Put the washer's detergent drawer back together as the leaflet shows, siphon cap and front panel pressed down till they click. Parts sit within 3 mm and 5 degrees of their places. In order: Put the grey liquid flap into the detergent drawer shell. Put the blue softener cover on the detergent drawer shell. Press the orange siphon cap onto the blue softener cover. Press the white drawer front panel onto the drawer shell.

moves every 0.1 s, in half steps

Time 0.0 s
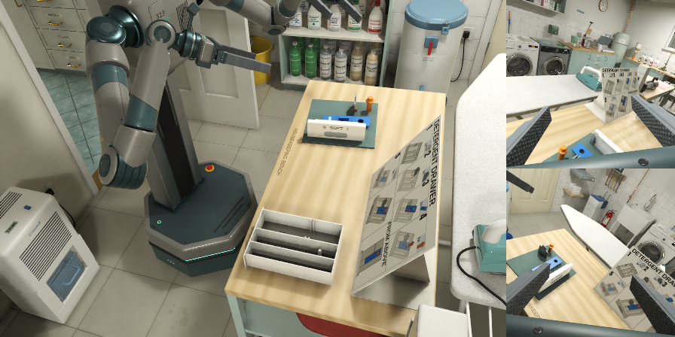C545 R490659504588545514529470409128e398689446 L559676588543519412421460453128e501727696

R497498500 L497498500
B500496500
B501487500
R496498498 B502473500
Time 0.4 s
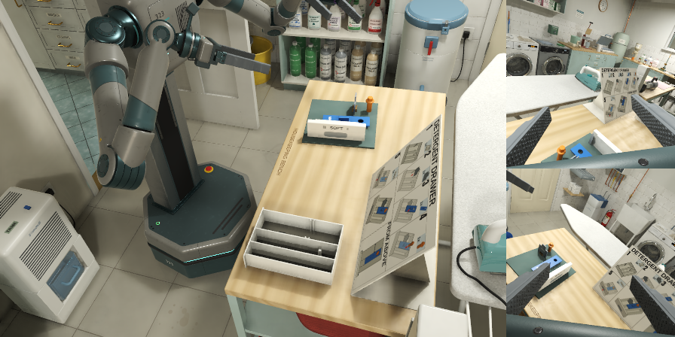C545 R489658502588546513529470409128e397689445 L558676586543519412421459453128e500727694

B502460500
B502449500
B503442500
B504437500
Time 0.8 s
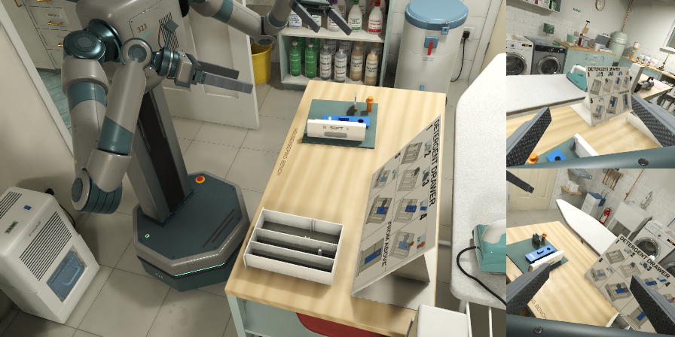C545 R477659482588545513529470409128e386689427 L546676566543519412421460453128e490727676

B504436500
B503437500
B503442500
B503449500
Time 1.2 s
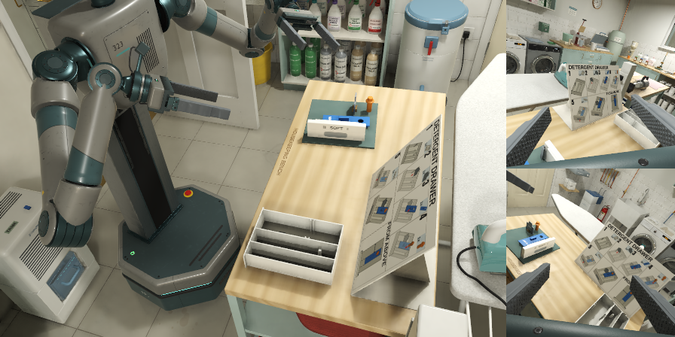C545 R464659459588545514529471409128e374689405 L533676543543519412421460453128e477727654

L499498506 B502459499
B501472499
B501486500
hold
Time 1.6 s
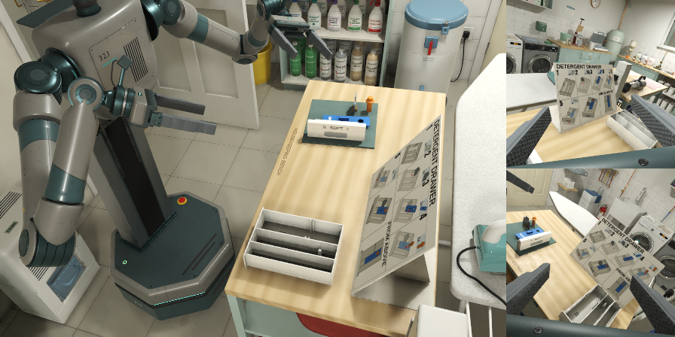C545 R459659450588545514529471409128e367689393 L528676534543520412421460453128e470727643

hold
hold
hold
hold
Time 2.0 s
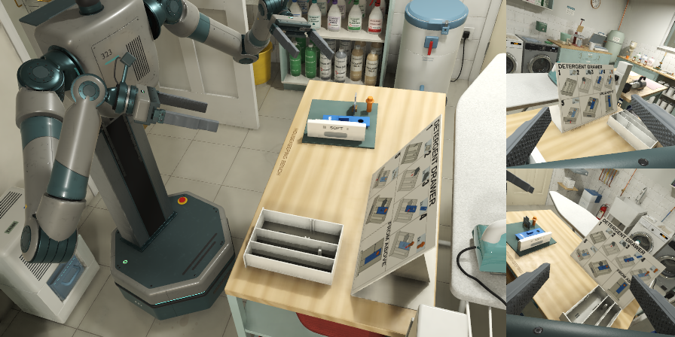C545 R460659451588546514529470409128e367689394 L528676535543519412421460453128e471727643

hold
hold
hold
R490498488 L506506508503504500492
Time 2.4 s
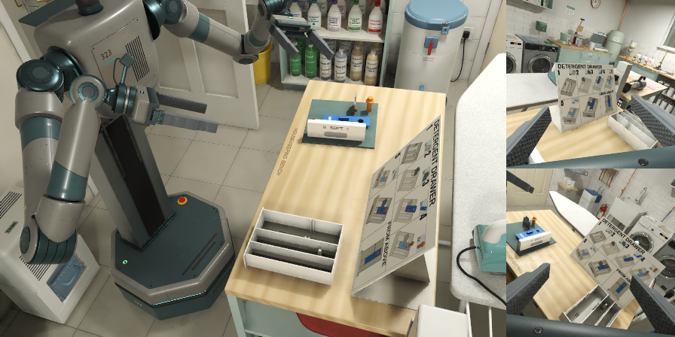C545 R460659451588546514529470409128e367689393 L528676535543519412421460453127e471727643

R476498468 L514516514507510499484
R457498439 L529532525516520500500
R442498418 L541546536520526499491
R432498400 L551556546524532498500
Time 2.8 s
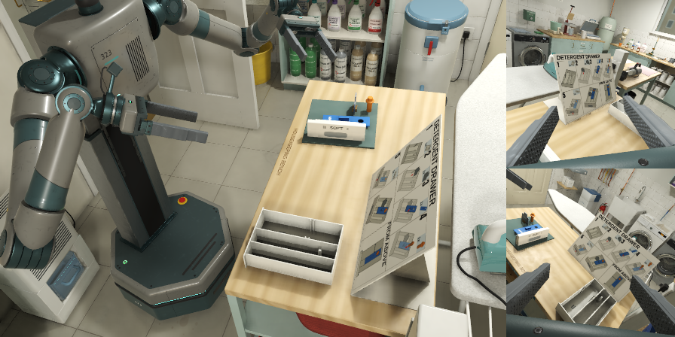C545 R453659441588546514529470409128e355689392 L534682539533527409416464459103e472722648

R427498391 L558562551527536495492
R426498387 L563564554529538494500
R426498387e361498515 L565564555529538491492e548446501
R428498393e382502521 L563566557529538491500e552450490
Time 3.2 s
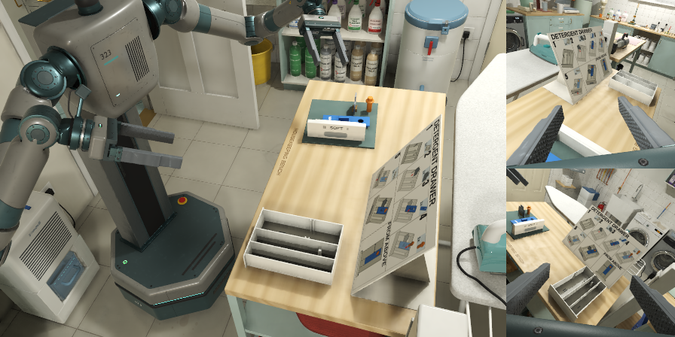C545 R441659423588545514530471409128e329689392 L544693548514540410408472473087e477712653

R433498402e406506522 L563564557528538490492e554452481
R447498422 L564564558527538488500e558452475
R461500444 L566564560527538485491e558454467
R477500470 L566566560526536484500
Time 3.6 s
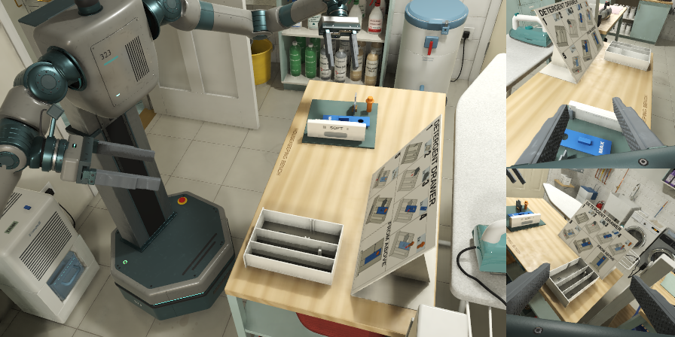C545 R433658410588545514530470409128e316690396 L555704557498553415402481491070e486705649

R488500486 L566564560526536481492
L563566557525536479500
L559566552523538478492
L545566535520536480500
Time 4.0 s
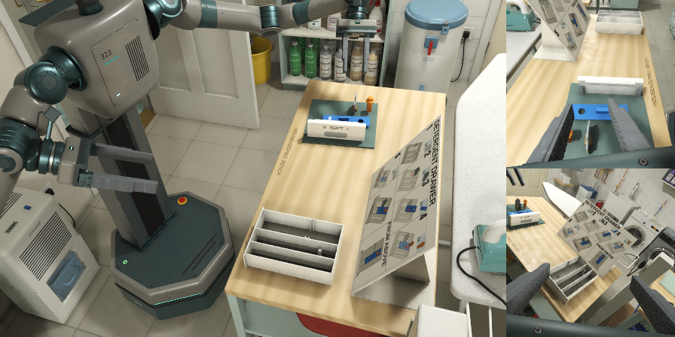C545 R432658409588546514529470409128e315690396 L566715566487563424401492510054e495698641

L528564518519532482500
L513552503516524484500
L503538495510516487500
L499520496
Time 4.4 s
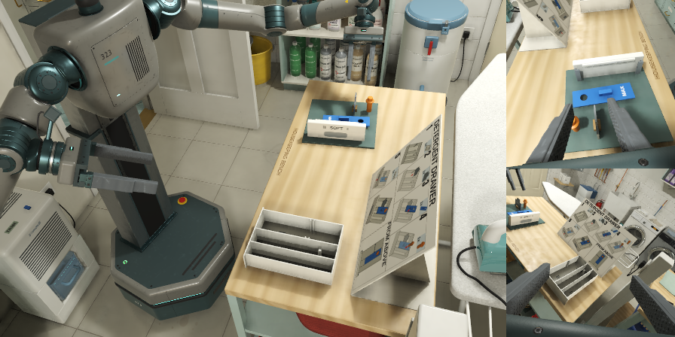C545 R432659409588546514529470409128e315690396 L569723567483570431403499524054e500695635

hold
hold
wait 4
R496498501
R494498502 L496496501
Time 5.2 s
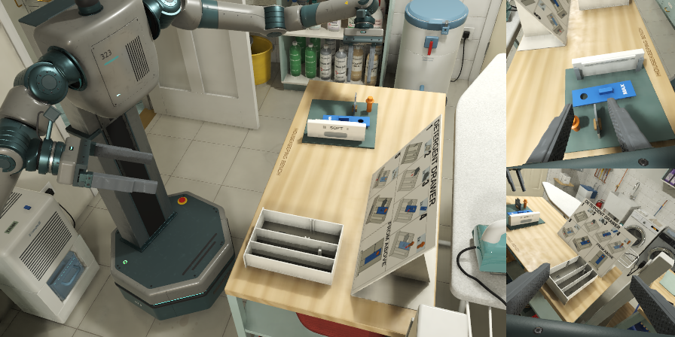C545 R432658409588546514529470409128e315690396 L569724566483570431403500524054e500696634

hold
R496498501
hold
hold
L495512497500500500478
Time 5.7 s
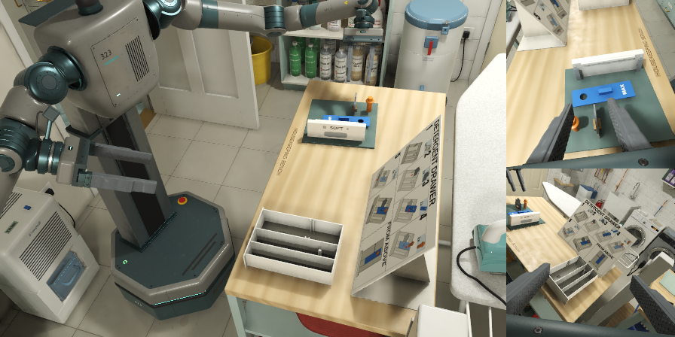C545 R432658409588546514529470409128e315690396 L568724566483570431403500524054e500696635

L492528491
L488546486
L488556486
L490556488
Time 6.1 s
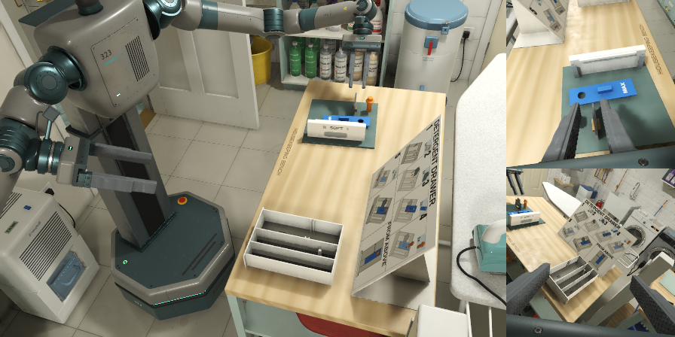C545 R432658409588546514529470409128e315690396 L567730565483570431403500524032e498699634

L492550491502500499500
L495542497
L496534498
L497522500500500500500
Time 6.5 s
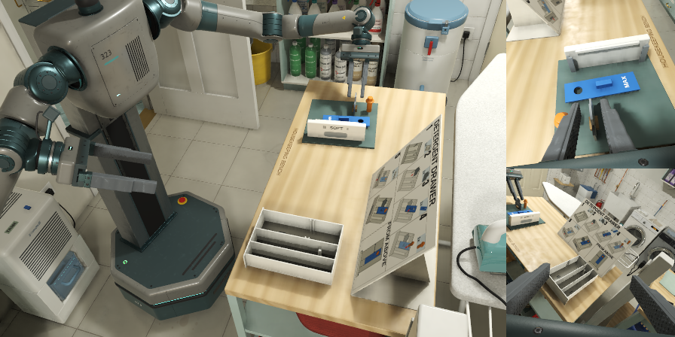C545 R432658409588546514529470409128e315690396 L567738563483571432403500524032e497702634

hold
hold
hold
L498498501500500500468
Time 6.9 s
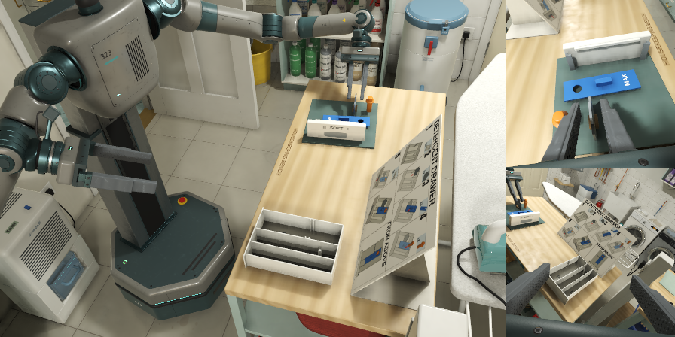C545 R432658409588546514529470409128e315690396 L566740563483571431403500524032e497702633

hold
hold
hold
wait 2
L497484500e502500493
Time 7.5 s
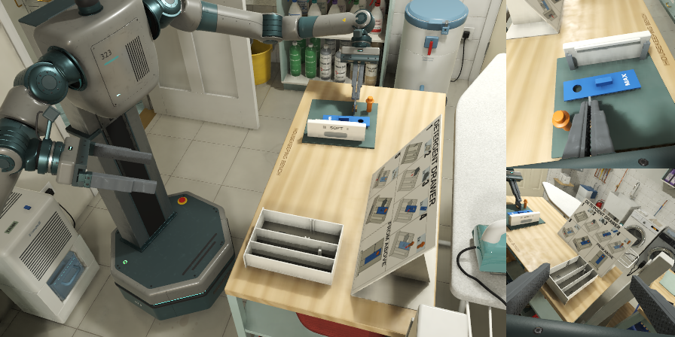C545 R432658409588546514529470409128e315690396 L567740563483571432403500524003e497702633

L497470500e506496495
L497448500e509486498
L497428500e513478500
L494404492
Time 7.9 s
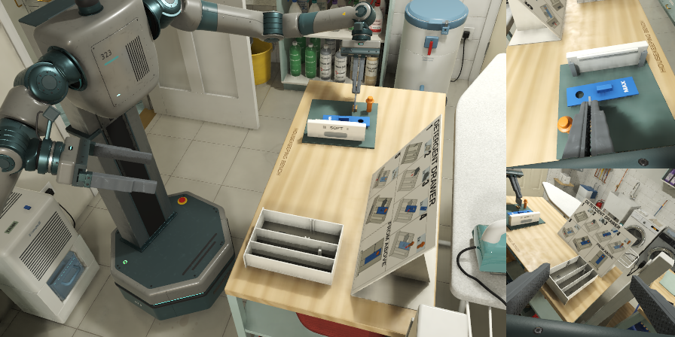C545 R432658409588546514529470409128e315690396 L567731563483571432403500524003e498701634

L488388479500502500500
L478384456
L468394430500504500500
L459418404
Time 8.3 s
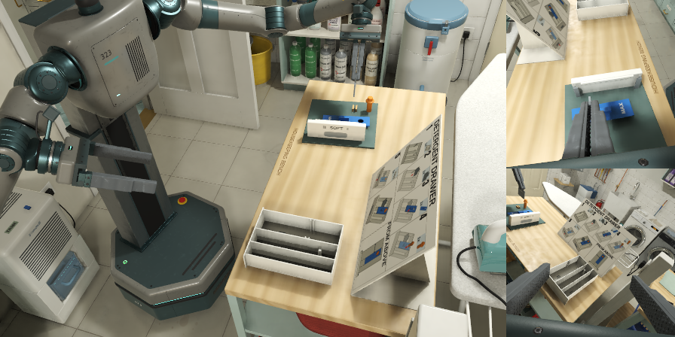C545 R432658409588546514529470409128e315690396 L563714555482571432403500525003e501695633

L452446386498504501500
L448470376e514522436
L446486370
L448496369497502500500
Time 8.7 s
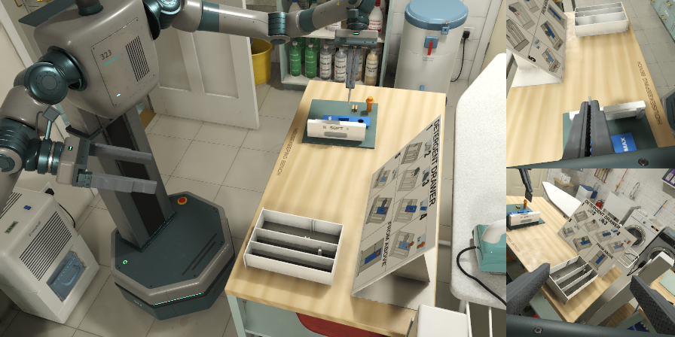C545 R432658409588546514529470409128e315690396 L555709535481571432404500527003e503697624

L446498370
L446500370499502498500
L445500369500502500500
L445500369500502500500e507520408
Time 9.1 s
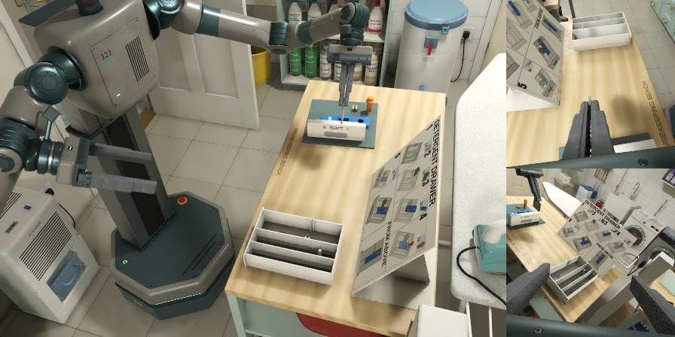C545 R432658409588546514529470409128e315690396 L546709513480571433404500528003e505701612

L445500369
L446500370
L446500370499502498500
L446500370
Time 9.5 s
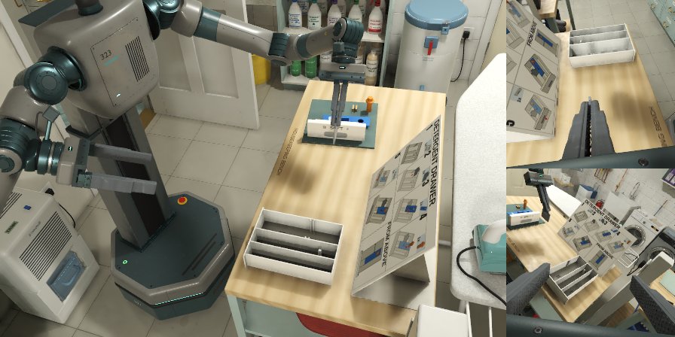C545 R432658409588546514529470409128e315690396 L538710492480571433404500529003e505703597

L446500370e496506396
L446500370498502501500e493504391
L449500371
L449500371500502500500
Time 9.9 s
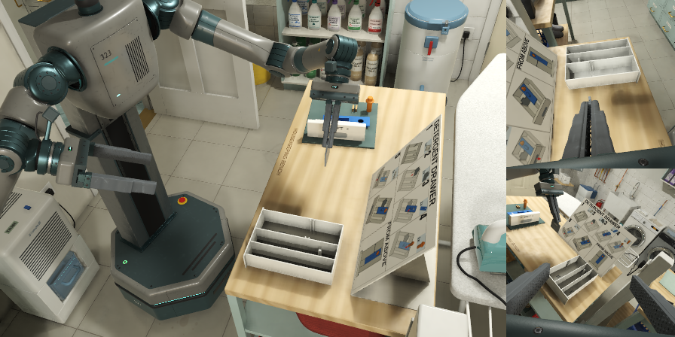C545 R432659409588546514529470409128e315690396 L529710470478571433405499530003e505704580

L447500372
L446498370499502498500
L445500372e476486390
L447500372e470484389
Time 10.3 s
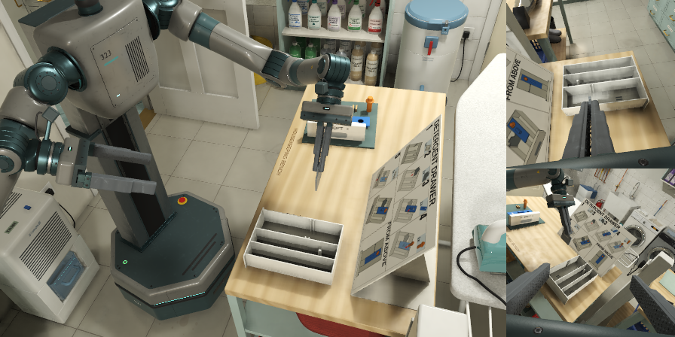C545 R432658409588546514529470409128e315690396 L520711448477571434405499531003e502701563

L449506373
L452524384499502498500
L458546400
L470562433
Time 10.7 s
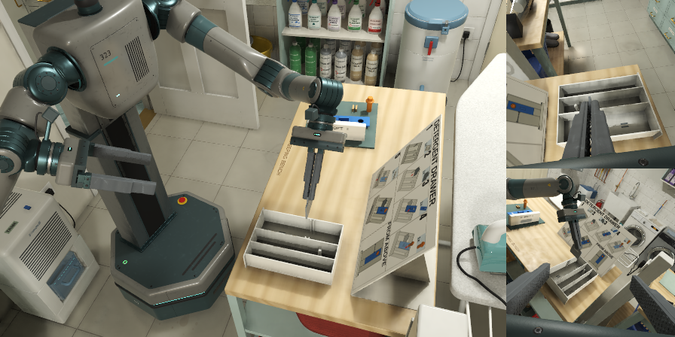C545 R432659409588546514529470409128e315690396 L513715429477571434405499533003e496699547

L485566463
L494554490
L497536500
L500518503
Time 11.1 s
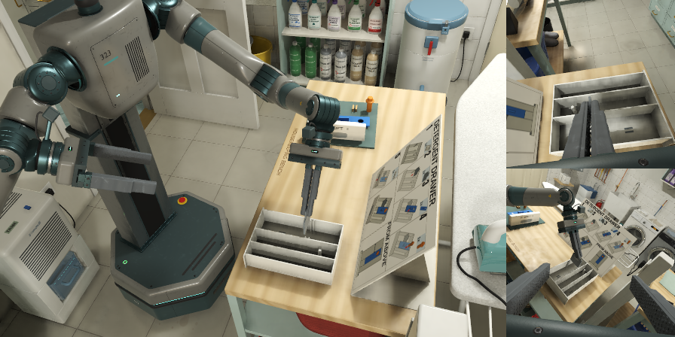C545 R432658409588546514529470409128e315690396 L511724426477571433405500532003e493702545

L500508503
hold
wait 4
L500496506
L501496507
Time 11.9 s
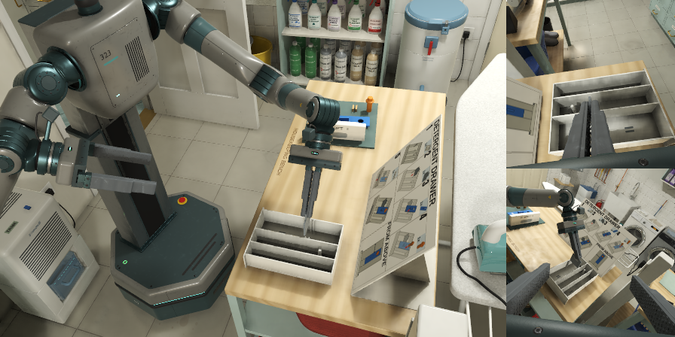C545 R432659409588545514529470409128e315690396 L511725426477571433405500532003e493703545

hold
hold
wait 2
L501498504
L504500505
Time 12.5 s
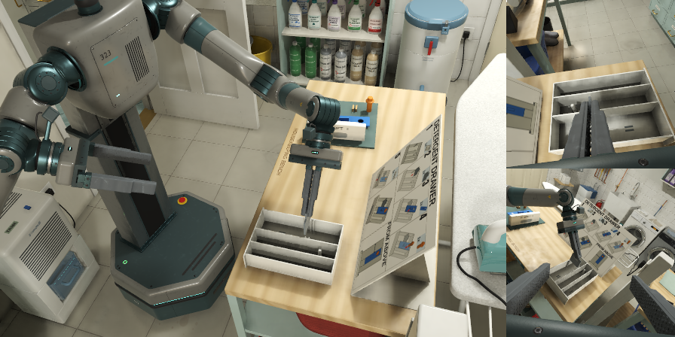C545 R432659409588545514529470409128e315690396 L512725426477571433405500532003e493703545

L508502506
L508506506
L505508503
L503512503
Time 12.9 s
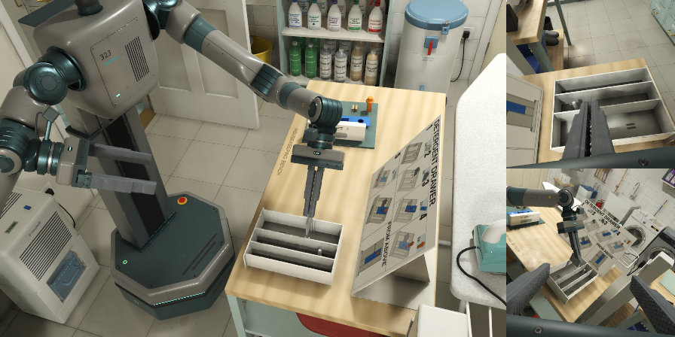C545 R432659409588546514529470409128e315690396 L513726427477571433405500532003e493703546

L500512503
L498512504
L498512504
L498512504
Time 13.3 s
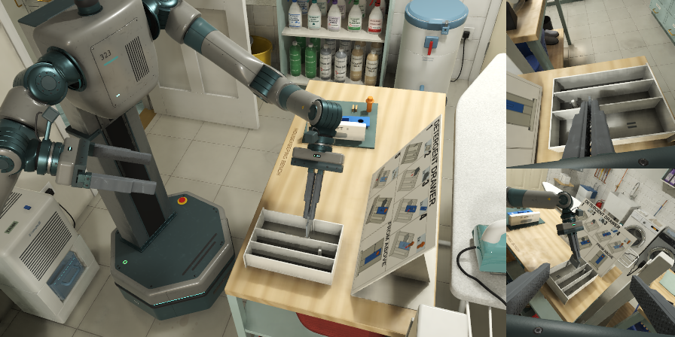C545 R432659409588545514529470409128e315690396 L513729427477571433405500532003e493704546

L500514503
L500514503
L500512503
L497512503e491508492
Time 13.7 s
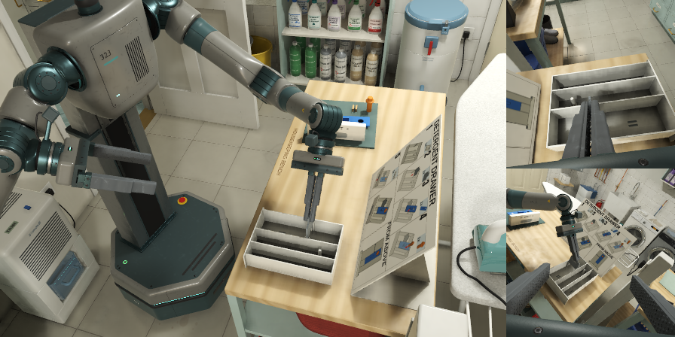C545 R432659409588546514529470409128e315690396 L513731427477571433405500532003e492705546

L497510503
L498512501
L500512503
L500512503
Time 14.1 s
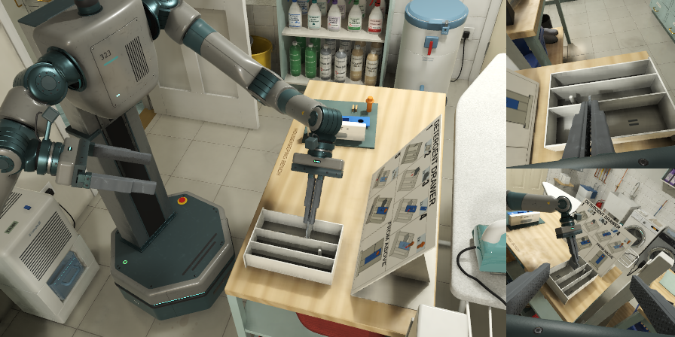C545 R432659409588545514529470409128e315690396 L513734427477571433405500532003e491706546

L500512503
L500512503
L498512504
L498512504
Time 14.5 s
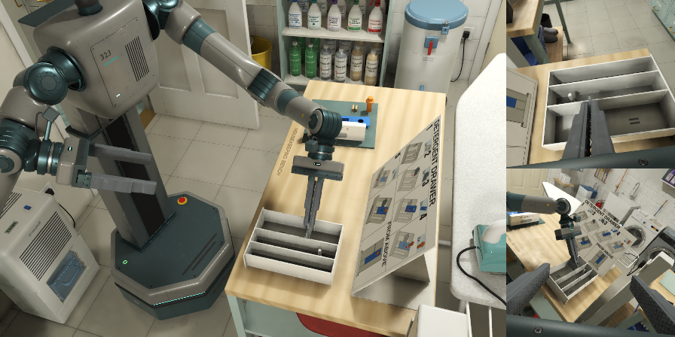C545 R432659409588545514529470409128e315690396 L513736427477571433405500532003e491707546

L498512504
L500512503
L500512503
L500512503
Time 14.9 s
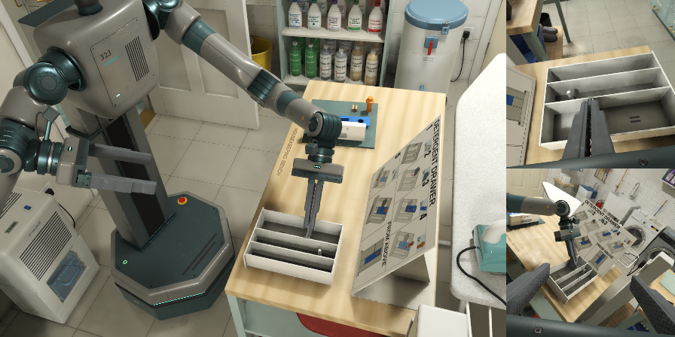C545 R432659409588545514529470409128e315690396 L513738427477571433405500532003e490708546

L500512503
L500512503
L500510503
L498508501
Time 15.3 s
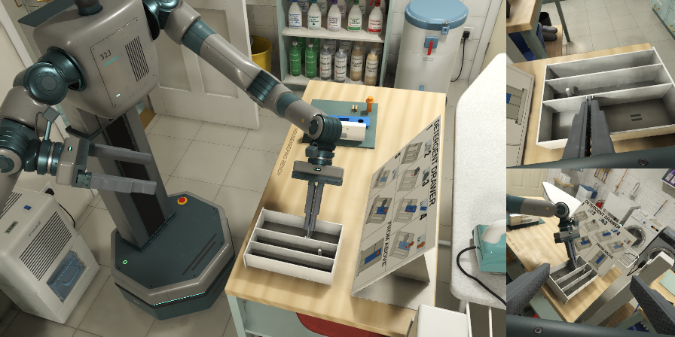C545 R432659409588545514529470409128e315690396 L513741427477571433405500532003e490709546

hold
hold
L498500504498500501526
hold
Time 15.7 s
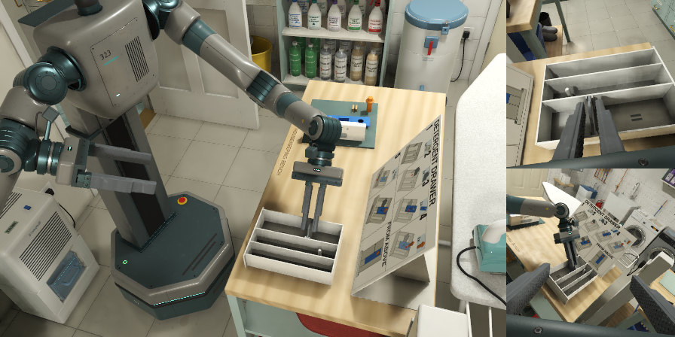C545 R432659409588545514529470409128e315690396 L513741427477571433405500532029e490709546

hold
hold
hold
hold
L500482503
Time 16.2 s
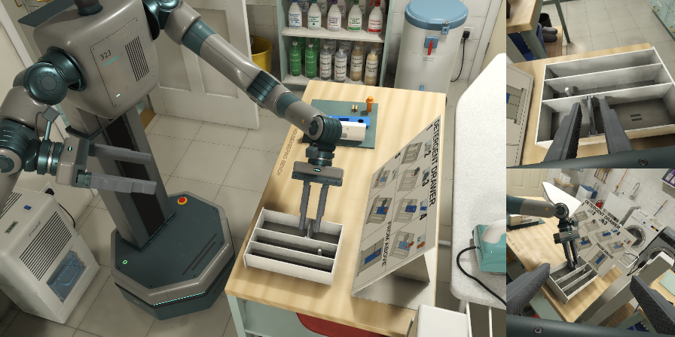C545 R432658409588545514529470409128e315690396 L513741427477570433405500532029e490710546

L500464503
L502434509
L504414520
L516410550502498499500e529480528
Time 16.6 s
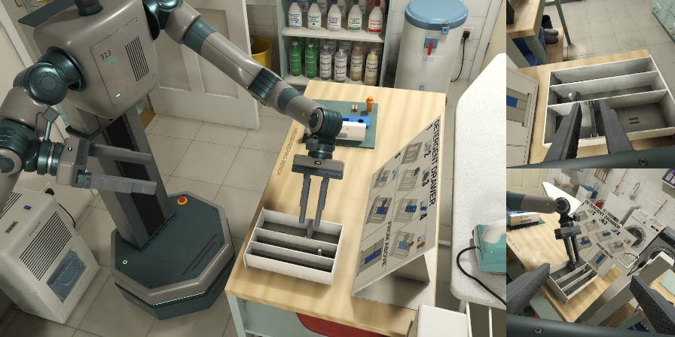C545 R432659409588545514529470409128e315690396 L513733428477570433405500532029e492707547

L525424583502496499527e532494554
L536450611e531508578
L540472626e528516596
L542488634501498502500e524518603
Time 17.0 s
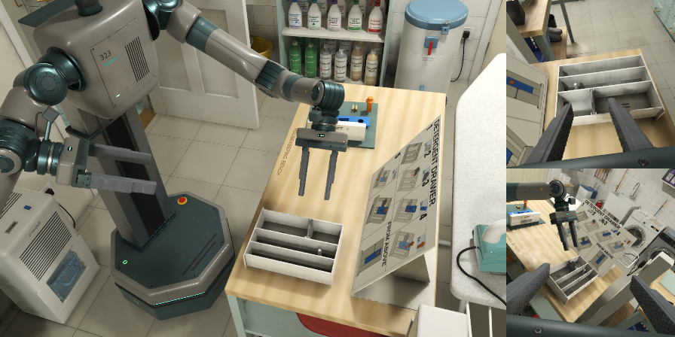C545 R432658409588545514529470409128e315690396 L518723442479571433405501530056e497707559

L542494637501498502500
L542496637501498502500
L542498637500498500500
L543496636500498500500
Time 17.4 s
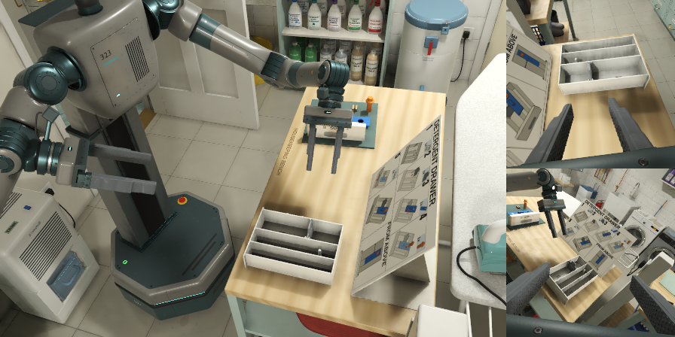C545 R432658409588545514529470409128e315690396 L526722464480571433404500529056e500710577

L543496636500498500500e507506601
L542496634501498502500e504502598
L542496634501498502500e500500597
L542496634501496502500e498494598
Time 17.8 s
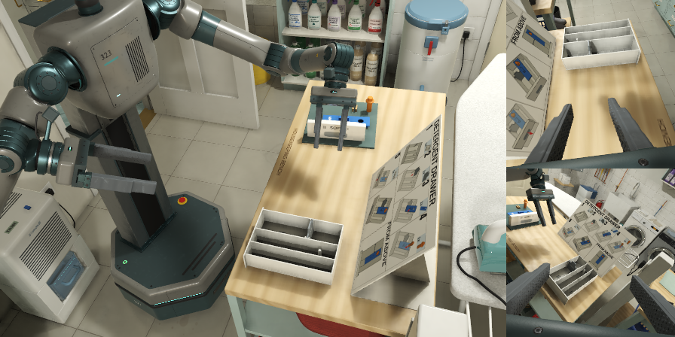C545 R432658409588545514529470409128e315690396 L533722486481571432404500527056e501711594

L543494636e496490598
L542496637e494488596
L543494636502498499500e493484592
L542496634e491482589
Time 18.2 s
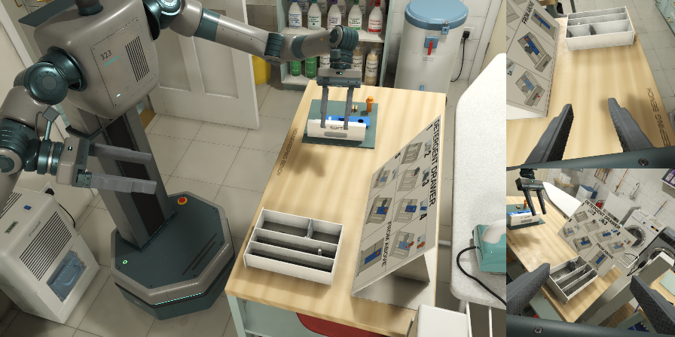C545 R432658409588545514529470409128e315690396 L540721508482571432403500525056e500709611

L542494634502496499500e488480586
L542496634
L542496634500496500500
L542496634
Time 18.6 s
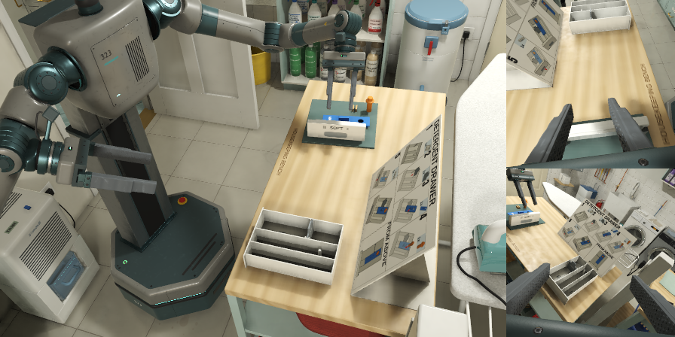C545 R432658409588545514529470409128e315690396 L548721530484572432403500523056e498706626

L541498630501496502500
L534512610
L526528580
L513534544502498499500
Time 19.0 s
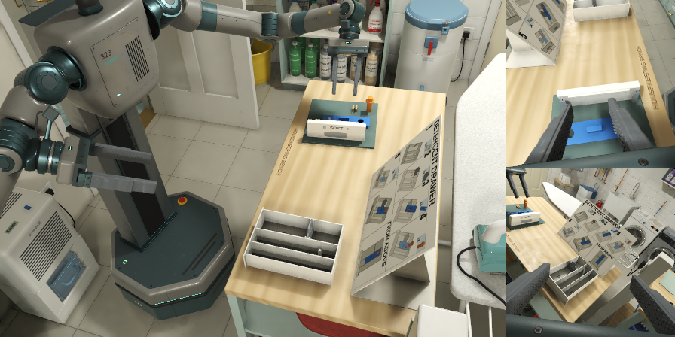C545 R432658409588546514529470409128e315690396 L554723548485572432402500522056e496702636

L506528516
L500518500
hold
hold
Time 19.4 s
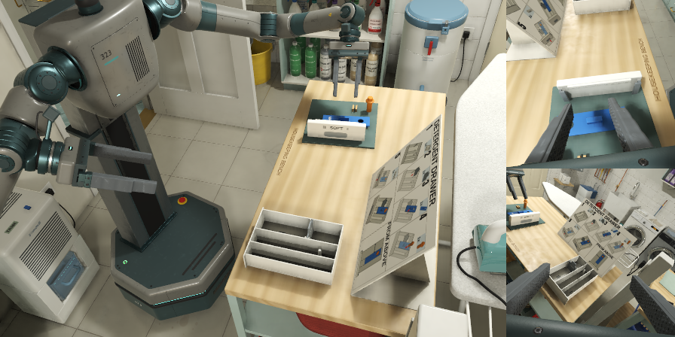C545 R432658409588546514529470409128e315690396 L555726550486572432402500521056e495703637

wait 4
L497498500
hold
L497498500
L497498500
hold
hold
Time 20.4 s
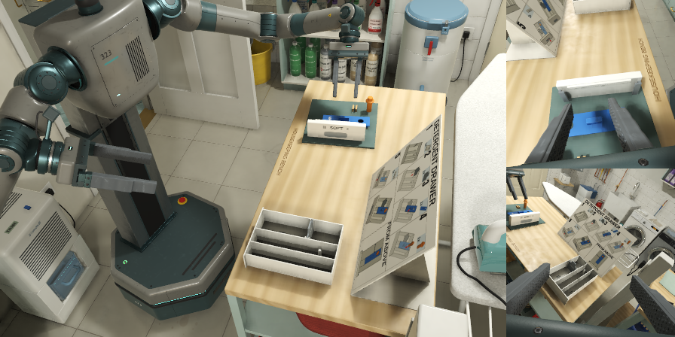C545 R432658409588546514529470409128e315690396 L555727550486572432402500521056e495703637

L497516497
L496534493
L495558488e489530483
L497570487e486536480
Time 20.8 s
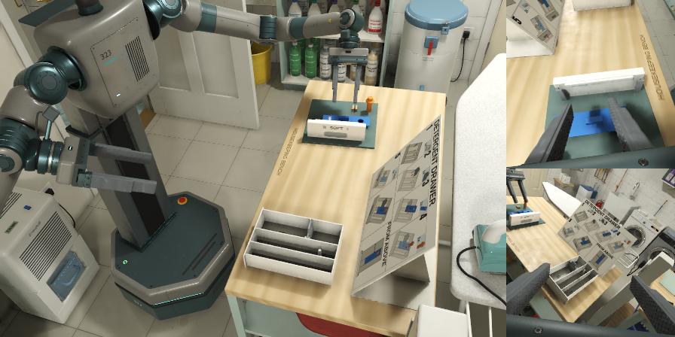C545 R432658409588546514529470409128e315690396 L555733548486572432402500521056e494705636

L495576488
L495572488
L496562493500498500500
L496546495
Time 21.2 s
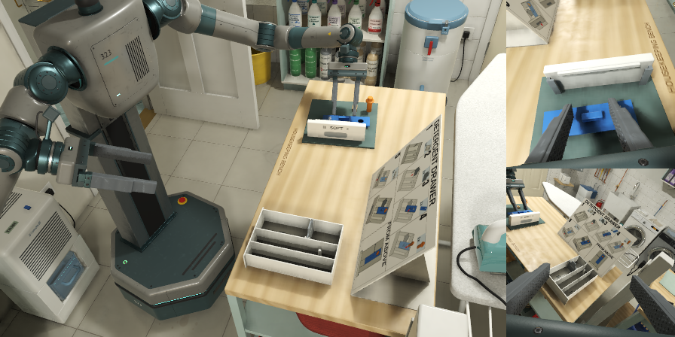C545 R432658409588546514529470409128e315690396 L554744547486572432402500521056e491710634

L496528498
hold
hold
hold
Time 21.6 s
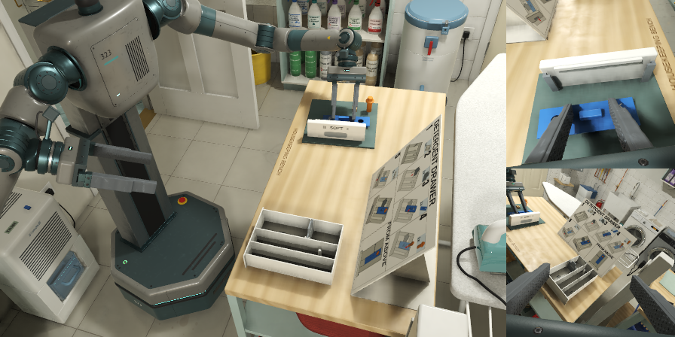C545 R432658409588546514529470409128e315690396 L554747546486572432402500520056e490712634

L500498503500500500460
L500498503500500500460
L498498501500500500460
L498498501500500500490
L498498501500500500490
L498498501500500500490
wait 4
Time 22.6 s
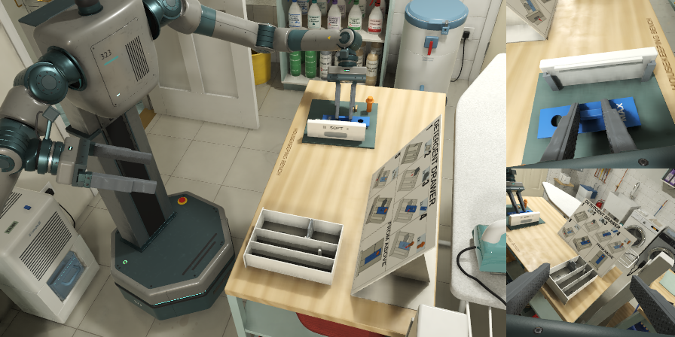C545 R432658409588546514529470409128e315690396 L554747546486572432402500520034e490712634

L498484501
L498466501
L500442500
L497424497
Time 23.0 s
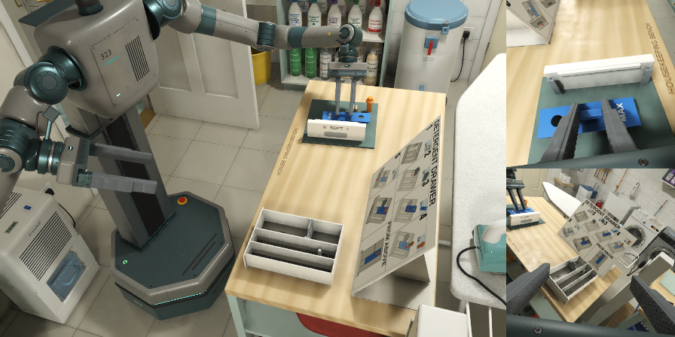C545 R432658409588546514529470409128e315690396 L554742546486572432402500520034e491710634

L493402488500502500500
L487384475500504500500e530466483
L479384450
L468394425500506500500
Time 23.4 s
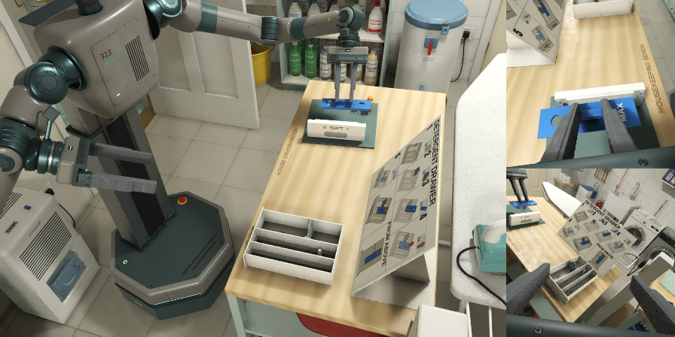C545 R432658409588546514529470409128e315690396 L552724541485572433402500521034e496705633

L459422398
L454448382497504500500
L449472371497504500500
L449486368e517522408
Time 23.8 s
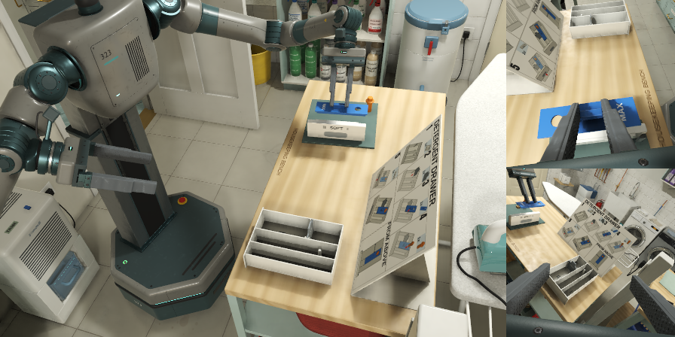C545 R432659409588546514529470409128e315690396 L545716522483572433403500524034e500704622

L448492366
L448496366500502500500
L448498366500504500500
L448498366
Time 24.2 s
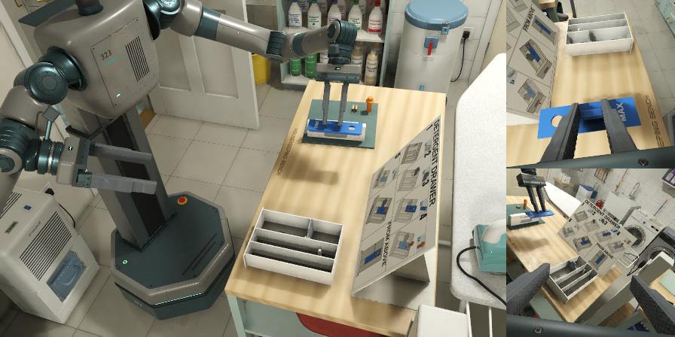C545 R432658409588546514529470409128e315690396 L537716500482572433403500526034e503707607

L448498366499504498500
L448498366e500508388
L446498368499502498500e496506386
L446498368497502500500e493502383
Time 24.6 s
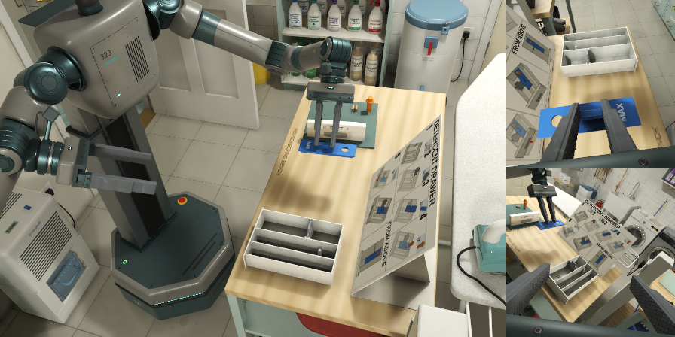C545 R432659409588546514529470409128e315690396 L528716477481572434404500527034e503708589

L448498366e490496386
L448496366497502500500e487492385
L449498368500502500500e485486385
L449496368499504498500e480482383
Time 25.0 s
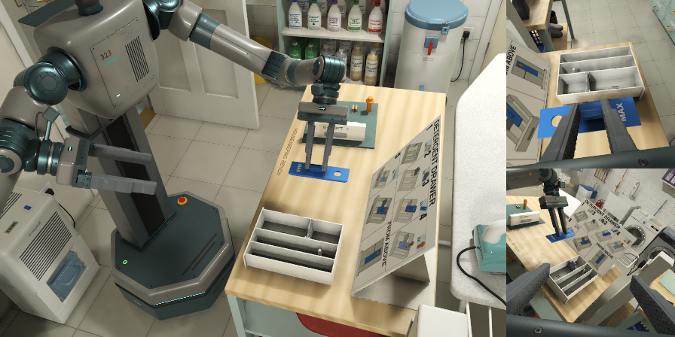C545 R432659409588546514529470409128e315690396 L520716455480572434404499529034e501707571

L449498368
L448498369
L448498369500502500500
L449500371
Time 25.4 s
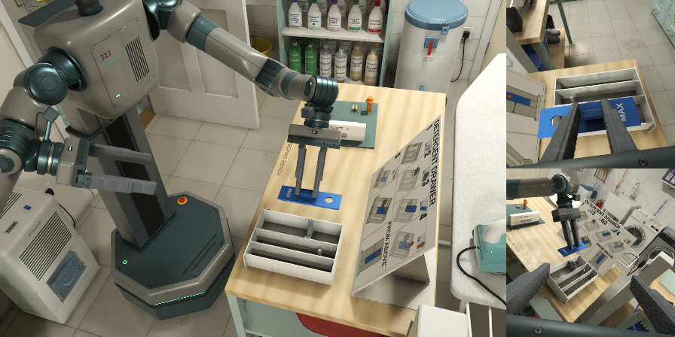C545 R432659409588546514529470409128e315690396 L511716433478572434405499531034e497703552

L453518378499502498500
L457540393499502498500
L471560425499502498500e455502434
L482566457
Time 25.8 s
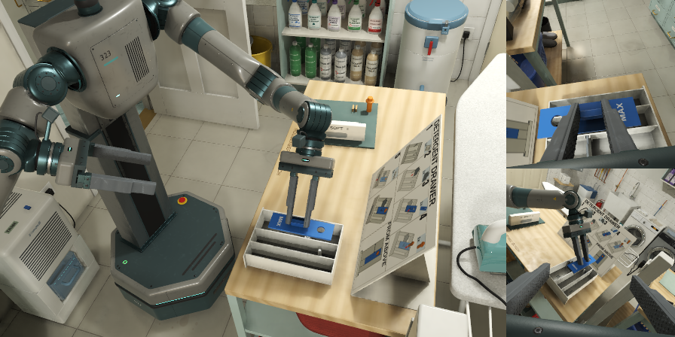C545 R432659409588546514529470409128e315690396 L505723416477572435405500533034e491698537

L493558485
L499540498
L500520503
hold
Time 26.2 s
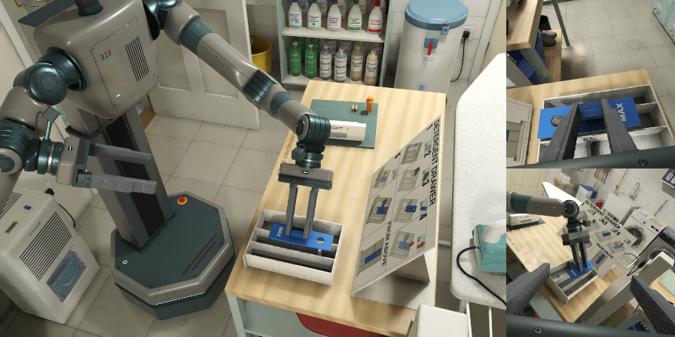C545 R432658409588546514529470409128e315690396 L504730414478572434405500532034e488702535

hold
hold
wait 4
L500496506
hold
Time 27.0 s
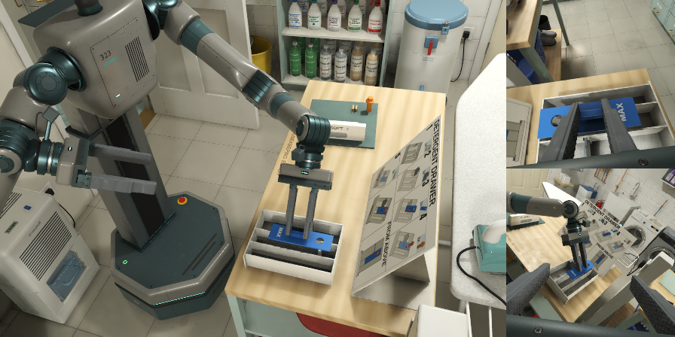C545 R432659409588545514529470409128e315690396 L504730415478572434405500532034e488702535

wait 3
L498498504
L498502504
L498506504
L498508504
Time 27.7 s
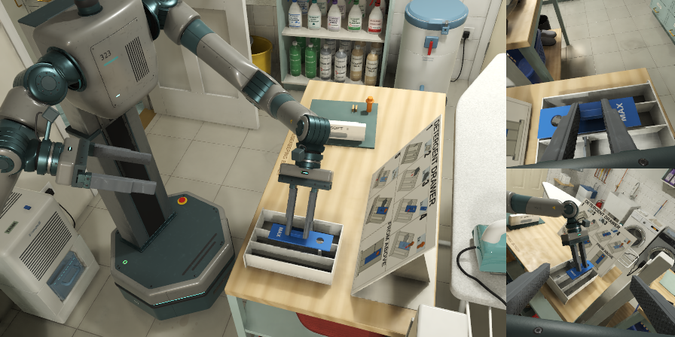C545 R432659409588545514529470409128e315690396 L504730415478572434405500532034e488702536

L500510503
L500510503
L500512503
L498512501
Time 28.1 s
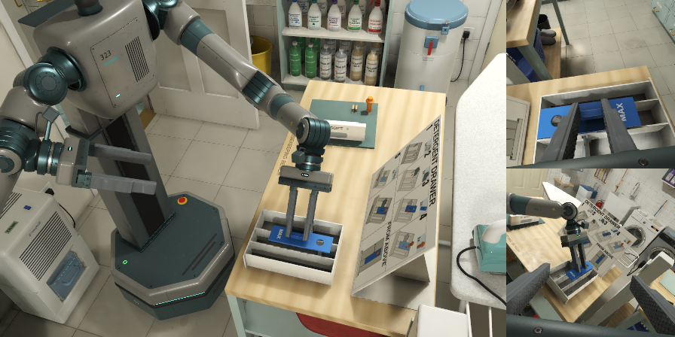C545 R432659409588546514529470409128e315690396 L504733415477572435405500532034e487703536

L500512503
L498512504
L498512504
L498512504
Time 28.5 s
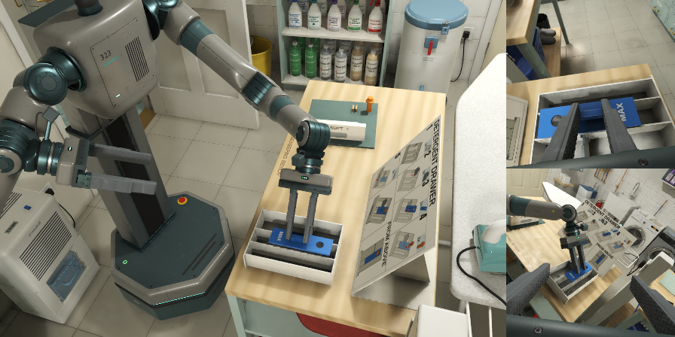C545 R432659409588545514529470409128e315690396 L504735415478572434405500532034e487704536

L500512503
L500512503
L500510503
L498506504499500498500
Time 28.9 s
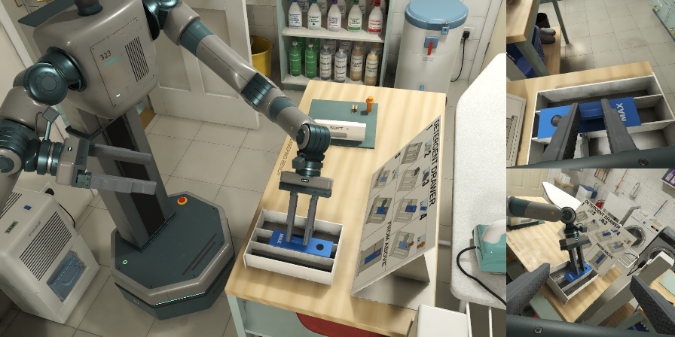C545 R432659409588545514529470409128e315690396 L504737415478572434405500532034e486705536

hold
hold
hold
L500496503500500500519
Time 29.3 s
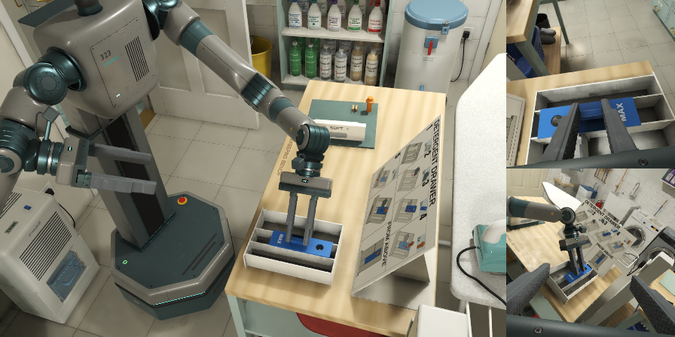C545 R432659409588545514529470409128e315690396 L504738415478572434405500532034e486705537

L500494503
hold
hold
hold
hold
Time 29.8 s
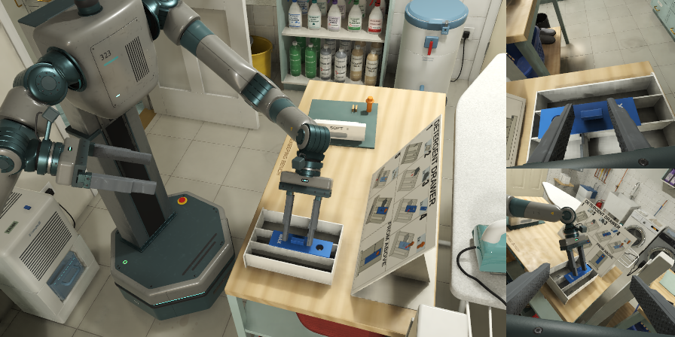C545 R432659409588545514529470409128e315690396 L504737415478572434405500532053e486705536

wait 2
L500484503
L500466506
L503436510499492498500
L511414522499482498500
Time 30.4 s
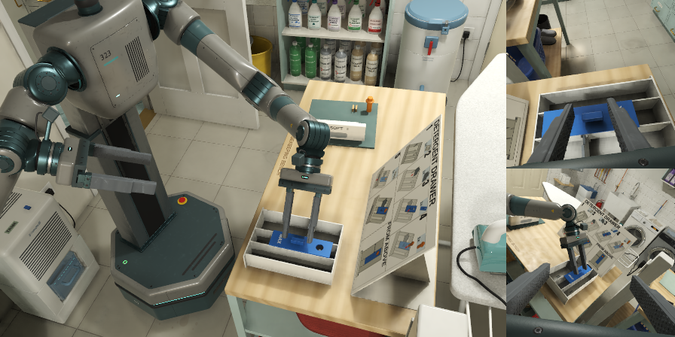C545 R432659409588545514529470409128e315690396 L504733415478572434405500531053e487704537

L527414553500472500500e524506545
L542430587498466501486
L554458614498466501500
L560478627498466501500
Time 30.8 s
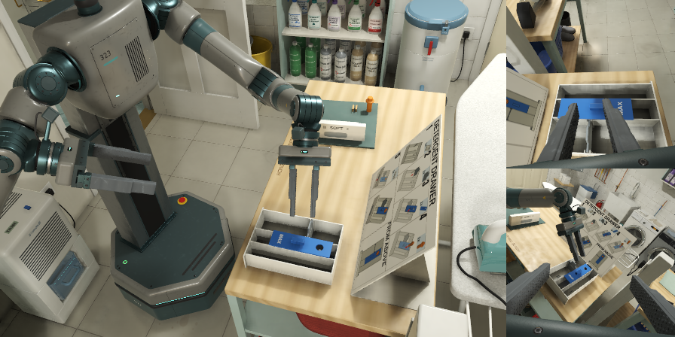C545 R432659409588545514529470409128e315690396 L510721426490572431401501515039e492706548

L562488633498468501500
L562494636498468501500e517540611
L562496636498468501500e510536609
L560496637500468500500e506532607
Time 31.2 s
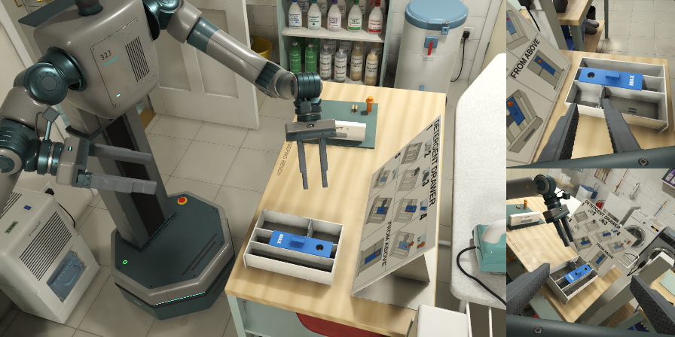C545 R432659409588545514529470409128e315690396 L520720447503571429400500496039e496713566

L562496636500468500500
L562496639500468500500
L563496638500470500500
L563496638500470500500
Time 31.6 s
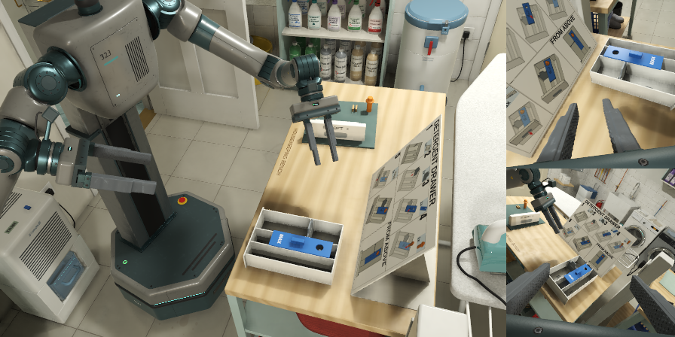C545 R432658409588545514529470409128e315690396 L531719470516570431403500478039e497717585

L562496636500468500500
L560496637500468500500e490508600
L560494637499468498500e487506597
L562494639499468498500e484502597
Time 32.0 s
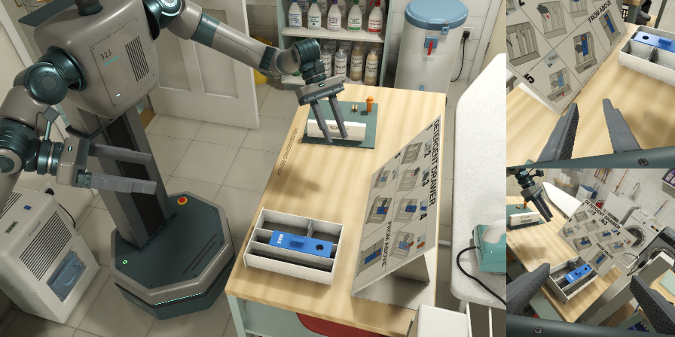C545 R432658409588545514529470409128e315690396 L541719492528570435408500461039e496718602

L562494639500468500500e484498597
L562494639500468500500
L562496639500468500500
L562494639499468498500
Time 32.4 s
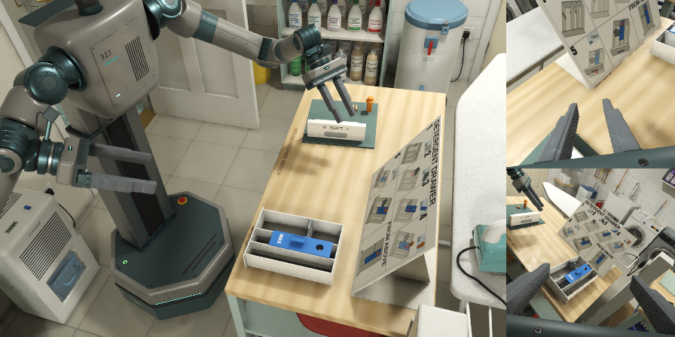C545 R432658409588545514529470409128e315690396 L552718514540570440417500445039e493717618

L562494639499468498500
L560494640499468498500
L559494639500466500500
L559494639500466500500e474484572
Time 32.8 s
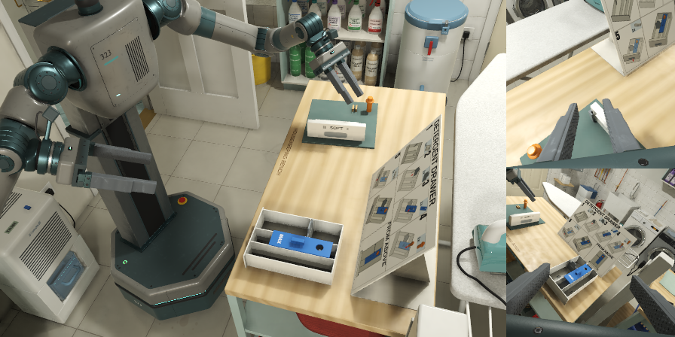C545 R432658409588545514529470409128e315690396 L562717536550569448428500431039e489714633

L559496639502466499500e473484564
L559498636502468499500e474486559
L558514613502468499500
L555528582499470498500
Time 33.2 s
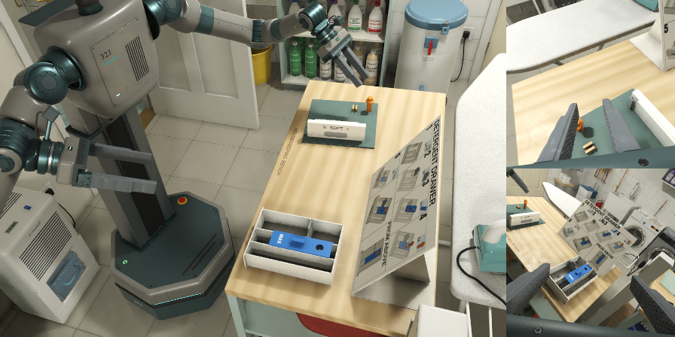C545 R432658409588545514529470409128e315690396 L572717558559569458442500419039e485712644

L541534546499478498500
L527528519502486499500
L512514505502492499500
L504506502
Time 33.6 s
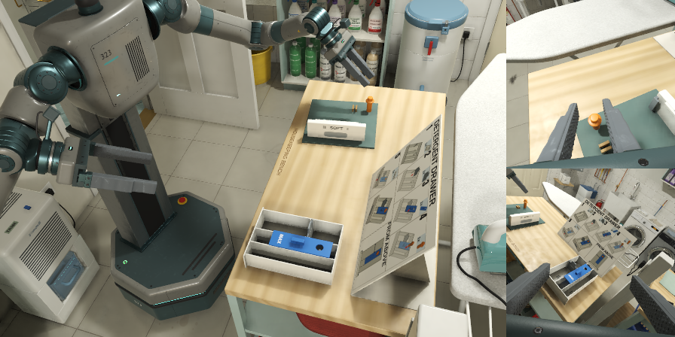C545 R432658409588546514529470409128e315690396 L578722563563569464450500413039e483714643

hold
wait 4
L497498500
hold
L499498498
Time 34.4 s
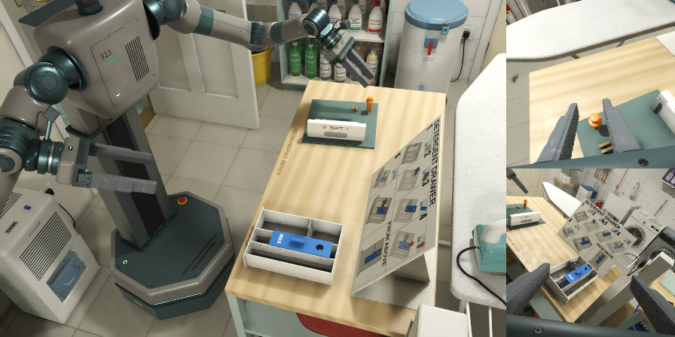C545 R432658409588546514529470409128e315690396 L578723563564569465451501413039e483714643

hold
hold
hold
hold
L500510500
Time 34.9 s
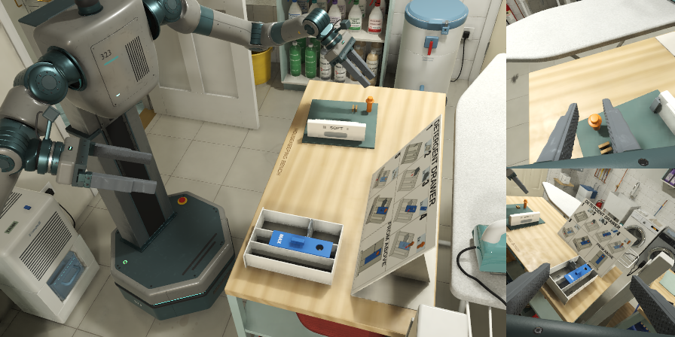C545 R432658409588546514529470409128e315690396 L578723563564569465451501413039e483714643

L503526497
L508544494
L512556493498500501500
L512558493
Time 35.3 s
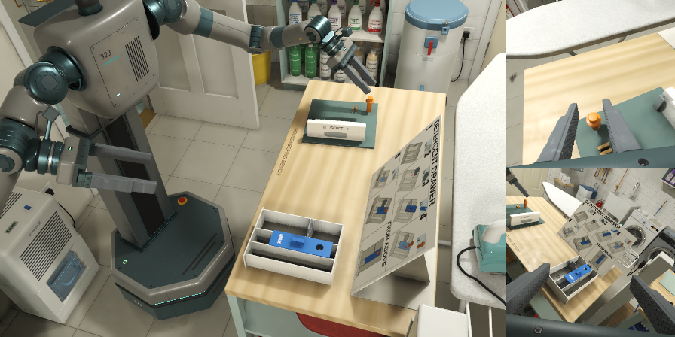C545 R432658409588546514529470409128e315690396 L580730562563569465451500413039e482716642

L509556495
L506546498
L503536500
L500522500
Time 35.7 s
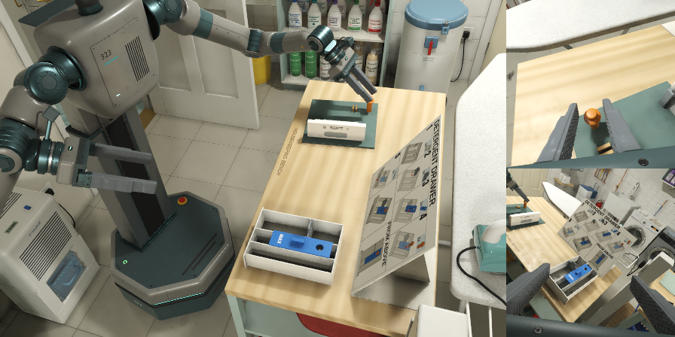C545 R432658409588546514529470409128e315690396 L581738561563569464451500413039e480720640

hold
hold
hold
L498498501500500500461
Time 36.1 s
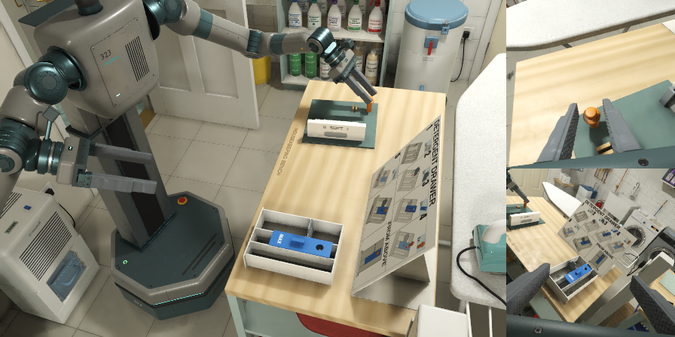C545 R432658409588546514529470409128e315690396 L581739561563569464451500413037e479720640

hold
hold
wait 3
L498484501
L498468501
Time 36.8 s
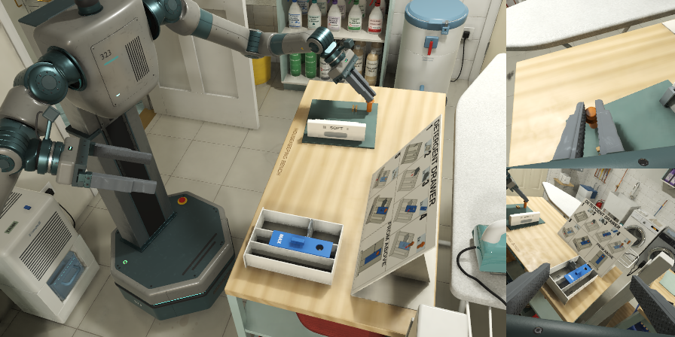C545 R432658409588546514529470409128e315690396 L581739561563569465451500413016e480720640

L498446501
L499426498
L494402490
L488386476500502500500
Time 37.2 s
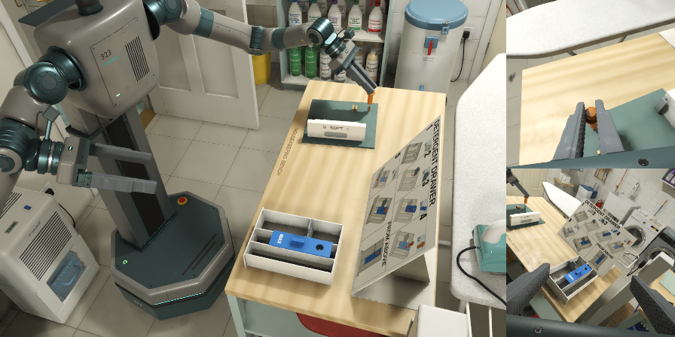C545 R432658409588546514529470409128e315690396 L581728561563569464451500413016e483716640

L479384453
L468394428
L459420401500502500500
L452446384e544502400
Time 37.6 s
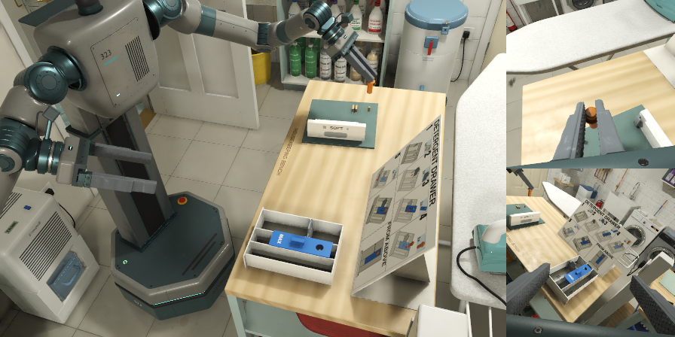C545 R432658409588546514529470409128e315690396 L577711551563569464451500413016e492711632

L447470375500504500500e533514394
L446484370
L445492369
L445496369499502498500
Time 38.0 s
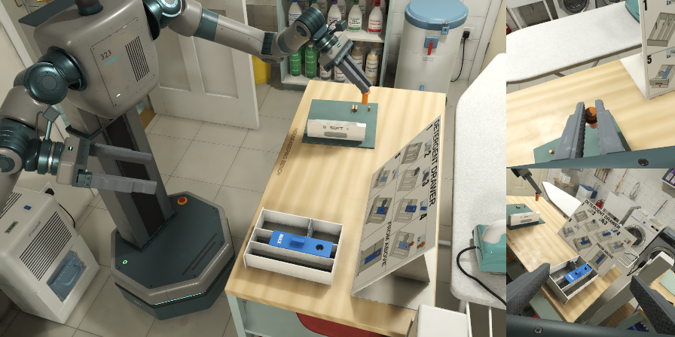C545 R432658409588546514529470409128e315690396 L568707529562569463449500414016e497713615

L444498367e521496404
L444498367497502500500e527476414
L445498366498504501500e538454427
L445498369e537450422
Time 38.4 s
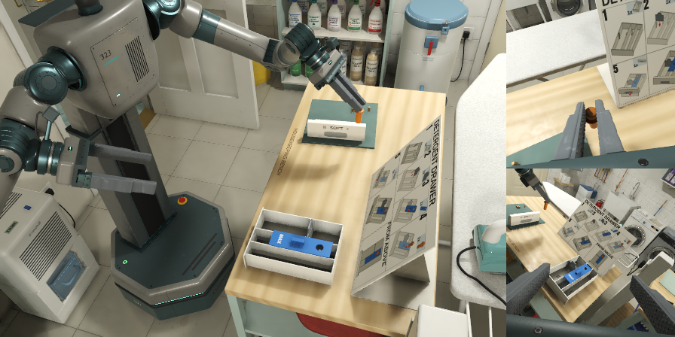C545 R432658409588546514529470409128e315690396 L559707507563569463449500414016e501711600

L446498370e534446419
L445498369e529446410
L446498370e523446405
L445498369500504500500e519444401
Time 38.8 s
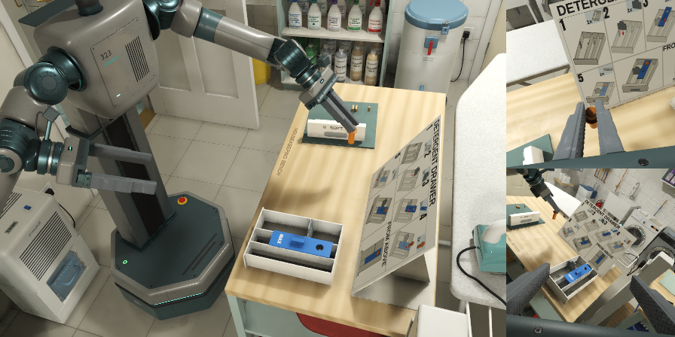C545 R432659409588546514529470409128e315690396 L550708485562569462448500415016e506702585

L445498369e515440399
L445498369e509438396
L445498372e504434392
L445498372497502500500e493442389
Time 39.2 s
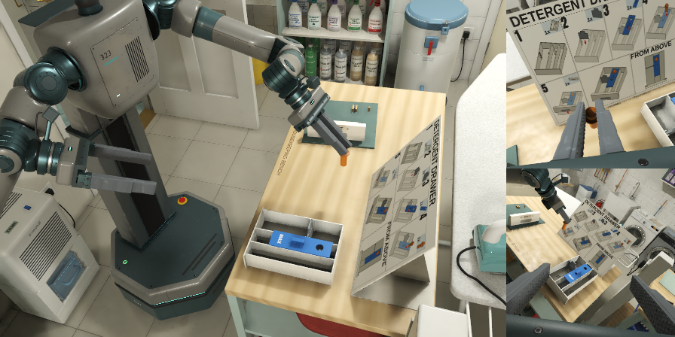C545 R432659409588546514529470409128e315690396 L541708463561569462447501415016e508692568

L445496372e486440387
L446496370498504501500e473452384
L446496370e468446384
L445498369500504500500e458444378
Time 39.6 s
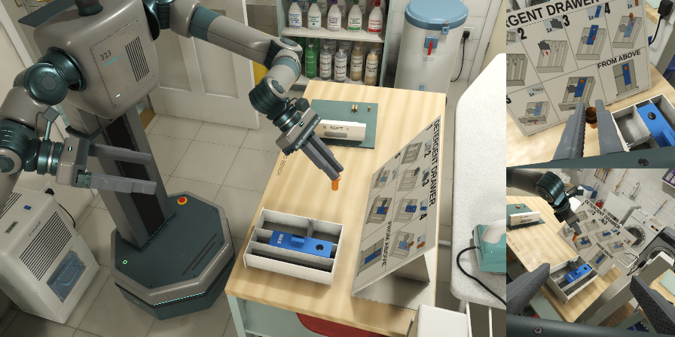C545 R432659409588546514529470409128e315690396 L533708442561569461446500416016e505683549

L443498370e452438381
L445502372e442442381
L449522383e439454392
L458544400497504500500e441476411
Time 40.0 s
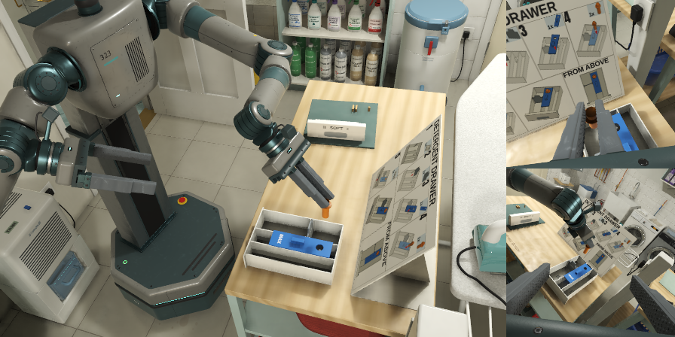C545 R432659409588546514529470409128e315690396 L524709420561569461445501416016e496673530

L470562434e454500439
L483564464e469520466
L494552490e483526486
L497536500e489524493
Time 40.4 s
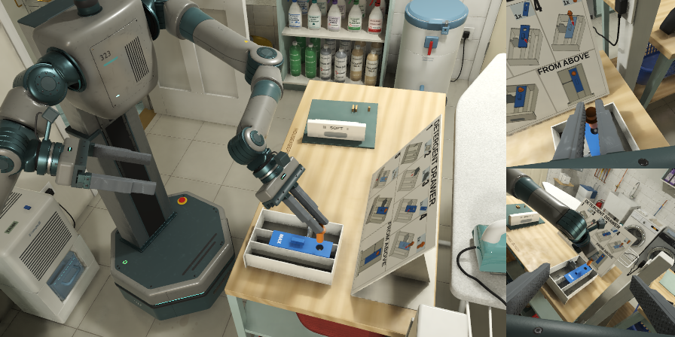C545 R432659409588546514529470409128e315690396 L520719411561569460444500417016e490674523

hold
L497508503
hold
hold
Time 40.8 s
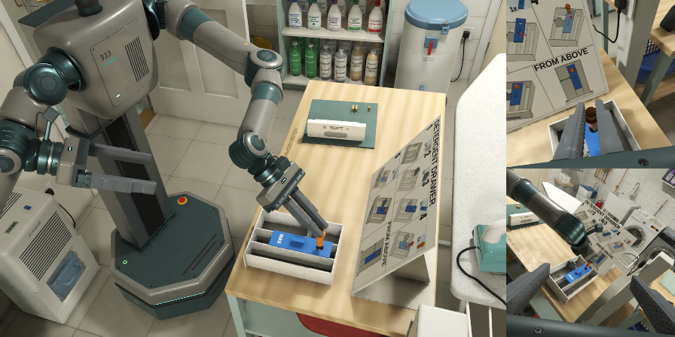C545 R432659409588545514529470409128e315690396 L520721411560568459444500417016e490675523

hold
hold
hold
L500496506
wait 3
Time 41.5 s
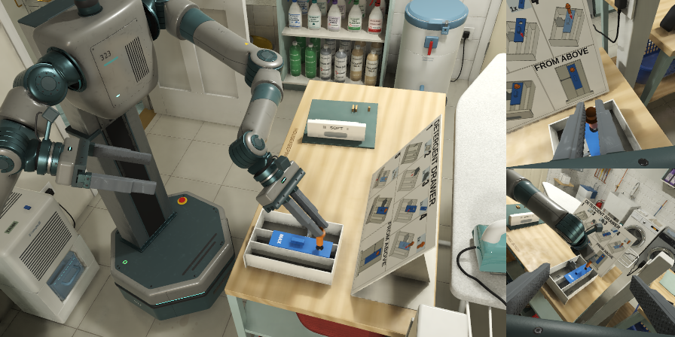C545 R432659409588545514529470409128e315690396 L520721411560568459444500417016e490676524

hold
L501500504500500503500
L502504506498500504500
L502506506
L501508507
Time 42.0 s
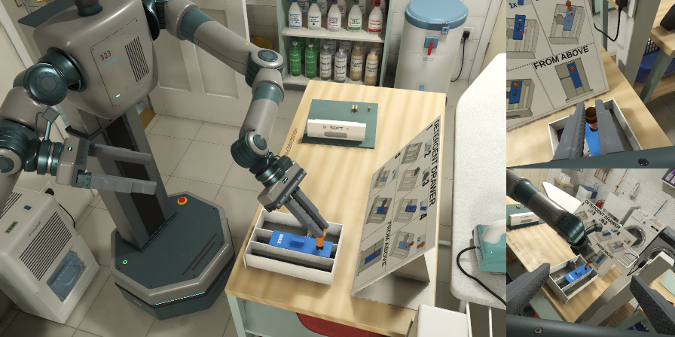C545 R432659409588545514529470409128e315690396 L520722411559569459444498417016e491676524

L500508506
L500510503
L500510503
L500510503
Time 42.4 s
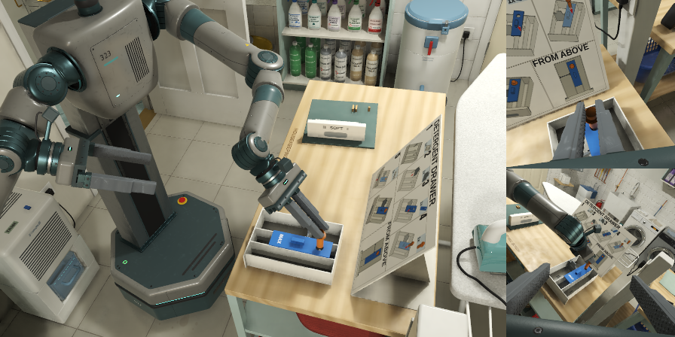C545 R432659409588545514529470409128e315690396 L521724411559569459444498417016e490677524

L498510504
L498510504
L498510504
L500510503e496498495
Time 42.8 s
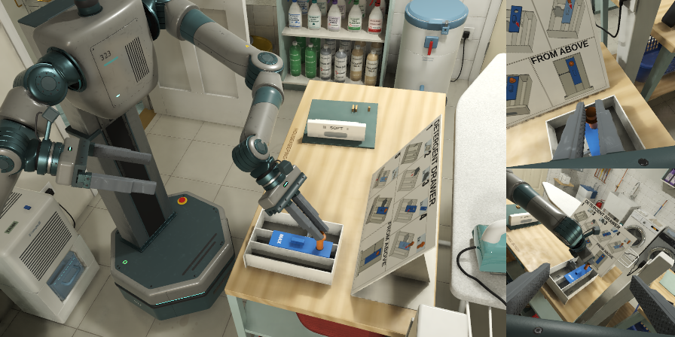C545 R432659409588546514529470409128e315690396 L520726412559569459444498417016e490678525

L498512501e496490493
L498510501e498486491
L498512501e496492493
L500510503
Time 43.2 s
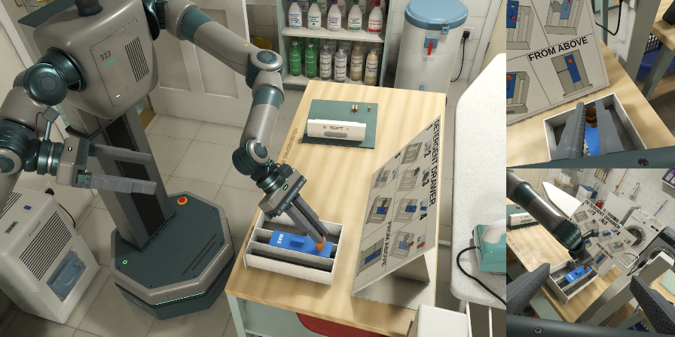C545 R432659409588545514529470409128e315690396 L520729411559569459444498417016e490677524

L500512503
L500512503
L500512503
L500512503
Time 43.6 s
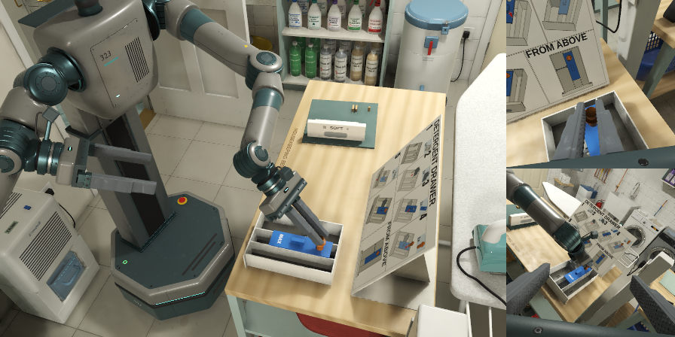C545 R432659409588546514529470409128e315690396 L521731411559569459444498417016e490677524

L500512503
L498514504
L498512504
L498512504
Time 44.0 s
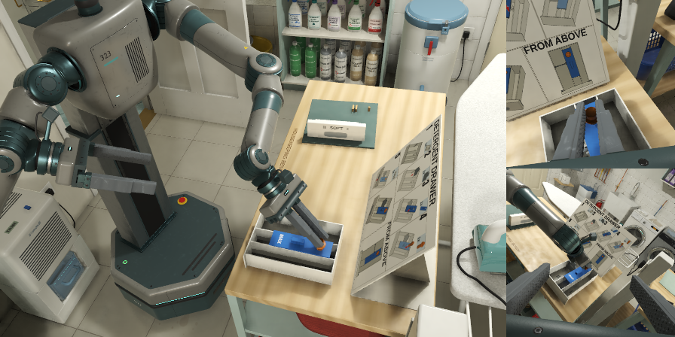C545 R432659409588546514529470409128e315690396 L521734411559569459444498417016e490679524

L500512503
L500514503
L500514503
L498512504
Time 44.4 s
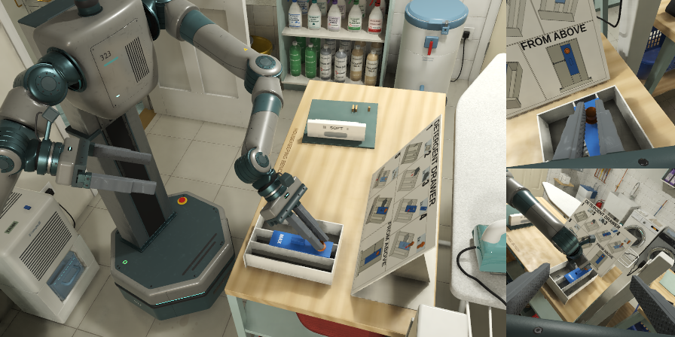C545 R432659409588546514529470409128e315690396 L521736411559569459444498417016e489680524

hold
L498502504
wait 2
L500508503
L500512503
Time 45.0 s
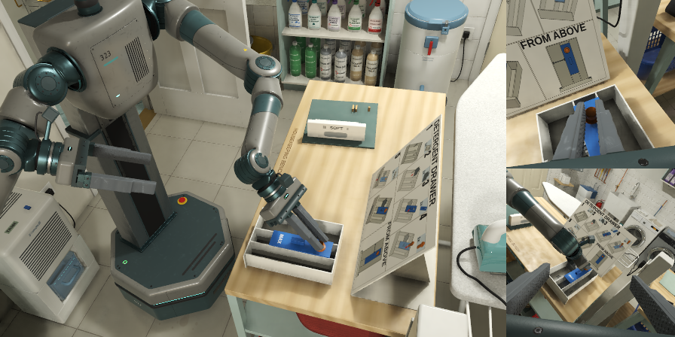C545 R432659409588545514529470409128e315690396 L521736411559569458444498417016e489681524

L500518503
L500522503
L500526503
L500528503
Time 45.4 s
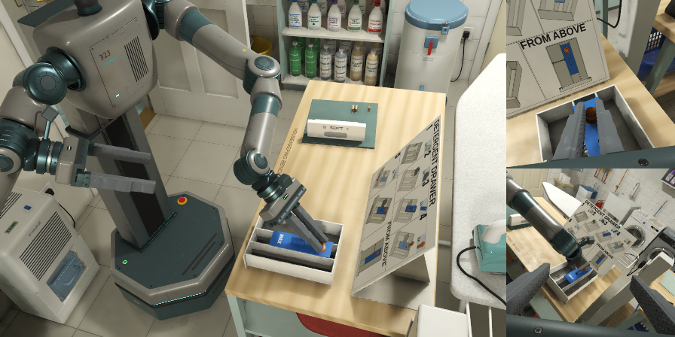C545 R431658409588545514529470409128e315690396 L520737411560568458444498417016e489682524

hold
hold
L501512504
L501500504503500503519
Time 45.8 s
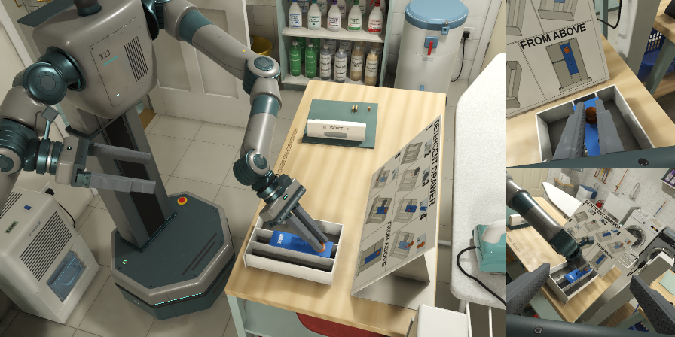C545 R431658409588545514529470409128e315690396 L520737411560568458444498417016e488682524

L501498504
L502496506
hold
hold
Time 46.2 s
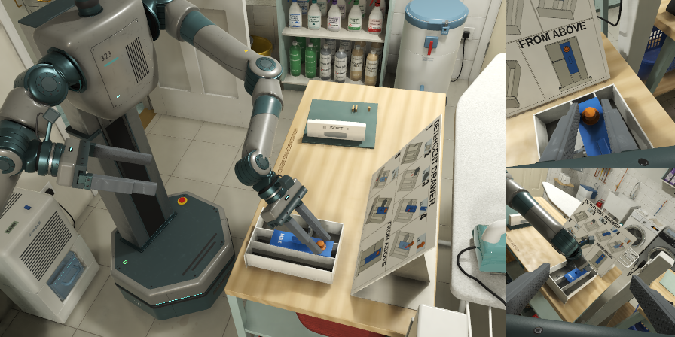C545 R432659409588546514529471409128e315690396 L521737411559569458444498417035e489681524

hold
hold
hold
hold
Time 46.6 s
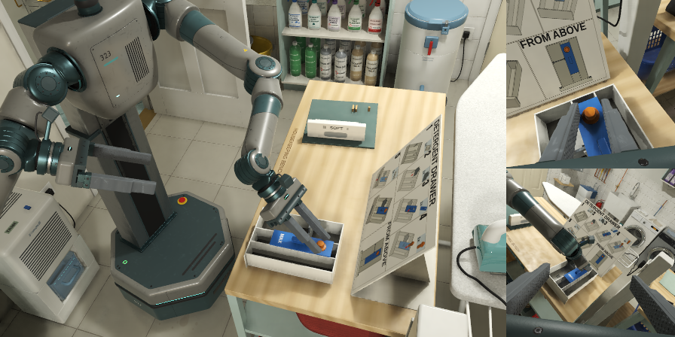C545 R432659409588546514529470409128e315690396 L521737411559569459444498417035e489681524

hold
hold
L500482503
L498466504
L501438510501498502500
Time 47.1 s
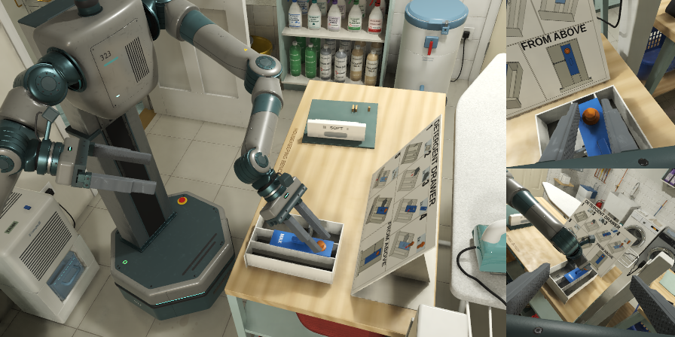C545 R432658409588545514529470409128e315690396 L521735411559569459444498417035e489680524

L502418524501494502500
L509416555500490503500
L515430589501488502510
L521456618501490502500
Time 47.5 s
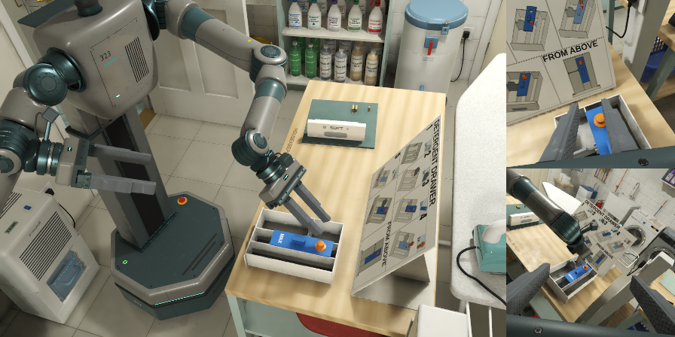C545 R431659409588545514529471409128e315690396 L522723418560570461448498415043e495674529

L524474634501490502500
L526488640501490502500
L524494641501488502500e553500604
L523496643501488502500e549498608
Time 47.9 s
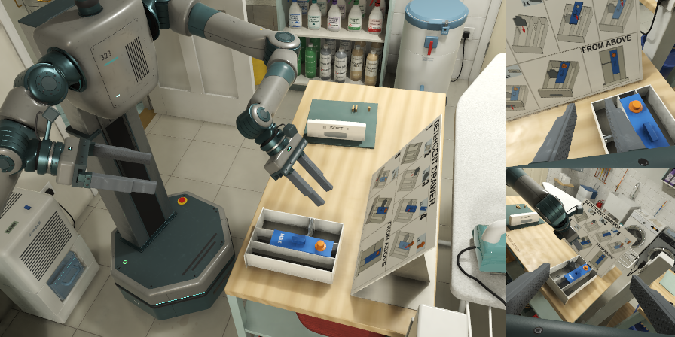C545 R432658409588545514529470409128e315690396 L526720440562570465452498412045e505674546

L524496644501488502500
L524496644503490503500
L524496644503490503500
L524496644504490502500
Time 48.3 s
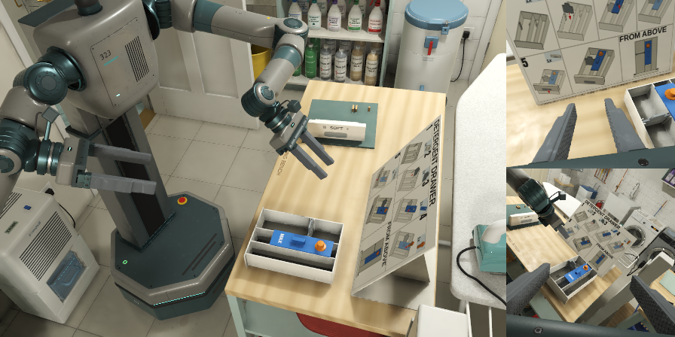C545 R432658409588545514529470409128e315690396 L530719462563571468457498410045e512674565

L524498644503488500500
L524498644501488502500e518494618
L524496644501488502500
L524496644501490502500
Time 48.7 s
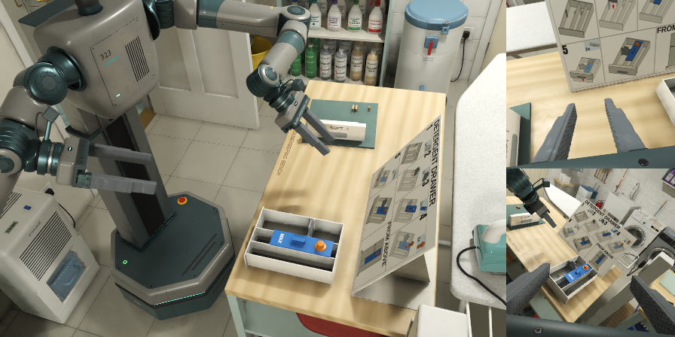C545 R432659409588545514529470409128e315690396 L534718485565571473463499407045e516673585

L523496643503490503500
L523496643503490503500
L524494641501488502500e489484624
L524496641501488502500e483480626
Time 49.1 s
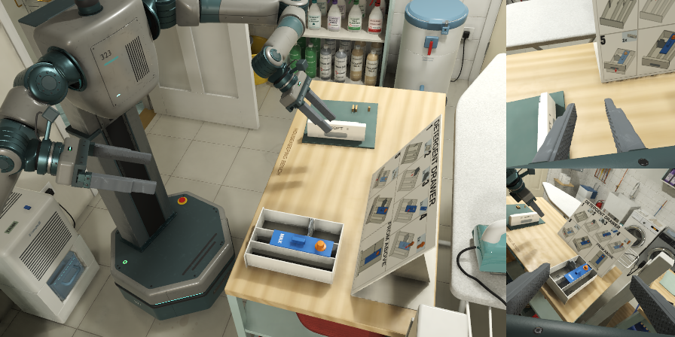C545 R432658409588545514529470409128e315690396 L538717508565572477468499405045e516672606

L525498638501488502500
L529514619501490502500
L531528594501490502500
L529534557
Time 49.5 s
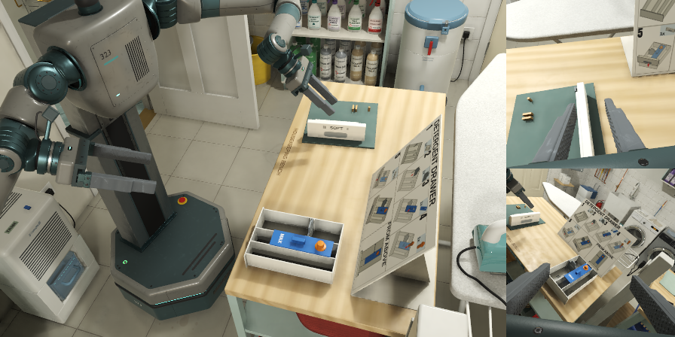C545 R432658409588545514529470409128e315690396 L543719528566573481474499404045e512670625

L520528527
L511518509503498500500
hold
hold
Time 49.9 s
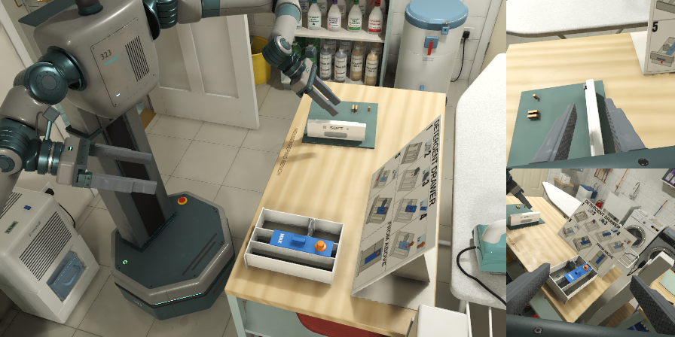C545 R432658409588546514529470409128e315690396 L546723531566573483475500403045e511671627

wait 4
L500500500
hold
hold
hold
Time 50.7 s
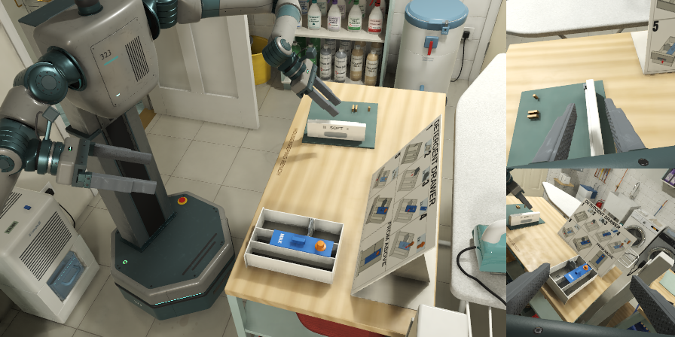C545 R432658409588546514529470409128e315690396 L546723531566573483476500403045e511672627

L503512500
L507528499
L512548498
L514560498497500500500e496524498
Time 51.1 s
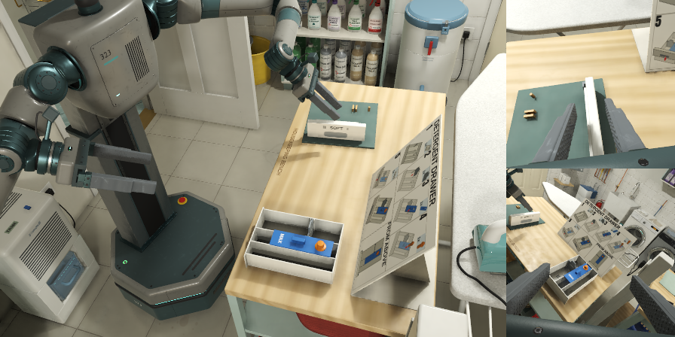C545 R432658409588546514529470409128e315690396 L547728531566573484476500403045e510673626

L513560500
L508554501
L504544502
L503534500
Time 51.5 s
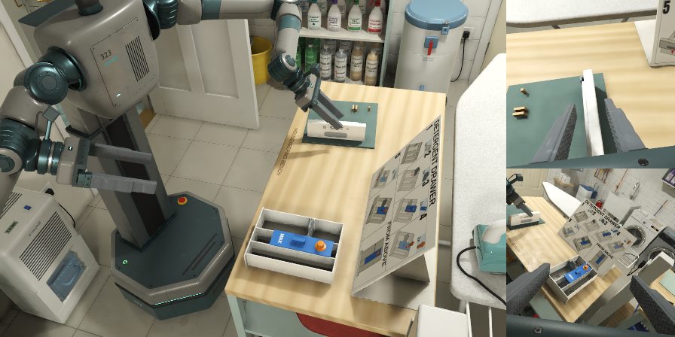C545 R432658409588546514529470409128e315690396 L549737530566573483476499403045e510677626

L501522502
hold
hold
hold
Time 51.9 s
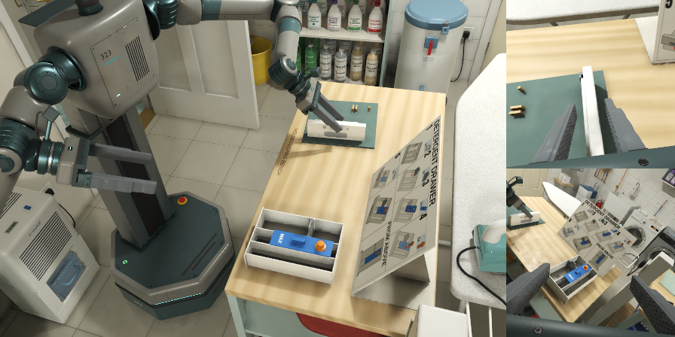C545 R432658409588546514529470409128e315690396 L549740530566573483476499403045e509679626

L498498501500500500460
L498498501500500500460
L498498501500500500469
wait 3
L498484501
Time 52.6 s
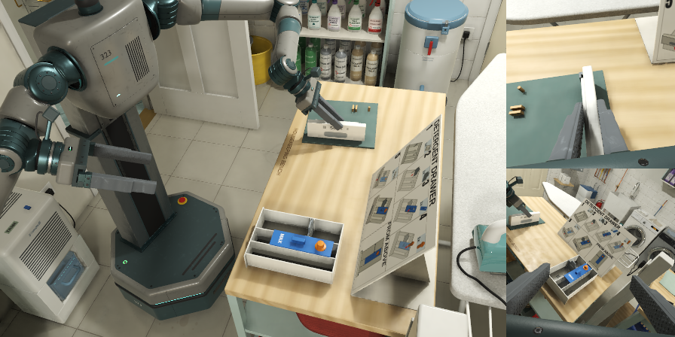C545 R432658409588546514529470409128e315690396 L549740530566573483476499403022e509679626

L498466501
L498442501500504500500
L497424500500510500500e505460512
L491404489500522500500e504444523
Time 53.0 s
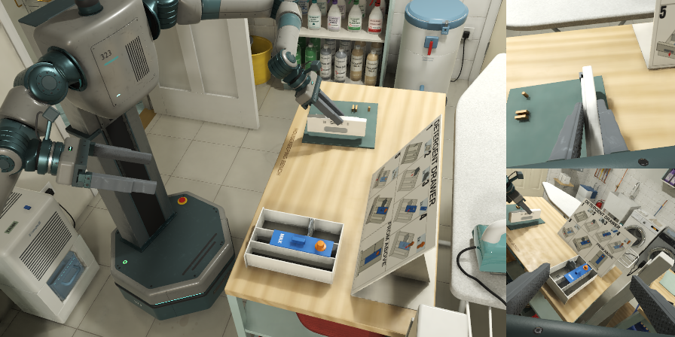C545 R432658409588546514529470409128e315690396 L549732530566573482474499404022e510675627

L484392477500534500500
L471392459500544500500
L460404442500548500500
L444424421499550498500
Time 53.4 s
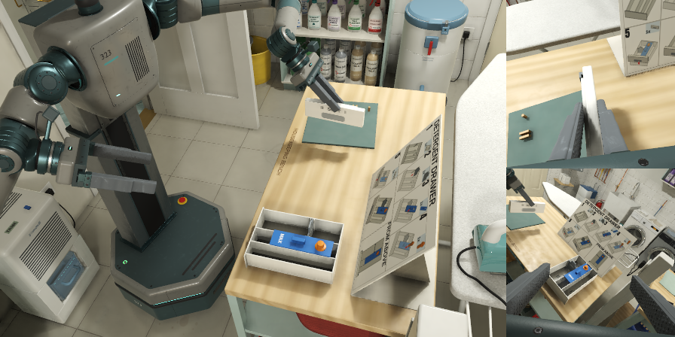C545 R432658409588545514529470409128e315690396 L546716524560573468454500411022e510666631

L434444406499550498500e514478464
L423466392499548498500e520486446
L416482385500546500500e523494428
L411494379500546500500e524500420
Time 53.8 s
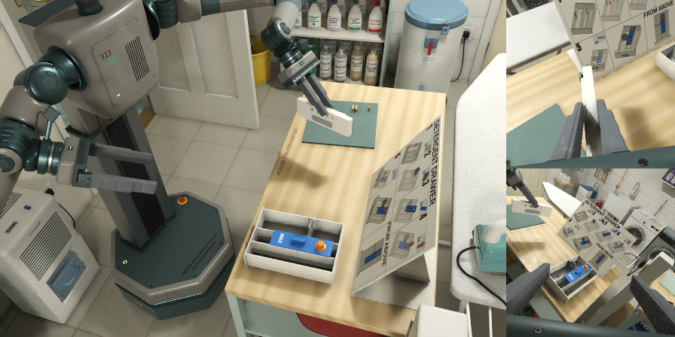C545 R432658409588546514529470409128e315690396 L534709508550573453431500427022e513663624

L411498379500546500500
L410500380500546500500
L410502380498544501500e515510406
L408502381498544501500e513506403
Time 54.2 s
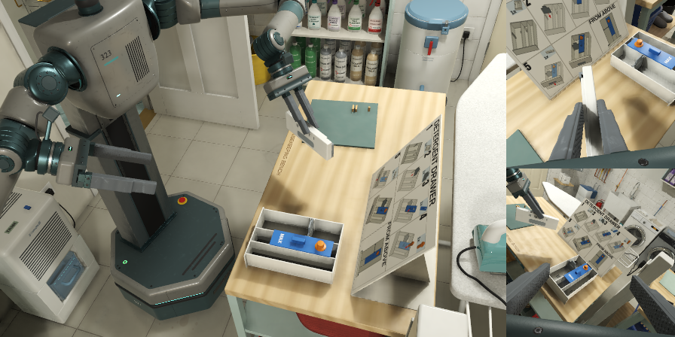C545 R432659409588546514529470409128e315690396 L520709488536573442415500447022e516664609

L408502381498544501500e509504399
L408500381499544498500e507500400
L408500381499544498500
L410500383499544498500
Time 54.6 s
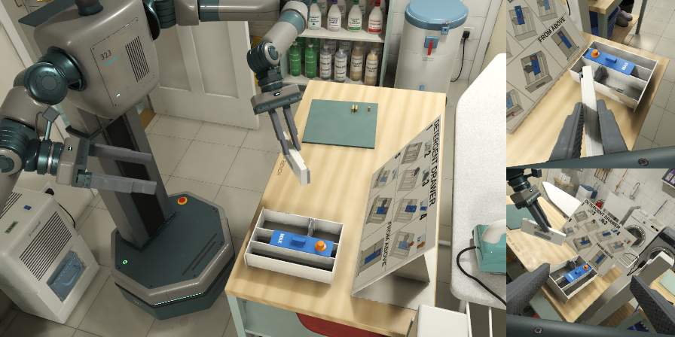C545 R432659409588546514529470409128e315690396 L505710468521573435405500470022e518664592

L410500383500544500500
L411500384498544501500e488496390
L409500386498544501500e483494386
L409500386497544500500e479494387
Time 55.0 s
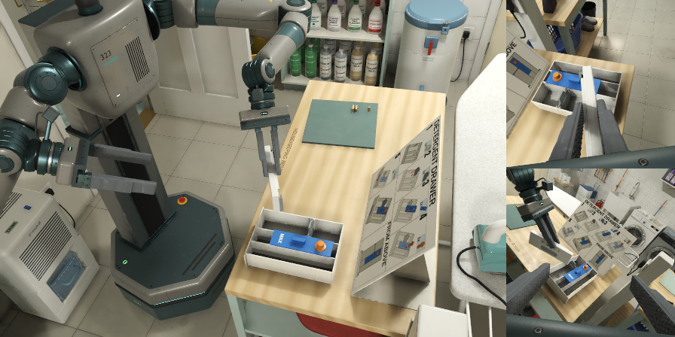C545 R432659409588546514529470409128e315690396 L490711448504573432400500494022e516664574

L410504390497544500500
L419524403497546500500
L432544422497544500500
L455560452500538500500
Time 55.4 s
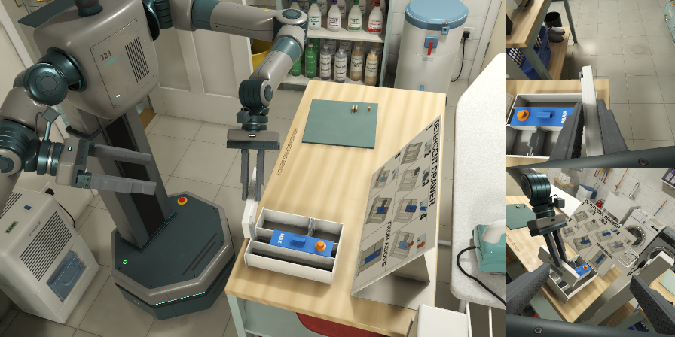C545 R432659409588546514529470409128e315690396 L476714431486573433402500520022e511665557

L474562475500528500500
L489552493
L496538501497508500500
L498520504
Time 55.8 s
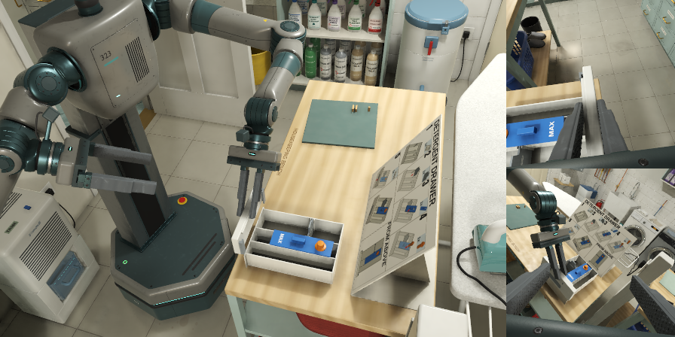C545 R432659409588546514529470409128e315690396 L473723427478573435405500532022e509671554

hold
L500500503500500500500
hold
hold
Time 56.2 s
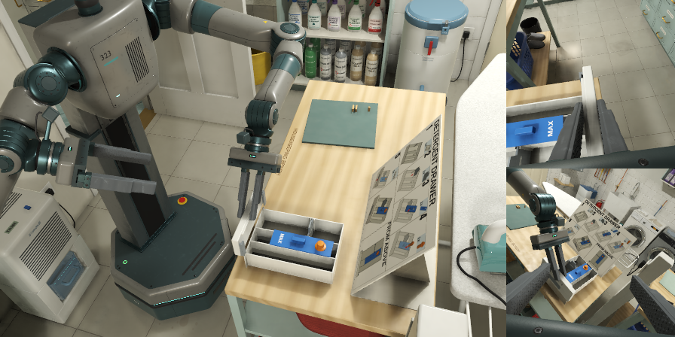C545 R432659409588545514529470409128e315690396 L473725427478573435405500533022e509672554

hold
hold
L498498504
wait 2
L500498503503500500500
L497502500509500498500
L497504497510500497500
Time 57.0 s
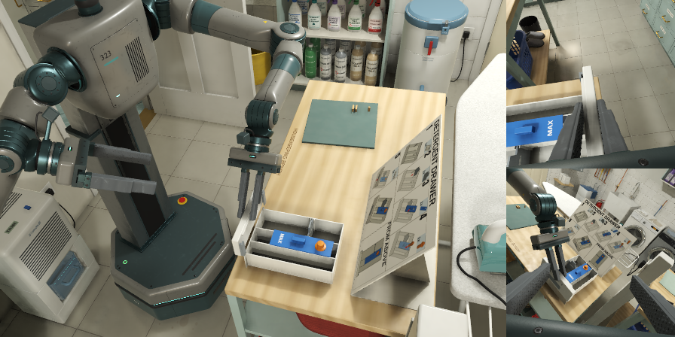C545 R432659409588546514529470409128e315690396 L473725427478574436405500533022e509672553

L496508498
L498510501
L500510503502498499500
L501512504
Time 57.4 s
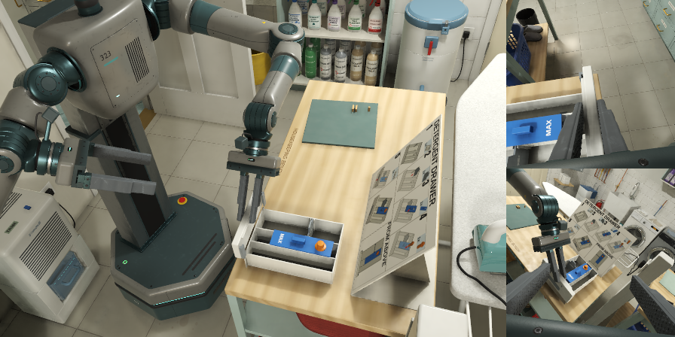C545 R432659409588545514529471409128e315690396 L473727427479576439405500532022e508671551

L501508507
L501506510
L501502510
L501502510497500500500
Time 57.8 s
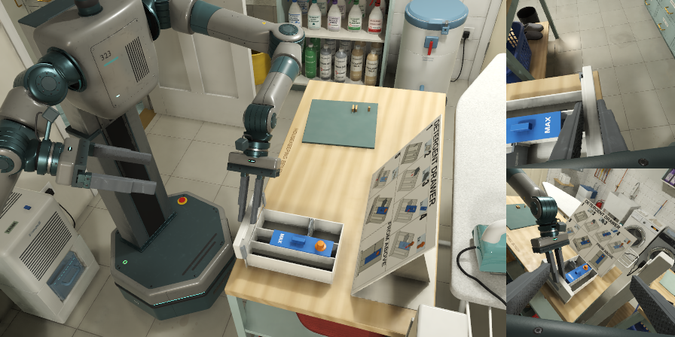C545 R432659409588545514529470409128e315690396 L473728427480576439405500532022e508672551

L501504507496500501500
L501508507494500502500
L500510506494502502500
L500510503
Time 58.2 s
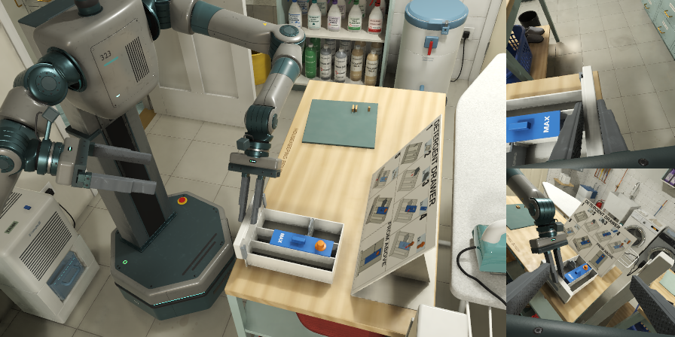C545 R432659409588546514529470409128e315690396 L473730428479574436405500532022e509674553

L500510503496500501500
L500510503
L500512503
L500510503498500501500
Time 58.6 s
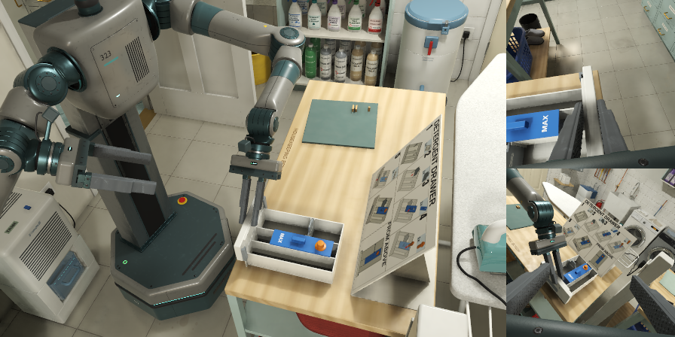C545 R432659409588545514529470409128e315690396 L473732428478573435405500532022e508677554

L500512503
L500512503
L500512503501500502500e497502497
L500512503
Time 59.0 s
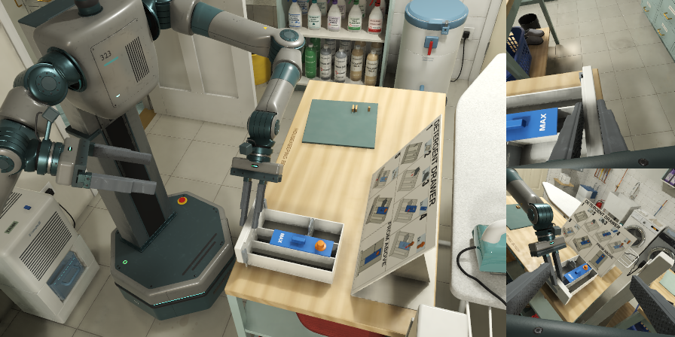C545 R432659409588546514529470409128e315690396 L474734428478573435405500532022e508678554

L500512503
L500512503
L500512503
L500512503
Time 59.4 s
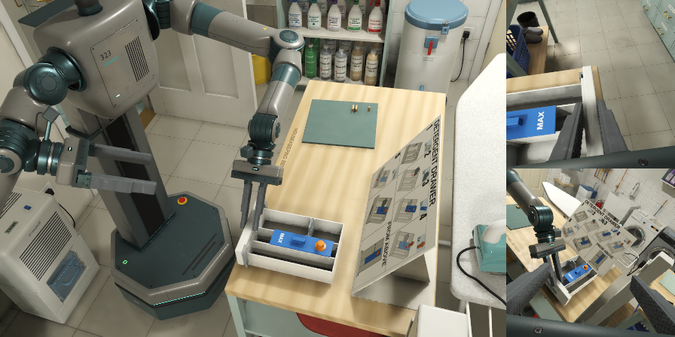C545 R432659409588545514529470409128e315690396 L474737428477573436405499532022e508679554

L500512503
L500512503
L500512503
L500512503
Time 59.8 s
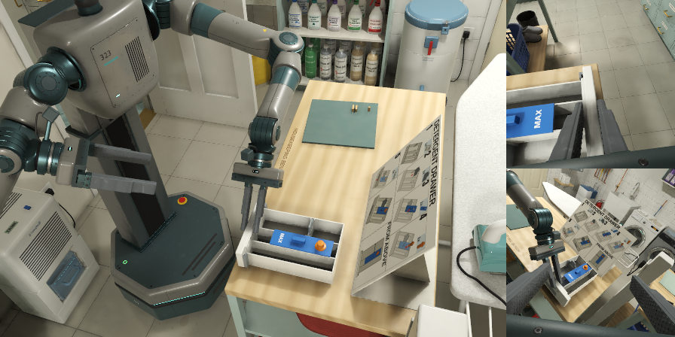C545 R432659409588545514529470409128e315690396 L474739428477573436405499532022e507680554

L500512503
L500512503
L500508503
L500504503
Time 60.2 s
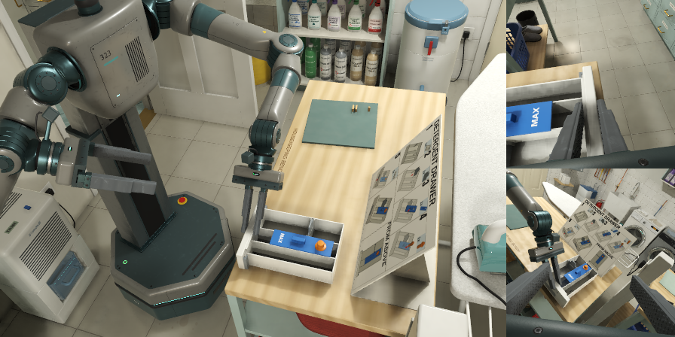C545 R432659409588545514529470409128e315690396 L474741428477573435405499532022e507682554

hold
L500502503500500500500
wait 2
L500506503
L500510503
L500514503
L500518503
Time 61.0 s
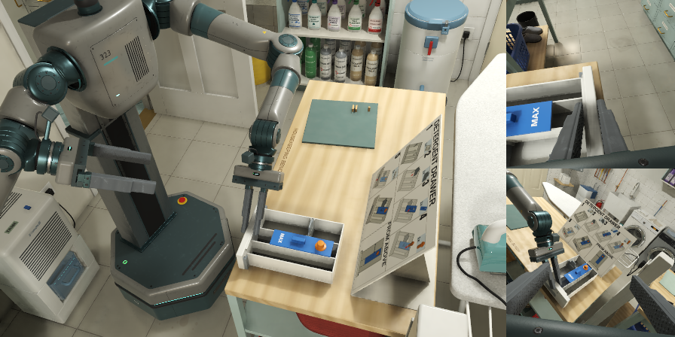C545 R431658409588545514529470409128e315690396 L474741428477573435405499532022e507682554

L500520503
L500522503
hold
hold
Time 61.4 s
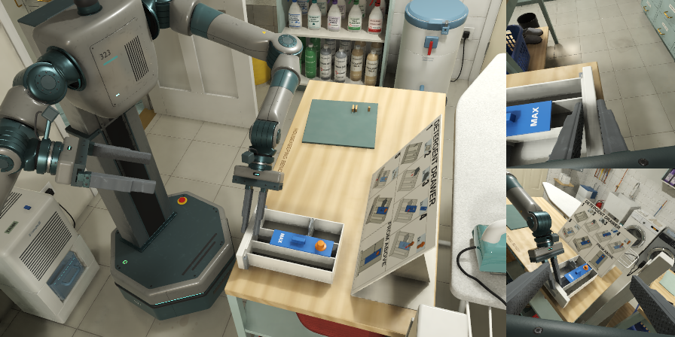C545 R431658409588545514529470409128e315690396 L474742428477572434405499532022e507683554

L500510503
L500502503503500500520
L500498503
hold
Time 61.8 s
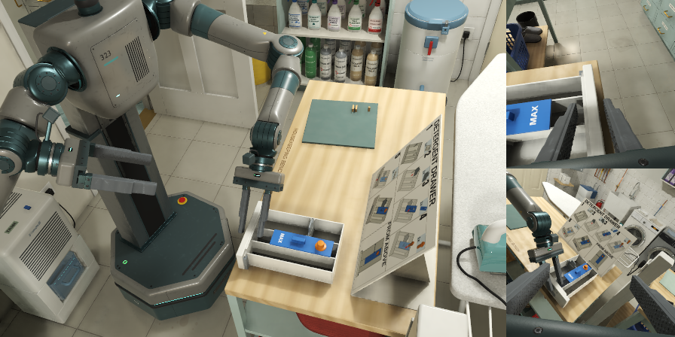C545 R432659408588546514529471409128e315690396 L474743428477572435405499532042e507683555

hold
L497490505
L498480504
L500464503
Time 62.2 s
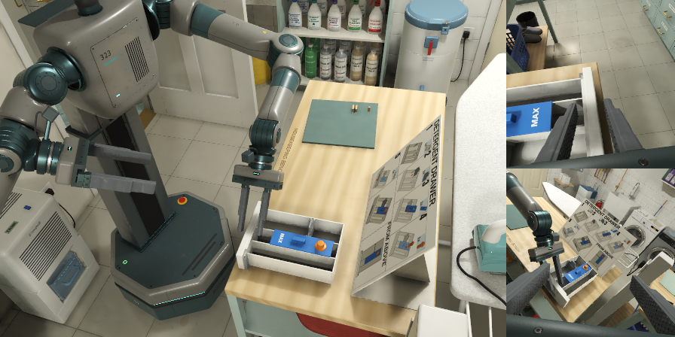C545 R432658409588545514529470409128e315690396 L474740428477573435405499532042e507682554

L500438506
L500418513
L504400533e523438525
L509396555
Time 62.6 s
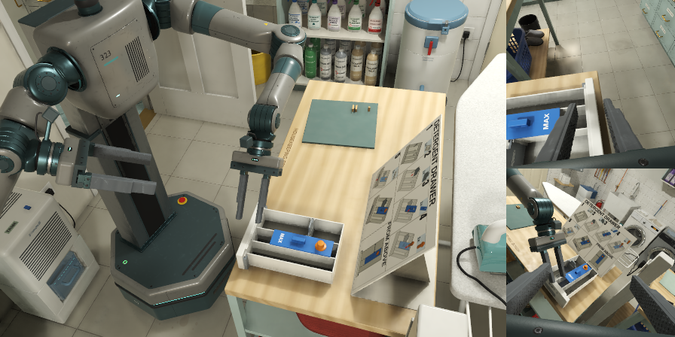C545 R432659409588545514529470409128e315690396 L474727430477573435405499532042e509675556

L516406581
L518426602
L521448618
L522464625
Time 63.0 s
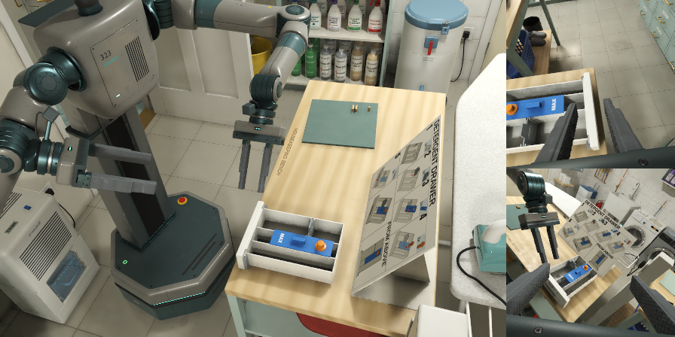C545 R432658409588545514529470409128e315690396 L477716446478573435405499532042e515667570

L521474621
L520478611e512480605
L514484588e507484583
L510488562
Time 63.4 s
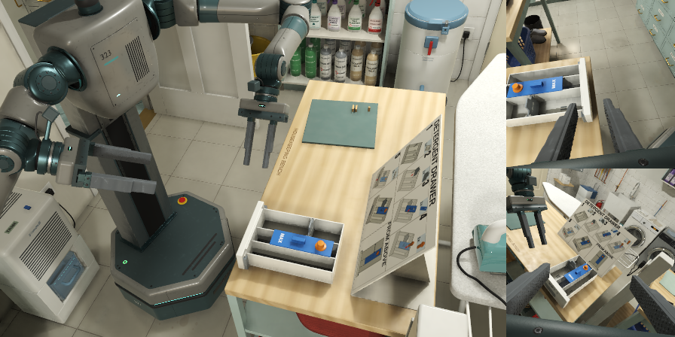C545 R432658409588545514529470409128e315690396 L481712463477572435405499532042e517664588

L504494536
hold
hold
hold
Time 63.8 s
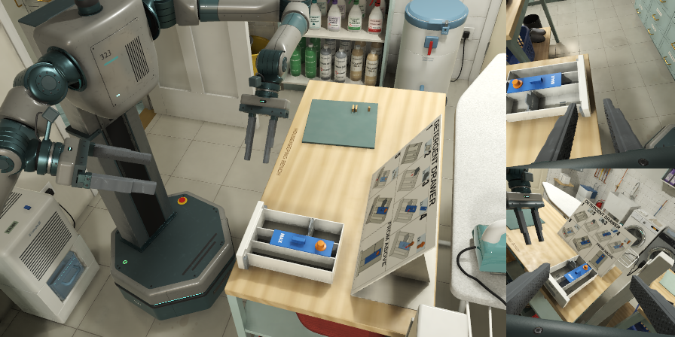C545 R432659409588545514529471409128e315690396 L481712466477573435405499532042e518664592

hold
hold
hold
hold
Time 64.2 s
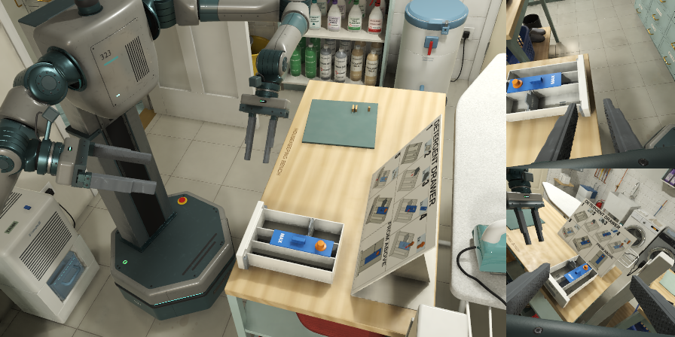C545 R432658409588545514529470409128e315690396 L481712466477573435405499532042e518664592

hold
hold
hold
hold
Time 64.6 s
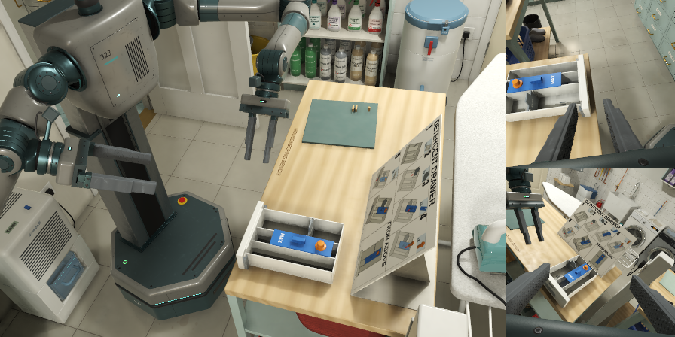C545 R432658409588545514529470409128e315690396 L481712466477573435405499532042e518664592

done
